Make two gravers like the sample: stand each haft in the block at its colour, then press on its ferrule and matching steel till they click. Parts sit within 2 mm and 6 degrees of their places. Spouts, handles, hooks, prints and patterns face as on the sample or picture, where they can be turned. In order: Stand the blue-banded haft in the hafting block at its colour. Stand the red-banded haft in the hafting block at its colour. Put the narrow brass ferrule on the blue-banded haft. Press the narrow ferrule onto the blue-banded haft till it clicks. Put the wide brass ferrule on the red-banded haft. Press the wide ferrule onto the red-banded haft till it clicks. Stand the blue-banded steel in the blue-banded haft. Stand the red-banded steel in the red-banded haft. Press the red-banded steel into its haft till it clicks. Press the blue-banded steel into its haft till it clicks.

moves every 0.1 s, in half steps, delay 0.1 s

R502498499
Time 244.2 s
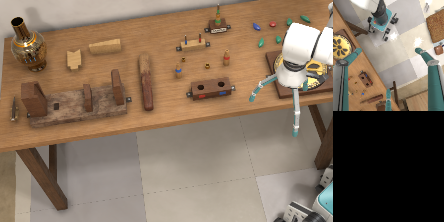C557 R564798443500600500425500434175t500404700i583548700m417548700e621760505

B501503500
B503510501
B506520502
B510531503
B513541504
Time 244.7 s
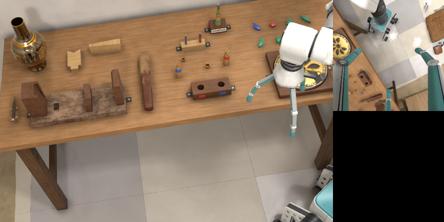C557 R560797442500600499425499434175t500404700i583548700m417548700e617760503

B515549505
B517555506
B519560507
B520564507
B521567507
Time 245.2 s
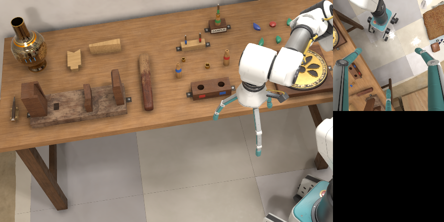C557 R533798426500600500426500432175t500404700i583548700m417548700e591760490

B521568507
B521567508
B520564507
B519560507
B517555506
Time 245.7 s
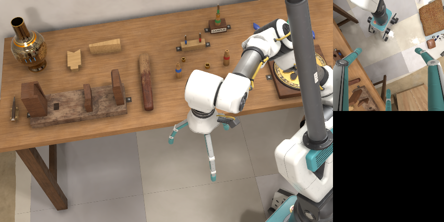C557 R500798408500600500428500430175t500404700i583548700m417548700e557760475

B515548505
B512540504
B509530504
R508496504 B506520503
B504510501
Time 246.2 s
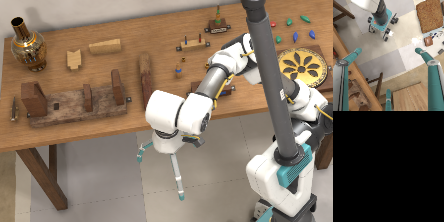C557 R479798395501600500429501429175t500404700i583548700m417548700e535759463

hold
hold
hold
hold
hold
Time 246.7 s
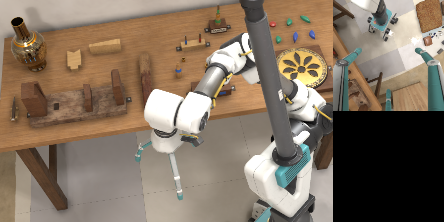C557 R479797396500600500429500429175t500404700i583548700m417548700e532759463

hold
hold
hold
R502500506t500501500i499500500m501500500
R503502516t500507500i494497500m506497500
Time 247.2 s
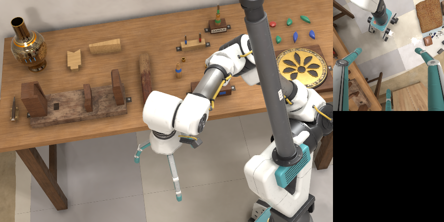C557 R479798395500600500429500429175t500404700i583548700m417548700e532760461

R502504537t500512500i490494500m510494500
R504506557t500511500i490494500m510494500
R504510583t500511500i491494500m509494500
R505516605500502500500t500511500i491494500m509494500
R506520625t500511500i491495500m509495500e522520613
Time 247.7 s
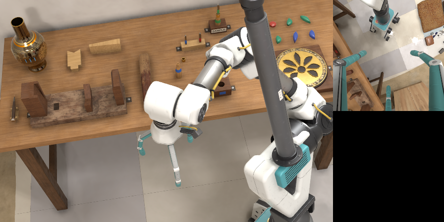C557 R479799405500600500429500429146t500421700i569540700m431540700e532760469

R507522638t500511500i490495500m510495500
R507524645500502500500t500511500i490495500m510495500
R509526647t500511500i490495500m510495500
R507528648502502499500t500511500i490494500m510494500e540536610
R506530647t500511500i490494500m510494500e556522597
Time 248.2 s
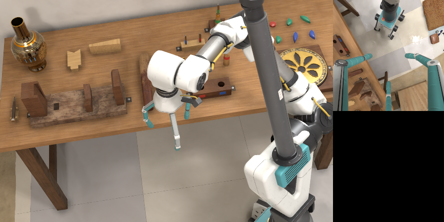C557 R480804433500600499428499430110t500439700i553531700m447531700e537766492

R506530644503502500500t500511500i490494500m510494500e563520591
R506532644t500512500i490494500m510494500e565526589
R506534644t500512500i490494500m510494500e567522580
R505536645502502499500t500512500i490494500m510494500e563524572
R506538644t500512500i490494500m510494500e561530569
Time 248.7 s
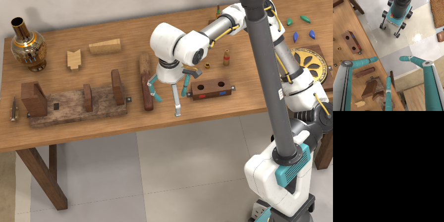C557 R481811462500600500428500431072t500459700i537522700m463522700e549770510

R505538642500504500500t500512500i489494500m511494500e563522559
R505542642t500506500i489494500m511494500e559528558
R506542641t500506500i495497500m505497500e555534556
R508546640503502500500t500502499i499499499m501499499e550534550
R505552640503502500500t500511498i489494497m511494497e547532544
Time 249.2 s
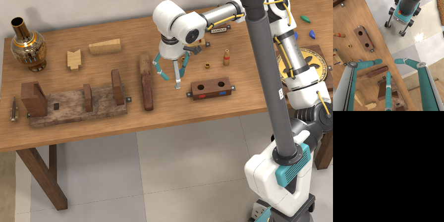C557 R482819490500600499426499432042t500473700i524514700m477514700e561775522

R505556640t500502500i498499500m502499500e543536542
R505558637t500508498i490494497m510494497e538542542
R505564634501502502500t500496501i504502501m496502501
R504570630
R504578617
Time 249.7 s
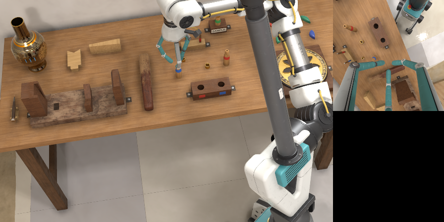C557 R483830518500600499426499433029t500478699i518510698m482510698e570782531

R504582604502502499500i502501501m498501501
R503584581e514552530
R502580561503502500500
R501568538
R500554521
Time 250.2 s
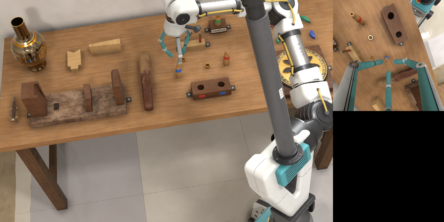C557 R483845535500600499425500434037t500475700i521512700m479512700e573792537

R499538508
R501522502
R502510499
hold
hold
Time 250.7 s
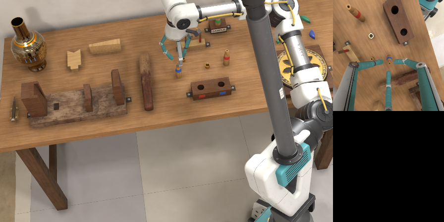C557 R483853539500600500425500434037t500475700i521512700m479512700e575796539

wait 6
R499494493
hold
hold
hold
hold
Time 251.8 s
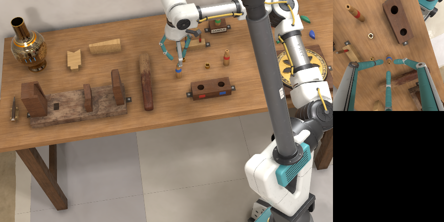C557 R483853538500600500425500434037t500475700i521512700m479512700e574796539

R500502494
R501510492
R501524492
R499538493
R499550496e499522508
R499556496
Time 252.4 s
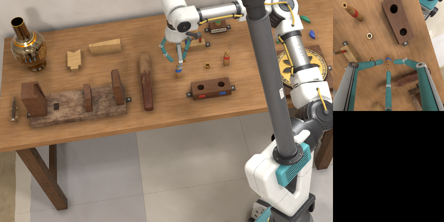C557 R483856537500600500425500434037t500475700i521512700m479512700e575798540

R500550497
R502542496
R500526497
hold
R500506497
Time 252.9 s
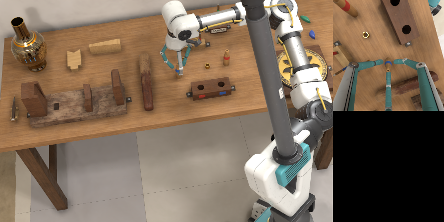C557 R483866537500600500425500434037t500475700i521512700m479512700e575801541

hold
hold
hold
Rt500503500i498499500m503498500
Rt500505500i496497500m504497500
Rt500505500i496497500m504497500
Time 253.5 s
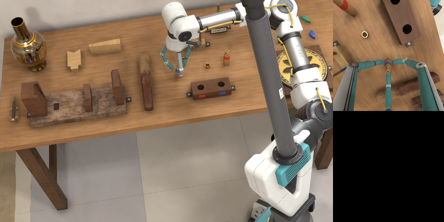C557 R483867537500600500425500434035t500476700i521512700m479512700e575802542

Rt500505500i496497500m504498500
Rt500505500i495498500m505498500
Rt500505500i495498500m505498500
Rt500505500i495498500m504497500
Rt500501500i499500500m500499500
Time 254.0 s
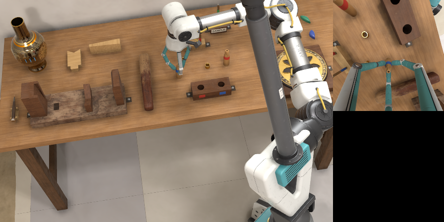C557 R483867537500600500425500434020t500484700i514508700m486509700e575802542

Rt500505498i494496497m507496497
Rt500510496i487492495m514492494
R500496497t500514495i483489493m519489492
R500490497t500509497i488493495m513493495
R502480496
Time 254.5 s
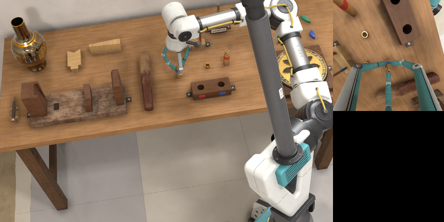C557 R483867537500600500425500434016t500486699i512507699m487508699e575802542

R509462492
R524448485
R549438474e544474500
R576438463e561474501
R602446451e589476503
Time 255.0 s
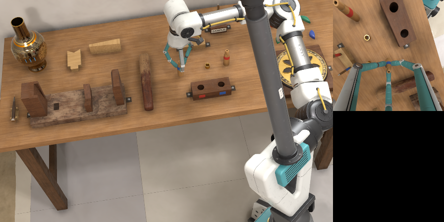C557 R486860536499600500425500434016t500486699i513507699m487508699e578799541

R620456444
R627468440499500498500
R624478440t500510497i486493495m514492495
R613490444t500511496i484492494m516490494
R598496452t500513496i483491493m517489493e584510497
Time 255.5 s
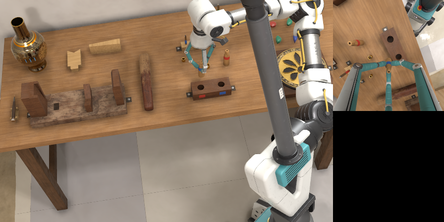C557 R508852526499600500425500434016t500486699i513507699m487508699e597796542

R577504461
R558510470t500510496i486492494m515491494
R536510480t500508498i488494496m513493496
R521508488
hold
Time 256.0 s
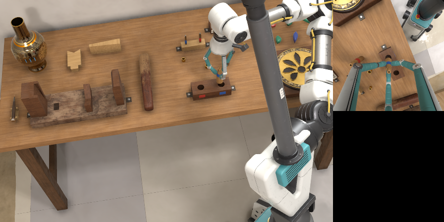C557 R523853519500600500425500434016t500486699i512508699m487508699e610798541

Rt500508497m513493495
R500500497
hold
hold
hold
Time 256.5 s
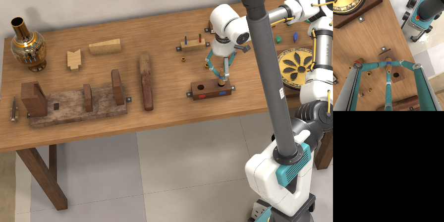C557 R524854518500600500425500434016t500486699i512508699m487508700e611798541

hold
R499502498
R497510497
R497524497
R497538497
R500544497
R500544497
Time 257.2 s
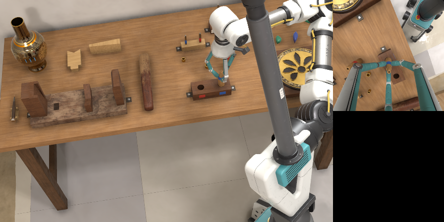C557 R524857518500600500425500434016t500486699i512508699m487508700e611800542

R500538497
R500528497
R500518497
R500510497
hold
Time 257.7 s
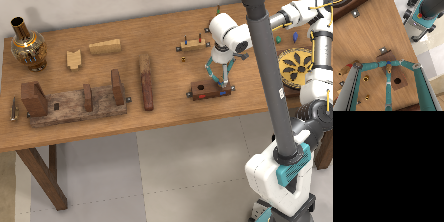C557 R524865519500600500425500434016t500486699i512508699m487508700e611803543

hold
Ri487493495m515493494
Rt500510497i486492494m516492493
Rt500511497i484491494m518491493
Rt500512496i483491493m518491493
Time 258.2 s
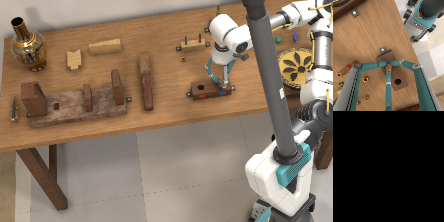C557 R524865519500600500425500434016t500486699i512507699m487508699e611804543

Rt500509497i487493495m514493495
Rt500503499i496498498m505498498
Rt500499500i501500500m499500500
Rt500499500i501501500m499501500
Rt500498500i501501500m499501500
Rt500498500i502501500m498501500
Rt500494500i505503500m495503500
Rt500492500i507504500m494504500
Rm495503500
hold
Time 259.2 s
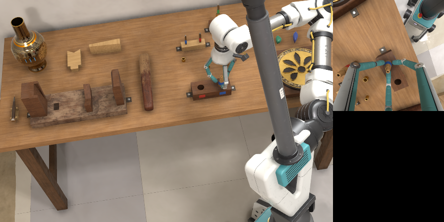C557 R524866519500600500425500434031t500478699i519511699m481511699e611804543

R500496497
R500490497e503496497
R500478497e503492497
R500458497e502480493
R500440500
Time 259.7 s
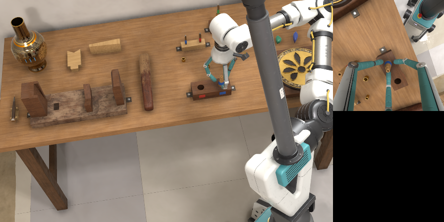C557 R524864519500600500425500434037t500475699i521512699m479513699e612803543

R502428509
R506424526
R514432551
R520446577
R524468600
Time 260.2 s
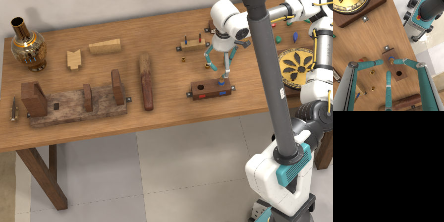C557 R525851524500600500425500434037t500475699i521512699m479513699e612799541

R527488613e533526501
R527504610
R526514599
R520520577
R515522558
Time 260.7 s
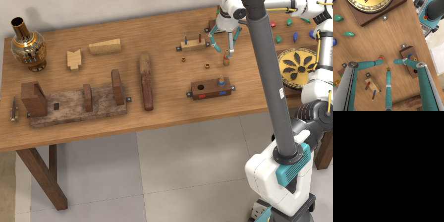C557 R530850544500600499425499434037t500475699i521512699m479513699e618803541

R510518536
R505512519
hold
hold
hold
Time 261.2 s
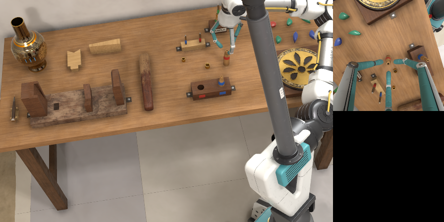C557 R532853551500600500425500434037t500475699i521512699m479513699e620806542

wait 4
R500502497
R500510497
R500526497
R500538497
R500550497
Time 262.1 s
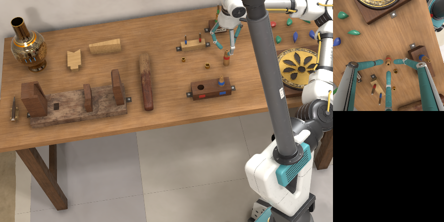C557 R532856551500600500425500434037t500475699i521512699m479513699e620807542

R500554497e510520502
R500550497
R500540497
R500526497
hold
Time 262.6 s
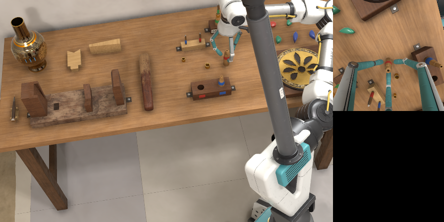C557 R532866551500600500425500434037t500475699i521512699m479513699e621810543

R500506497
hold
hold
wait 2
Rt500501500i498499500m502498500
Rt500504500i497498500m504497500
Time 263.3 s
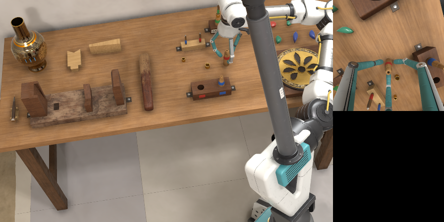C557 R532867551500600500425500434037t500475699i521512699m479513699e622811543

Ri497498500
Rt500504500i497498500m504498500
Rt500504500i497498500m504498500
Ri497498500m504498500
Rt500504500i497498500m504498500
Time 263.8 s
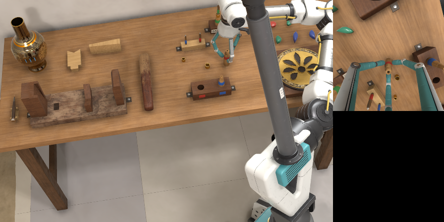C557 R532867551500600500425500434024t500482699i517509699m485509699e622811543

Rt500504500i497498500m504498500
Rt500499500i500501500m499500500
Rt500503499i494497498m507496497
Rt500509497i488493496m513492495
Rt500514496i483490494m518490493
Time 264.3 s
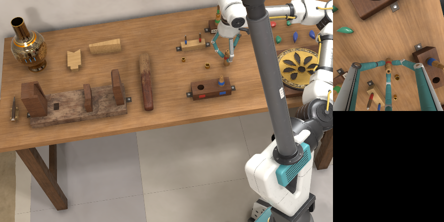C557 R532867551500600500425500434020t500483699i515508699m487508699e622811543

R500494497
R500488497t500512496
R499478496t500507497i489494496m511493496
R493462488
R484448477t500507498
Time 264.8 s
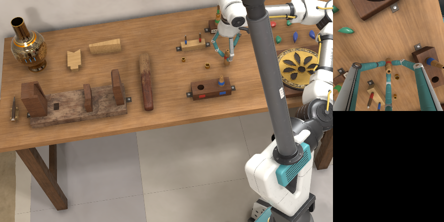C557 R532866551500600500425500434018t500484698i514508699m487507699e622811543

R465440456i489495496
R449438433e449458501
R432446410
R421454394
R416468388
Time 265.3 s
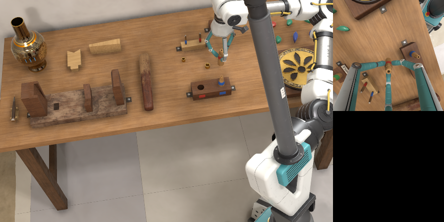C557 R523855541500600500425500434019t500484699i514508699m487507699e614804543

R416480391e410458495
R425490401e418464493
R437496412e433470491
R449504430
R463506447
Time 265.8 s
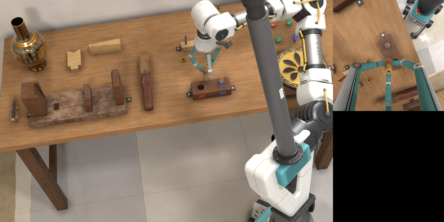C557 R508853521500600500425500434019t500484699i514508699m487507699e597796542

R476508465
R486508480
hold
hold
hold
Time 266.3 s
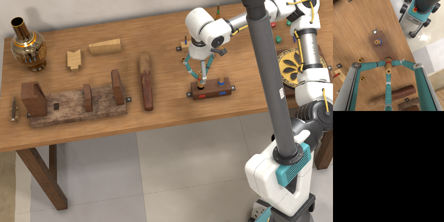C557 R504854516500600500425500434019t500484699i514508699m487507699e591794541

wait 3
R500498497
hold
hold
R500504497
R499512496
R499526496
R499538496
R500542497
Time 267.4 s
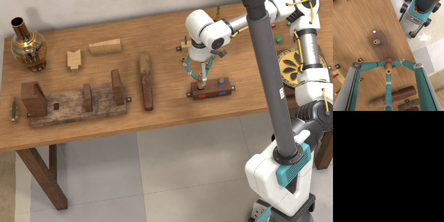C557 R504857516500600500425500434019t500484699i514508699m487507699e591795541

R500542497
R500536497
R500528497
R500518497
Rt500508498i489494496m512494496
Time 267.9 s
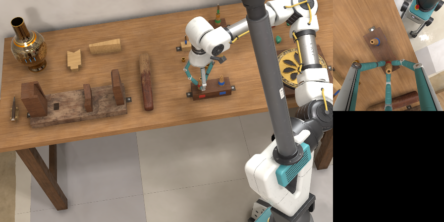C557 R504865516500600500425500434019t500484699i514508699m487507699e591799543

hold
Rt500509497i488493495
R499500496m513494495
Rt500510497
hold
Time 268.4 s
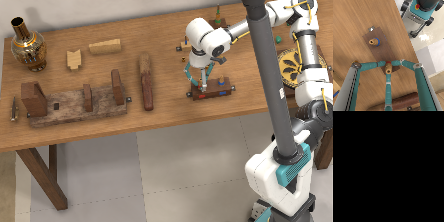C557 R504866516500600500425500434018t500484699i514508698m487507699e591800543

Ri487493495m514493495
Rt500508497i489494496m511494496
Rt500503499i496498499m504498499
Rt500499500i501500500m499500500
Rt500499500i501501500m499501500
Rt500498500i502501500m499501500
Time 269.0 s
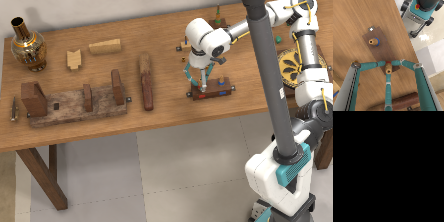C557 R504866516500600500425500434020t500483699i514508699m486508699e591800543

Rt500498500i502501500m498501500
Rt500494500i505503500m494504500
Ri505503500
Rt500497501
Rt500499501
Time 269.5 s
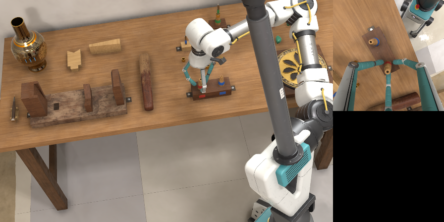C557 R504866516500600500425500434034t500476699i520511699m480512699e591800543

R502496499i501501501
R500490497e503492497
R500482497e503492497
R500464497e505486496
R500446497e502480493
R500424503
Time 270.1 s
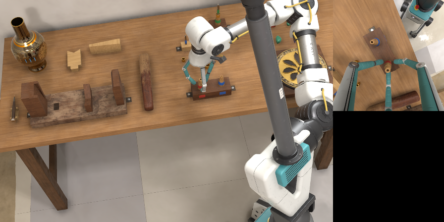C557 R504864516500600500425500434036t500475700i522512700m479512699e591798543

R495412509
R490416522
R484426537
R478448555
R471470571e485498497
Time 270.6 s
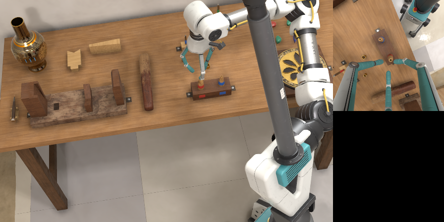C557 R503848520500600500425500434036t500475700i522512700m479512699e591793540

R465498589e478516505
R460522602e472526508
R458544609e471536512
R458562609
R463570602
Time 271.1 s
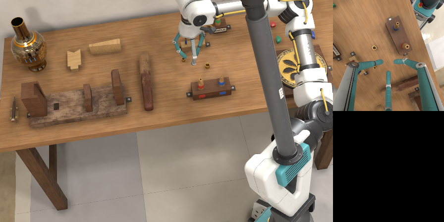C557 R495850538500600499425500434036t500475700i522512700m479512699e586795541

R468574590
R472572573
R478566558
R484554540
R489544527
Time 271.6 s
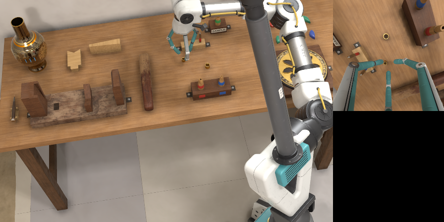C557 R489864555500600499425500434036t500475700i522512700m479512699e580803543

R493528514e494514502
R497518505
hold
hold
hold
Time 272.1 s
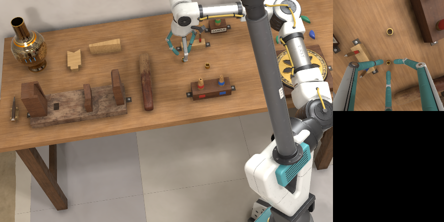C557 R488870558500600500425500434036t500475700i522512700m479512699e579806544

hold
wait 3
R500502497t500501500i499499500
R502508499t500505499i493496498m506497499
R502520499t500502500i497499500m502499500
R502528499t500502499i497498499m503498499
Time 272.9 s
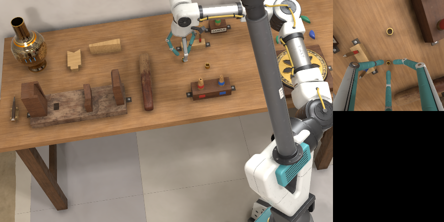C557 R488871558500600500425500434029t500478699i518510699m482511699e579806544

R502530496t500507498i492495497m508495497
R502528496t500501500i499499500m501499500
R500520497t500504499i494497499m506497499
Rt500497501i504503502m496503502
R500504497
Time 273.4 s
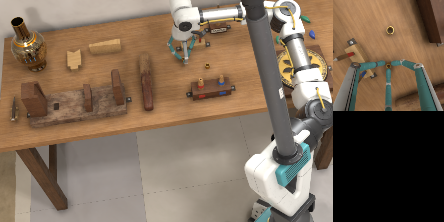C557 R488876558500600500425500434018t500483698i513507698m487507698e580809545

R500500497
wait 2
Rt500501500i498499500m502499500
Rt500503500i497498500m504498500
Ri496498500
Rt500503500i497498500m504498500
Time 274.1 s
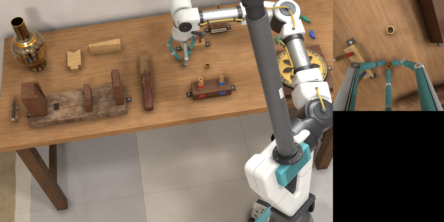C557 R488877558500600500425500434023t500481699i515509699m485509699e580809545

Rt500503500i497498500m504497500
Rt500503500i497498500
Rt500503500i496498500m504497500
Rt500503501i496498500m504498500
Rt500499500i499499499m502499499
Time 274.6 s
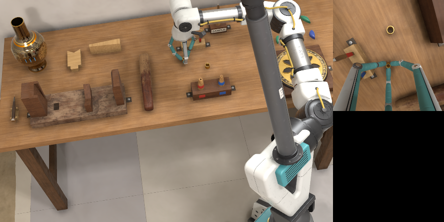C557 R488877558500600500425500434013t500486699i511506699m490506700e580809545

Rt500504498i494496497m506496497
R500496497t500506497i491495496m509495496
R500490497m508496497
R502480496
R503464495
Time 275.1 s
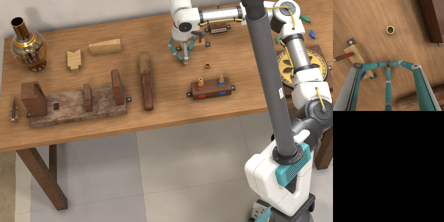C557 R488877558500600500425500434011t500487698i510505699m491505699e580809545

R505448491e500478494
R516430479e510470494
R529418466e520464493
R547410447e540464495
R563410432e556464495
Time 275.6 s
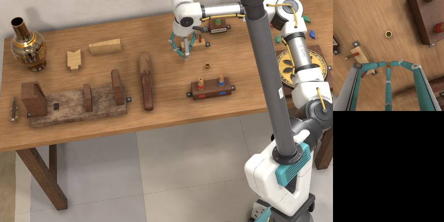C557 R490867555500600500425500434011t500487698i510505699m491505699e582805544

R574418417e567468496
R580426409e573472496
R586438404e571480495
R588448403e570482493
R586458404e567488493
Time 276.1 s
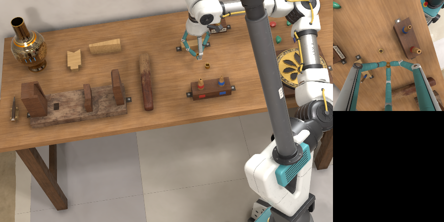C557 R504852541499600500425500434011t500487698i510505699m491505699e594798543

R582468410e563488491
R571478422
R563486432
R549494443
R536502456
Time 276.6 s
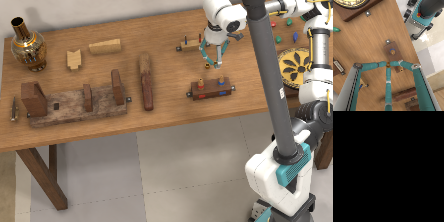C557 R519846524499600501425500434011t500487698i510505699m491505699e607795541

R522504474i492496497m507495497
R513504484
hold
hold
hold
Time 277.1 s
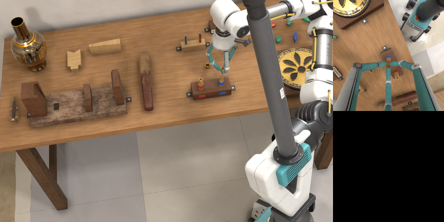C557 R524847519500600500425500434011t500487698i510506699m491505699e611795540

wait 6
R499504496
R499512496
R496524495
R497534497
R497540497
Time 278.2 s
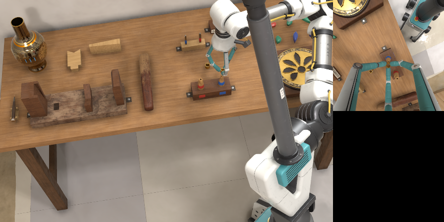C557 R524848519500600500425500434011t500487698i510506699m491505699e610796541

R499542496
R500536497
R500526497e507510502
R500516497e508506501
R500508497e506504500
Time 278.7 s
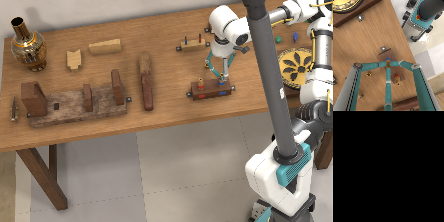C557 R524856519500600500425500434011t500487698i510506699m491505699e611800542

hold
hold
hold
hold
Rt500502500i496498499m504498499
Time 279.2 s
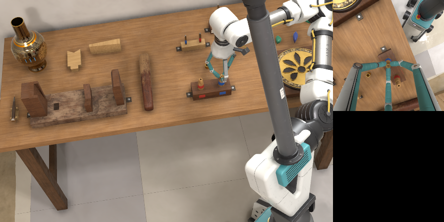C557 R524858519500600500425500434011t500487698i510506699m491505699e611800542

Rt500501500i500500501m500500501
Rt500499500i501501500m499500500
Rt500498500i501501500m499501500
Ri502501499m498501499
hold
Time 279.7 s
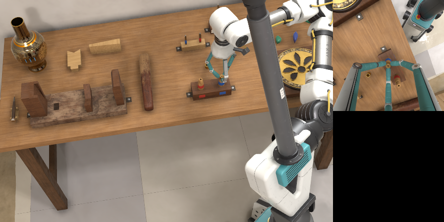C557 R524858519500600500425500434015t500484699i512507699m489506699e611800542

Ri502501500m497502500
Ri502501500m497502500
R500494497t500499500
R500490497m499501500
R500482497
R500476497i501501501
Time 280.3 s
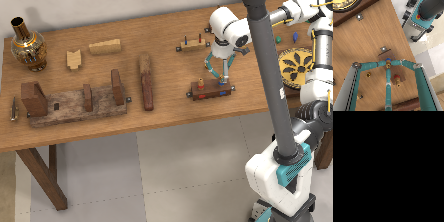C557 R524857519500600500425500434020t500483699i514508699m485508699e611799542

R500476497t500499501
R499482498
R500488497
hold
hold
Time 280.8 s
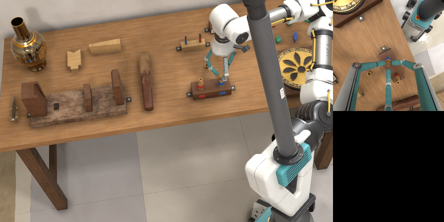C557 R524854519500600500425500434022t500482700i515509700m485508699e611798541

hold
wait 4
Rt500506500i495497500m504498501
hold
Rt500506500i495497500m504498500
Rt500502499i498499499
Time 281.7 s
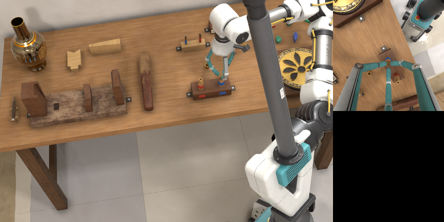C557 R524854519500600500425500434013t500488700i511506700m489507700e611798541

Rt500511496i487492495m513492495
Rt500502500i498499500m502499500
Rt500506498i493496497m508496497
Rt500508497i489494495m511494495
R500498497t500498501i502501501m499501501
R502500499t500497502
R502506499
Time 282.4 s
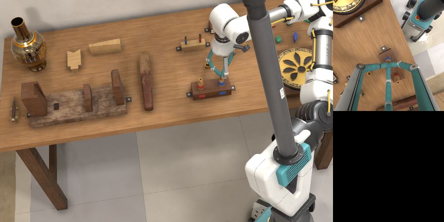C557 R524854519500600500425500434001t500493699i506503698m494504699e611798541

R502510499
R502516499
R500518497
R500524497
R500530497m499500501
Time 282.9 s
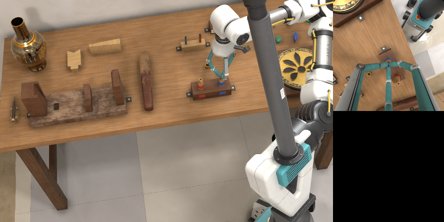C557 R524855519499600500425500434003t500492699i507504699m493504699e611799542

R500534497m499500501
R502536499t500501500m500500501
R502538499t500506498i493497498m506496498
Rt500512496i486492494m514491494
R502530499t500519492i476486489m524486489
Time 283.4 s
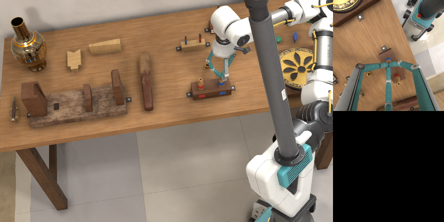C557 R524856519499600501425499434003t500493698i507504698m493504698e611800542

R502518499t500528487i464480481m535479480
R500508497t500534483i457476474m542475474
R502500496t500536482i455475472m544474472
R502496496
Ri455475472
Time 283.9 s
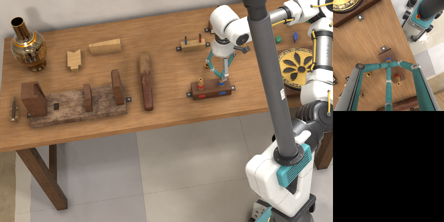C557 R524856519500600500425499434002t500493698i508504698m494505698e611800542

Rt500535483i456476473m542474473
R502496496
Rt500533484i458477475m541475475
Rt500532484i459477475m540476475
Rt500531485i460478477m538477477
Rt500527488i464480480m534479480
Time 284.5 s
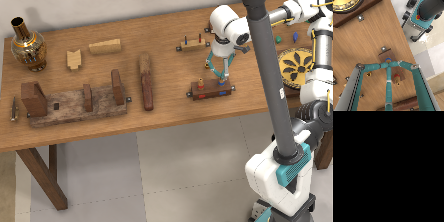C557 R524855519500600500425500434002t500494698i508504698m494505698e611800542

Rt500510495i482490491m516489491
Rt500491500i504503499m495501499
Rt500484502i512507501m487506501
Rt500483502i514510502m485509502
Rt500491502i510506502m489506502
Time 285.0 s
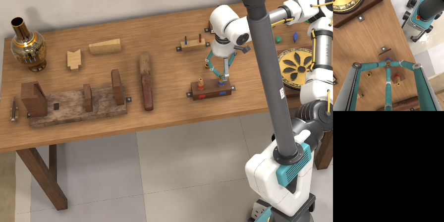C557 R524855519500600500425500434021t500482699i514508698m486508698e611800542

Rt500499501i502502501m497502501
hold
R500494497t500501500
R500488497
R498480501m501500500e502490496
R495474509
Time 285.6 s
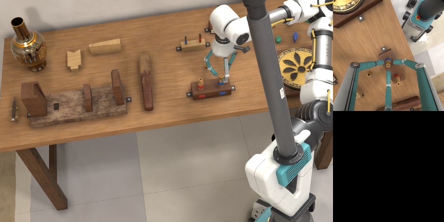C557 R524855519500600500425500434032t500478700i519512700m480511700e611799542

R489478525
R481488542
R473506564
R466524584
R461540596
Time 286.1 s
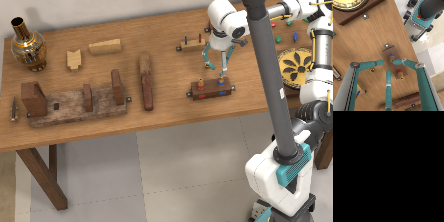C557 R522852525500600499425500434032t500478700i519512700m481511700e610798542

R460552599e478532514
R464558591
R471558577
R477556556
R484550537
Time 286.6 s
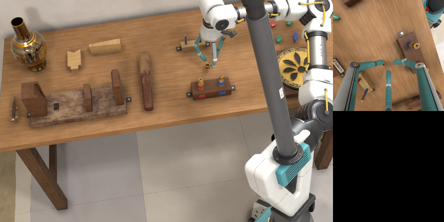C557 R515862543500600499425500434032t500478700i519512700m481511700e605804544

R491538521
R495524509
hold
hold
R500500497
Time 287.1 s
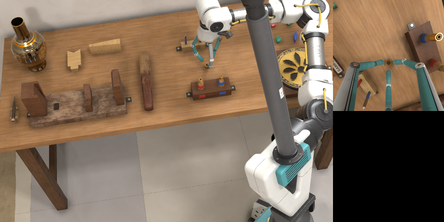C557 R512869548500600500425500434032t500478700i519512700m481511700e604808545

hold
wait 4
R500502497
R500508497
R500520497
R500528497
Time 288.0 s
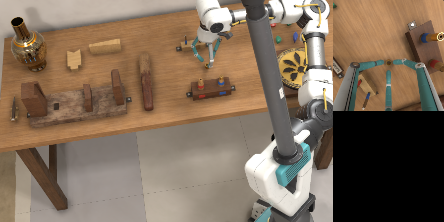C557 R512870548500600500425500434032t500478700i519512700m481511700e604808545

R500532497
R500528497
R500520497
hold
R500504497
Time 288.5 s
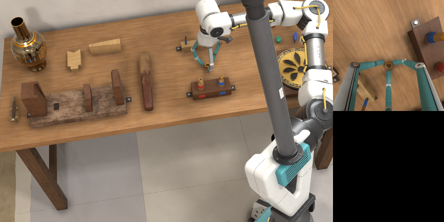C557 R513876548500600500425500434032t500478700i519512700m481511700e604811546

R500500497
hold
hold
Rt500504500i497498500m502498500
Rt500506500i495497500m504497500
Rt500506500i495497500m504497500
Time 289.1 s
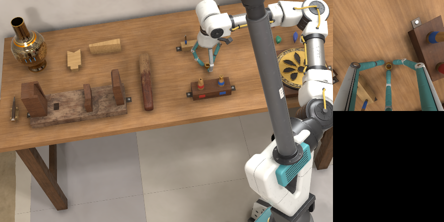C557 R513877548500600500425500434028t500480700i518511700m482510700e604811546

Rt500506500i495497500m505498500
Rt500506500i495497500m505498500
Rt500506500i495497500m505497500
Rt500503498i495497498m504497498
Rt500507497i490494496m509494496
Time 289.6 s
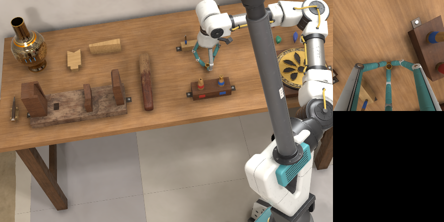C557 R513877548500600500425500434017t500487701i513508701m486508700e604811546

Ri490494495m510494496
R500490497e496492498
R500480497m510496496
R499460493
R497442487
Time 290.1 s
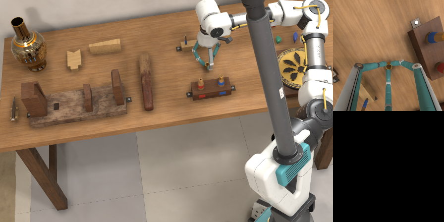C557 R513875548500600500425500434015t500487699i512507699m487508699e604810546

R492422472
R490408454
R483400430t500506498i490496497m509495497e474450488
R479398410502500499500
R475408398
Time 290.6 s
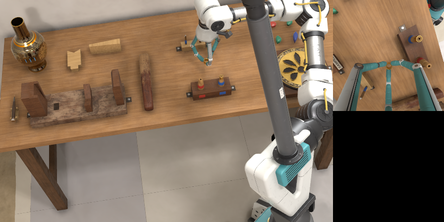C557 R511860541500600500425500434015t500488699i512507699m487508699e602804544

R474420394
R476436400
R479452410
R484468425e471472488
R487480441e481478490
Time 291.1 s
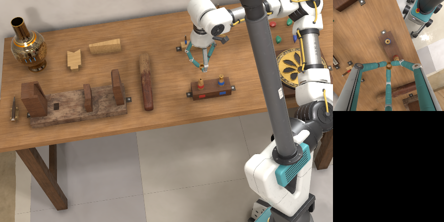C557 R506847523500600501425501434015t500488699i512507700m487508699e594794541

R491490458
R495498475
hold
Ri490497496
hold
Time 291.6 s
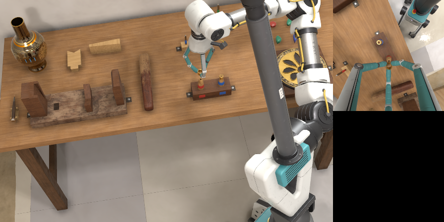C557 R504846516500600501425501434015t500488699i512507700m487508699e591790539

hold
hold
hold
hold
Ri491495497m510497497
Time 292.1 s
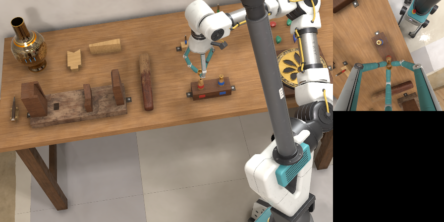C557 R504846516500600500425501434015t500488699i512509699m486507699e591790539

hold
hold
R500504497
R500512497
R500526497
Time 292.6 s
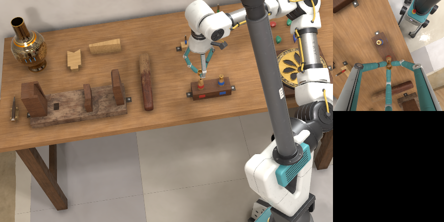C557 R504846516500600500425501434015t500488699i512508699m487508699e591790539

R502538499
R502546499
R502546499
R500542497
R500532497
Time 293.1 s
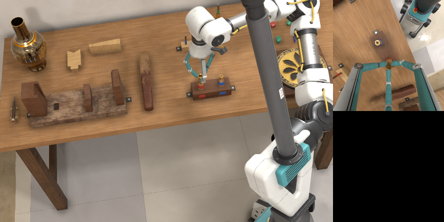C557 R505854516500600500425501434015t500488699i512508699m487508699e591794541

R500520497
R500512497
hold
hold
hold
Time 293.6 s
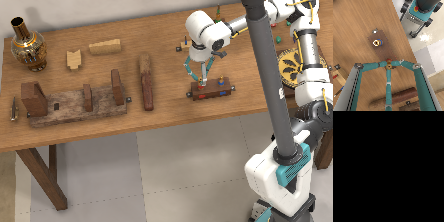C557 R505858516500600500425501434015t500488699i512508699m487508699e592796542

hold
R500498497
Rt500503499i495497498m505498498
Rt500499500i500500501m500500501
Ri501501500m499500500
Rt500498500i501501500m499501500
Rt500498500i502501499m498501499
Rt500497500i502501500m498502500
Rt500496500i502501500m498501500
Rm499500500
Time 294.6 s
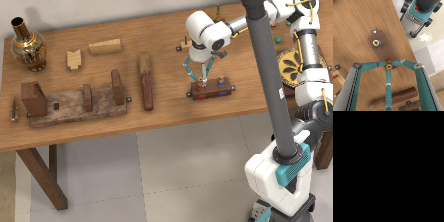C557 R505858516500600500425501434023t500484699i515510699m484510699e592796542

R500494497t500498500i501500500
R500490497t500499500i501500500
R500482497t500499500
R499474496
R499474496e500486494
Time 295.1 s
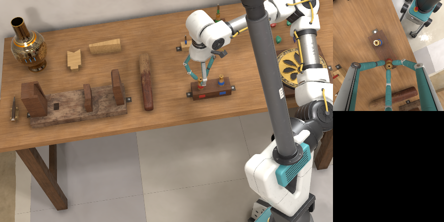C557 R505857516500600500425500434026t500481699i517510699m483510699e592796542

R500480497e502490496
R500488497
hold
hold
hold
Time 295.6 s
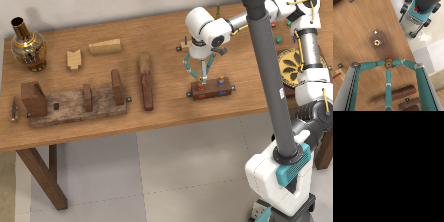C557 R505854516500600500425500434026t500480699i517510699m483510699e592794541

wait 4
Rt500505500i496497500m504498500
Rt500511500i491494500m509495500
Rt500509497i488493496m512493496
Rt500501500i499499500m501500500
Rt500501501i499500501m501500501
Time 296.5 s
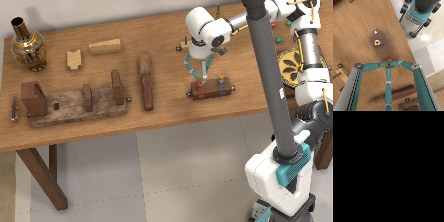C557 R505854516500600500425501434007t500490699i508505699m491505698e592794541

Rt500509497i489494496m511494496
Rt500526489i468481483m532481483
Rt500499501i501500501m499500501
Rt500499502i499500501m500500501
R499500496t500495502i504502502m496502502
R499504496t500498501m498501501
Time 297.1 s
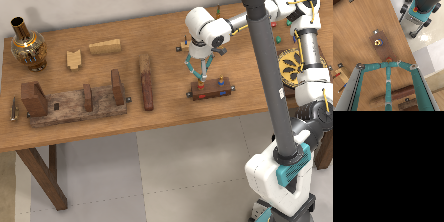C557 R505854516500600500425501434001t500493699i505503699m494503698e592794541

R499510496i502501501
R500516497
R500520497
R500526497
R500532497m500501501
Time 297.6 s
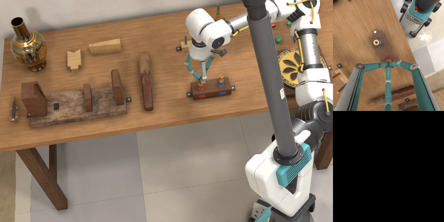C557 R504855516500600501425500434004t500491700i507503699m492503699e592794541

R502536499i500502501
R500538500t500504499i497500500m503500500
Rt500507498i493497498m507497498
R500538500
R500532500
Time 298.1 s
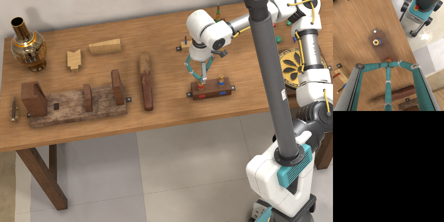C557 R504855516499600501425500434003t500491699i507503697m493504698e591795541

R502520499
R502510499
R500502497
R500498497
R502498496
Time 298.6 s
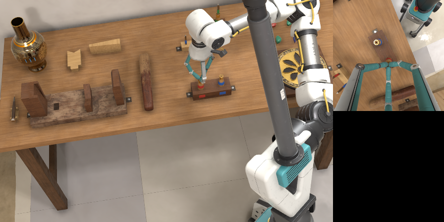C557 R504855516500600501425500434003t500492699i507503698m493504698e591795541

R502498496m507496498
hold
hold
Rt500505498i495497498m506497498
Rt500499499i500501500m500500499
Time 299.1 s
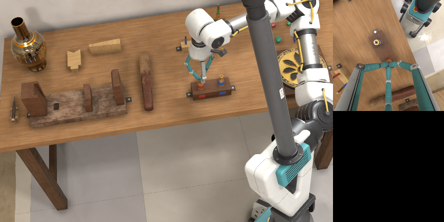C557 R504855516500600500425500434001t500492699i505502698m494504698e591795541

Rt500492501i508505502m493503501
Rt500490501i510506502m491505501
Ri510506502
Ri507504501m496502501
hold
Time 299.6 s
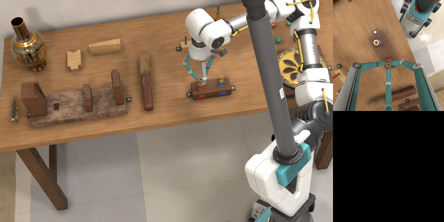C557 R504855516500600500425501434021t500483699i515509700m486509699e591795541

Ri500499500
R500494497i499499500
R500488497
R498476501i499500500
R496464508e500488494
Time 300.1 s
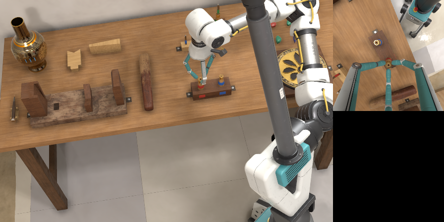C557 R505854516500600500425501434022t500483699i516509700m485509700e591795541

R493458526500502500500e502490496
R489458549e500494497
R482464575e493502501
R479474599500502500500e488512505
R471486621e485516504
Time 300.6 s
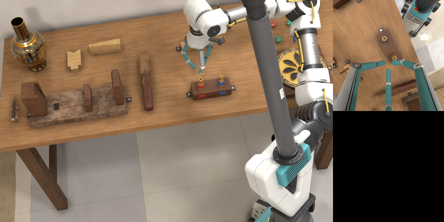C557 R503847524500600500424500435022t500483699i515509700m485509700e591793540

R470494632501504502500
R470500635
R471508637503504500500
R471516634
R473520627503504500500e450522503
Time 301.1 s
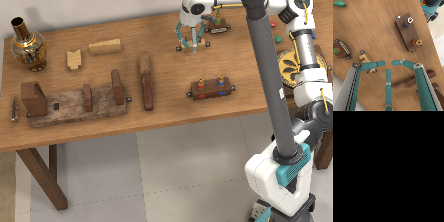C557 R497847551500600499423500436022t500483699i515509700m485509700e587796541

R476522612e453518500
R480524595503504500500
R482524575
R487524556
R491518536501502502500
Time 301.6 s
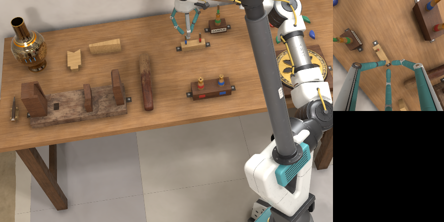C557 R492852571500600500422500438022t500483699i515509700m485509700e578799541

R497514518
R498508507
hold
hold
hold
hold
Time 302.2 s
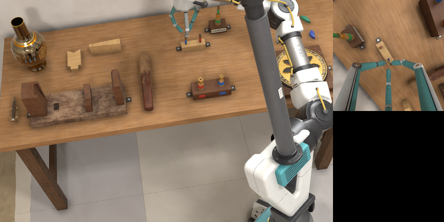C557 R491855575500600500421500439022t500483699i515509700m485509700e576801542

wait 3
R500506497
R500516497
R500534497
R500548497
R500554494
R502550496e504522507
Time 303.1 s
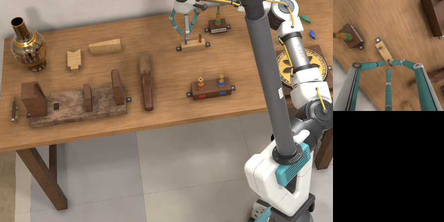C557 R491859575500600500421500439022t500483699i515509700m485509700e577803542

R502536496
R500522497
R500510497
hold
hold
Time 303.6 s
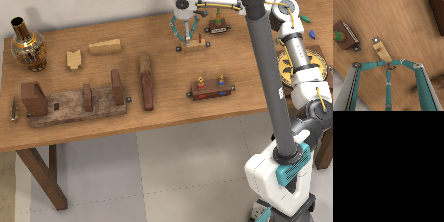C557 R491867575500600500421500439022t500483699i515509700m485509700e578806543

hold
Rt500503500i497499500m503498500
Rt500505500i496497500m505497500
Ri496497500
Rt500505500i496497500m505497500
Rt500505500i495498500m505497500
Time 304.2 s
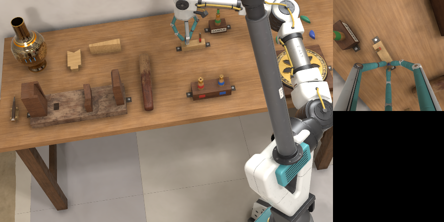C557 R491867575500600500421500439013t500487699i511506700m489506700e578806544

Rt500505500i495498500m505497500
Rt500501500i495498500m501500500
Rt500503498i495497497m506497497
Rt500504498m507496497
R500490497
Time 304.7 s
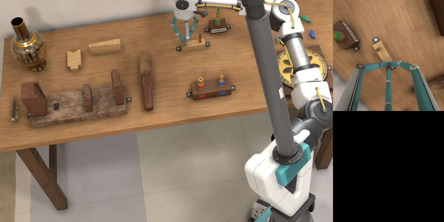C557 R491867575500600500421500439005t500491700i507505700m492505700e578806543

R500480497
R500460497m505497498
R500444494
R507428486
R515420472
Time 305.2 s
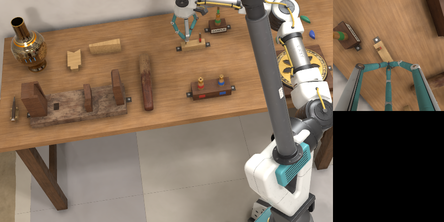C557 R491862575500600500421500439005t500491699i508505699m493504700e577805543

R528418450e528464492
R542420426
R555430404
R563440389
R570452381e574482498
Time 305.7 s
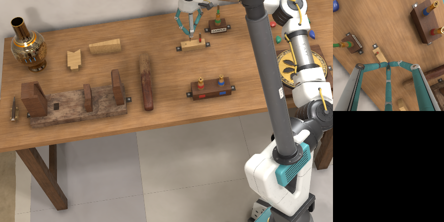C557 R497848565499600500421500439005t500491699i508504699m493504700e584798542

R573460376e576482497
R573470373e574486495
R575478372e569490495
R570486375e563494494
R567494384i496497499m505496498e557496494
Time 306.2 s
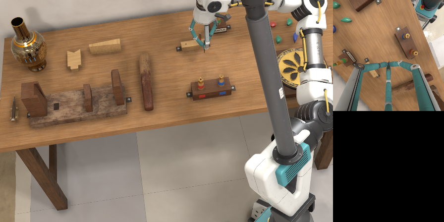C557 R511840542499600501421500439005t500491699i508505699m493504700e599794541

R558502399
R552504412
R539510431
R527514448
R517514467
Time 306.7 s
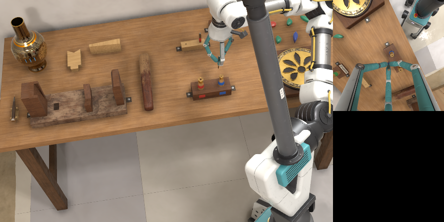C557 R522841523499600501421500439005t500491699i508504699m493504700e609793540

hold
R504504489
R500500494
hold
hold
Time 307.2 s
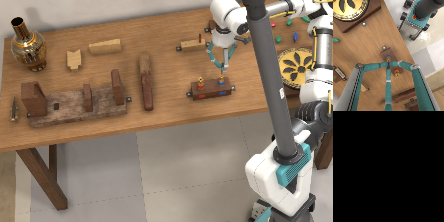C557 R524843519500600500421500439005t500491699i508504699m493504700e610794540

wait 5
R499502498
R499508498
R499516498
R500520497
R500522497
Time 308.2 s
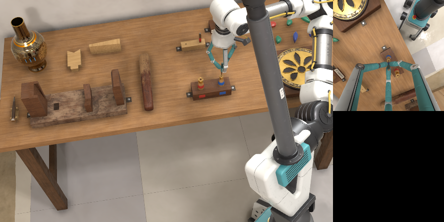C557 R524845519500600500421500439005t500491699i508504699m493504700e610794540

R500518497
R500512497
R500506497
hold
hold
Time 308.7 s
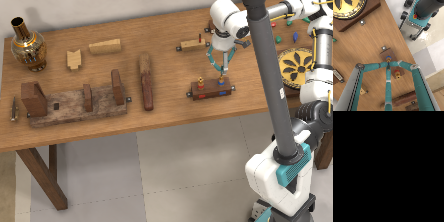C557 R524847519500600500421500439005t500491699i508504699m493504700e610796541

hold
Rt500503499i497498499m504497498
Rt500501500i499499500m501499500
Rt500499500i501500500m499500500
Ri501501500m499501500
Rt500498500i502501500m498501500
Rt500497500i502502500m498501500
Rt500494500i505503500m494503500
Ri505503500m495503500
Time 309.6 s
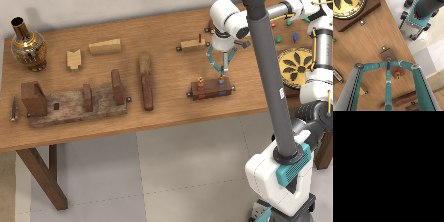C557 R524848519500600500421500439010t500488699i510505699m490505700e611796541

hold
Rt500499500
hold
R500490497t500499500
R500482497
R500462497e502484493
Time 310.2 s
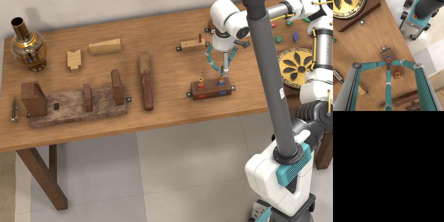C557 R524848519500600500421500439021t500483699i515508700m485508700e611796541

R500444497
R499420498
R497402503
R494392515
R490394529e477464485
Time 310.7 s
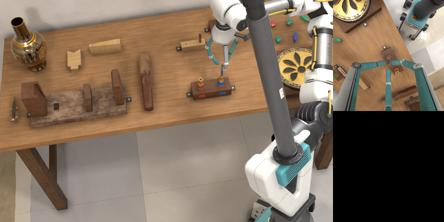C557 R524837519500600500421500439022t500482699i515508700m485508700e609791539

R485412547
R479432562
R475460582
R469486597e470508507
R465512611e474502503
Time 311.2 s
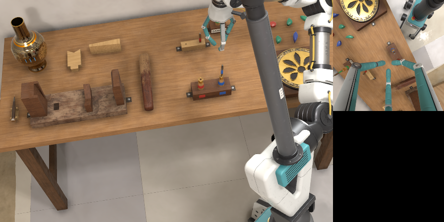C557 R521821529500600499421499439022t500482699i515508700m485508700e604786537

R464536619e477510507
R463554620e471518512
R463568617
R465578613
R467584606
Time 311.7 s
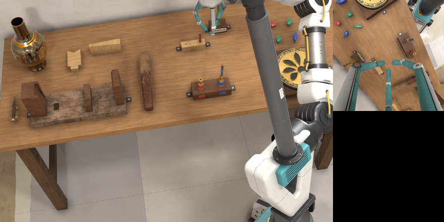C557 R514828552500600499421499439022t500482699i515508700m485508700e598788538

R470588598
R473586586
R480580569e473538515
R483572554
R490560537
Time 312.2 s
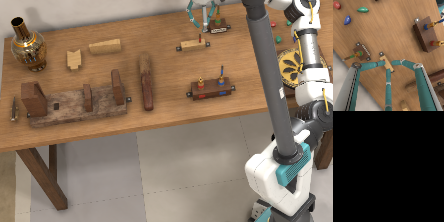C557 R508845571500600499421499439022t500482699i515508700m485508700e592796542

R492548525
R496532511
R498520504
hold
hold
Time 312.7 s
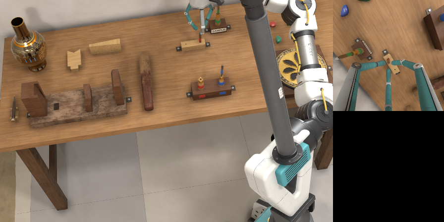C557 R506854577500600500421500439022t500482699i515508700m485508700e591800543

hold
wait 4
R500504497
R500514497
R500534497
R500548497
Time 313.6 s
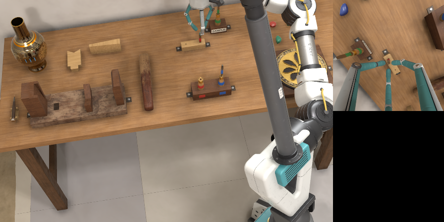C557 R506856577500600500421500439022t500482699i515508700m485508700e591801544

R500554497
R499550496e502520506
R499536496
R502522496
hold
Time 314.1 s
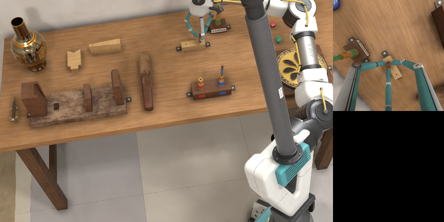C557 R506865577500600500421500439022t500482699i515508700m485508700e592805545

hold
R500498497
hold
hold
Rt500504500i495498500m505497500
hold
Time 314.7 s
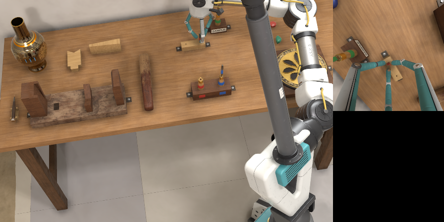C557 R506867577500600500421500439021t500483699i515508700m485508700e593805545

Rt500504500i496498500m505497500
Rt500504500i496497500m505497500
Rt500504500i496497500m505497500
Rt500504500i496497500m505497499
Rt500502499i497498498m505498498
R500498497t500504498i494497497m507496497
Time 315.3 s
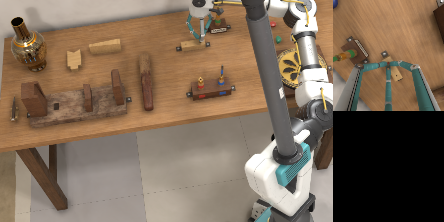C557 R506867577500600500421500439008t500489700i509505700m492504701e593805545

R500494497m506496497
R500488497i495497498
R500472497
R500456497
R501438492
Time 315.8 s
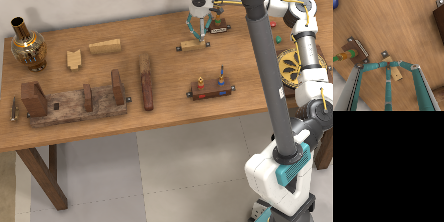C557 R506866577500600500421500439006t500489699i508505699m493504700e592805545

R500426482
R499420462
R498418436e498464488
R496424409e505462488
R497434388e508464488
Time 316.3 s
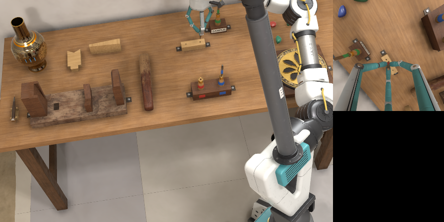C557 R506853573500600500421500439006t500489699i508505699m493504700e592800543

R497444372i496496498m506498498e511470488
R498456364e511470488
R497466359
R498474358
R498480361
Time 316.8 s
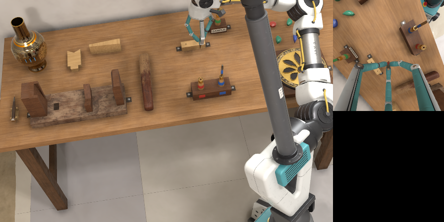C557 R505842550500600501421500439006t500489699i508505699m493504700e594792540

R497490369499500498500
R497496382e492482491
R499500396e489482491
R499506415i496496498m505496498
R498510436
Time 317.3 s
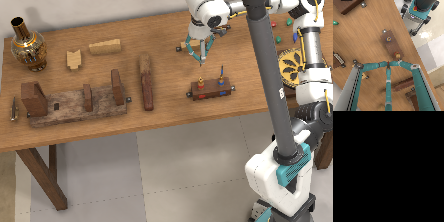C557 R505840525500600501421501439006t500489699i508505699m493504700e593788538

R500510456
R498510473
hold
R499504493
hold
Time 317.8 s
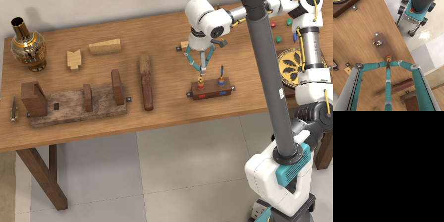C557 R504843516500600500421500439007t500489699i508505699m493504700e592787537

hold
hold
hold
R500496497
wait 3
R497502497502490496500
R495506497502484493500
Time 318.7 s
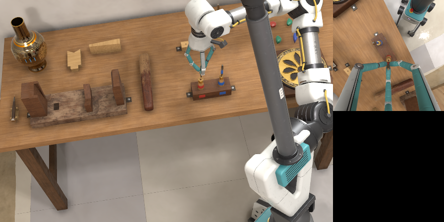C557 R505843516500600500421500439007t500489699i508505699m493504700e592787538

R495514497502482493500
R495520497
R497522497
R500520497
hold
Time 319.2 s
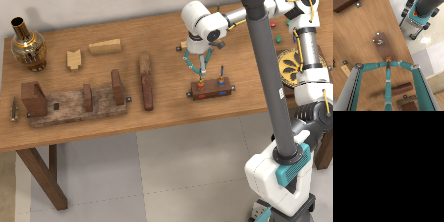C557 R504846516504600501427503432007t500489699i508505699m493504700e589788538

R500506497
hold
hold
hold
hold
Rt500498501i502499501m500501500
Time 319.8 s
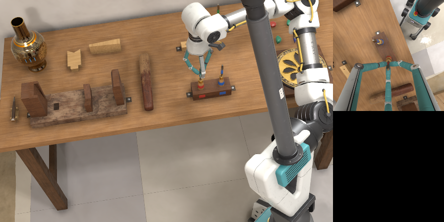C557 R504848516503600501427503432006t500489699i508504699m493503700e589789538

Rt500471505i526513505m477514505
Rt500435502i550528503m442534500
Rt500406487i572543492m413551486
Rt500425481i567541482m434538484
Rt500460485i546528482m461522485
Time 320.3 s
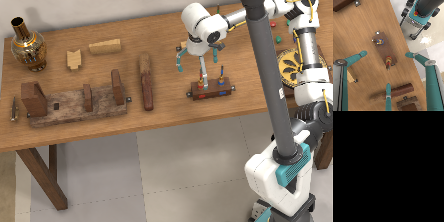C557 R504848516503600501427503432168t500403696i571540699m420546697e589789539

Rt500484492i526515487m482510490
Rt500493496m490506493
hold
Ri501501499
R500502497
R500508497501502502500
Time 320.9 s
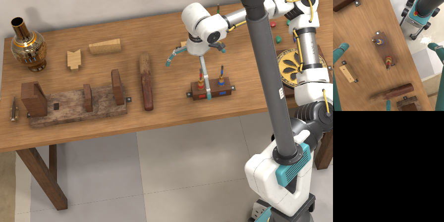C557 R504848516503600501427503432175t500376683i608562683m393562682e589789538

R503524497501504502500e508512506
R503544497500506503500e508518509
R503566497500508503500e516526513
R503588497498508504500
R503598497498508504500
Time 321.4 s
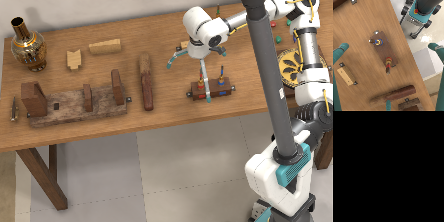C557 R504854516502600501425503434175t500376683i608562682m393562682e590791539

R503598497498508504500
R503586497
R500570497500504503500
R500556497
R500542497e500520506
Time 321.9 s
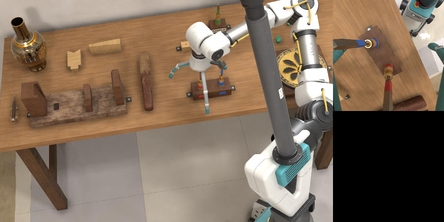C557 R504872516500600500422500438175t500376683i608562682m393562682e592799543

R500534497
R500530497
R502532496
R500534497
R500536497
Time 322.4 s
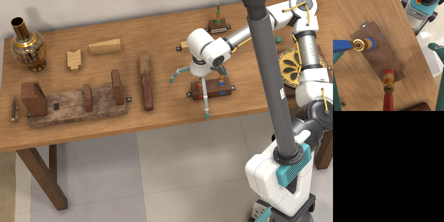C557 R504879516499600500421500438175t500376683i608562682m393562682e592802544

R502542499
R503540497
R504542499
R504544499
hold
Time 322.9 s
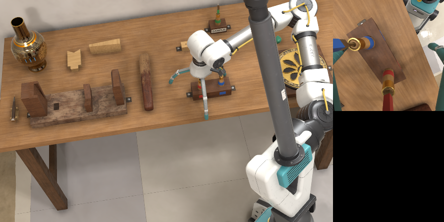C557 R504880516498600501421499438175t500376683i608562682m393562682e592804544

R506540498
R506532498
R506516498
R506496498e503492497
R506474498
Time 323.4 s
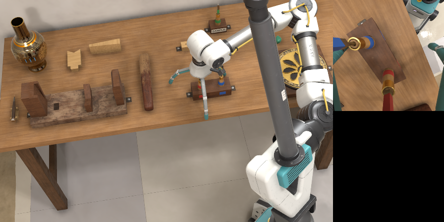C557 R504880516499600501422499438175t500376683i608562682m393562682e592804544

R505452496
R507438496
R517438496
R536454499
R556468505
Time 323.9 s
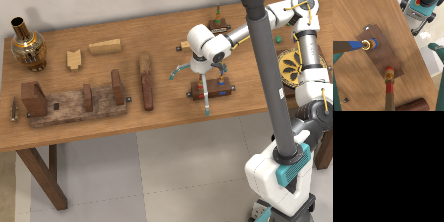C557 R505873517500600500421500438175t500376683i608562682m393562682e593800543

R575482508
R583494509e584514500
R577504508
R565510506
R547514503
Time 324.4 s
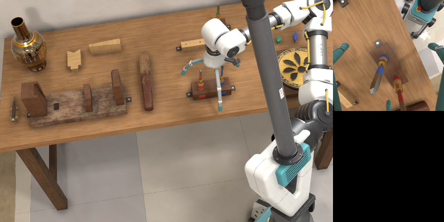C557 R518869518499600500422500438175t500376683i608562682m393562682e607801543

R527512501
hold
hold
hold
R500500497
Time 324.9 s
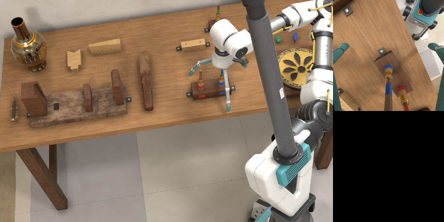C557 R524872519500600500422500438175t500376683i608562682m393562682e613803543

hold
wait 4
R499500498
hold
hold
hold
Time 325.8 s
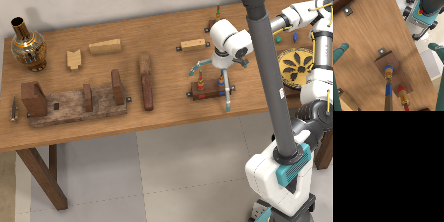C557 R524872519500600500422500438175t500376683i608562682m393562682e613803543

hold
R500504497
R500512497
R500520497
R500528497
R500530497
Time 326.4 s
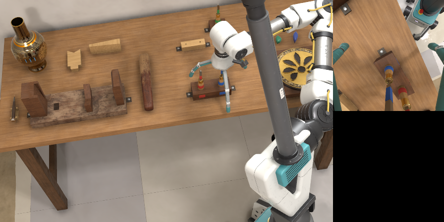C557 R524874519500600500422500438175t500376683i608562682m393562682e613804543

R500530497
R500528497
R500530497
R500530497
R502534496
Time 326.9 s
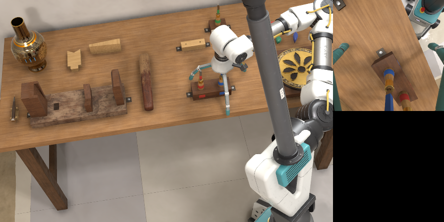C557 R524879519499600500422500438175t500376683i608562682m393562682e613807544

R502540496e500514503
R503540497
R503542497
R503544497
R506544498499502496500
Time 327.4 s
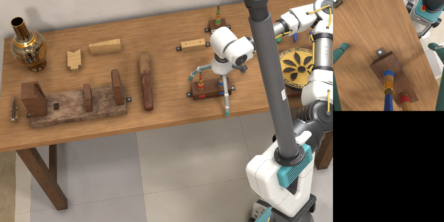C557 R523880519498600501421499438175t500376683i608562682m393562682e612807544

hold
R507536496
R507528496
R506508495
R506484495
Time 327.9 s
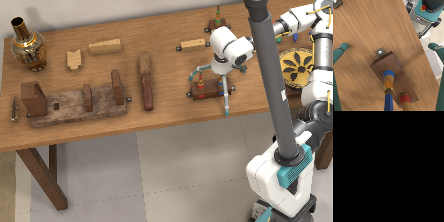C557 R523880519499600501421500439175t500376683i608562682m393562682e612807544

R505450496
R502414496
R500376494e504450483
R501360492e502440480
R500354494e498438479
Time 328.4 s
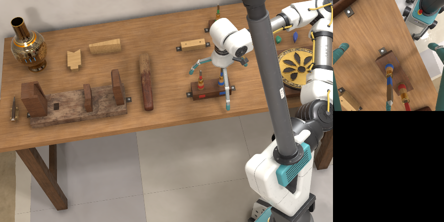C557 R524868519500600500421500439175t500376683i608562682m393562682e612803543

R500354494e498442479
R500360497e490446479
R500368497e489452481
R500384497e487458482
R499400496
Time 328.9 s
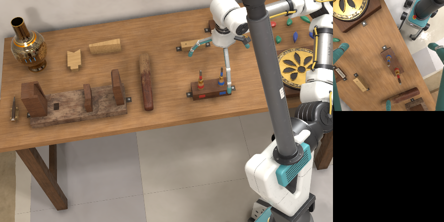C557 R524841519500600500421500439175t500376683i608562682m393562682e611791538

R499422496
R500438497
R500458497
R500476497
R500488497
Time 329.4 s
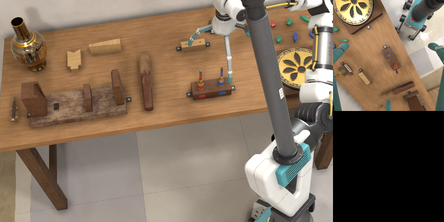C557 R524827519500600500421500439175t500376683i608562682m393562682e609785535

hold
hold
hold
hold
hold
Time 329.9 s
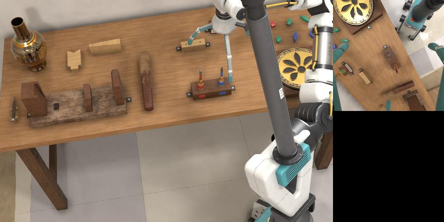C557 R524826519500600500421500439175t500376683i608562682m393562682e608784535

hold
hold
hold
hold
hold
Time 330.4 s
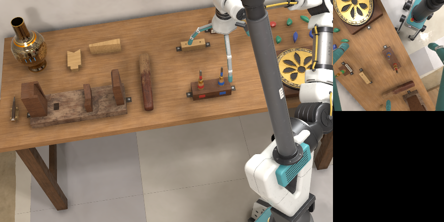C557 R524826519500600500421500439175t500376683i608562682m393562682e608784535

done
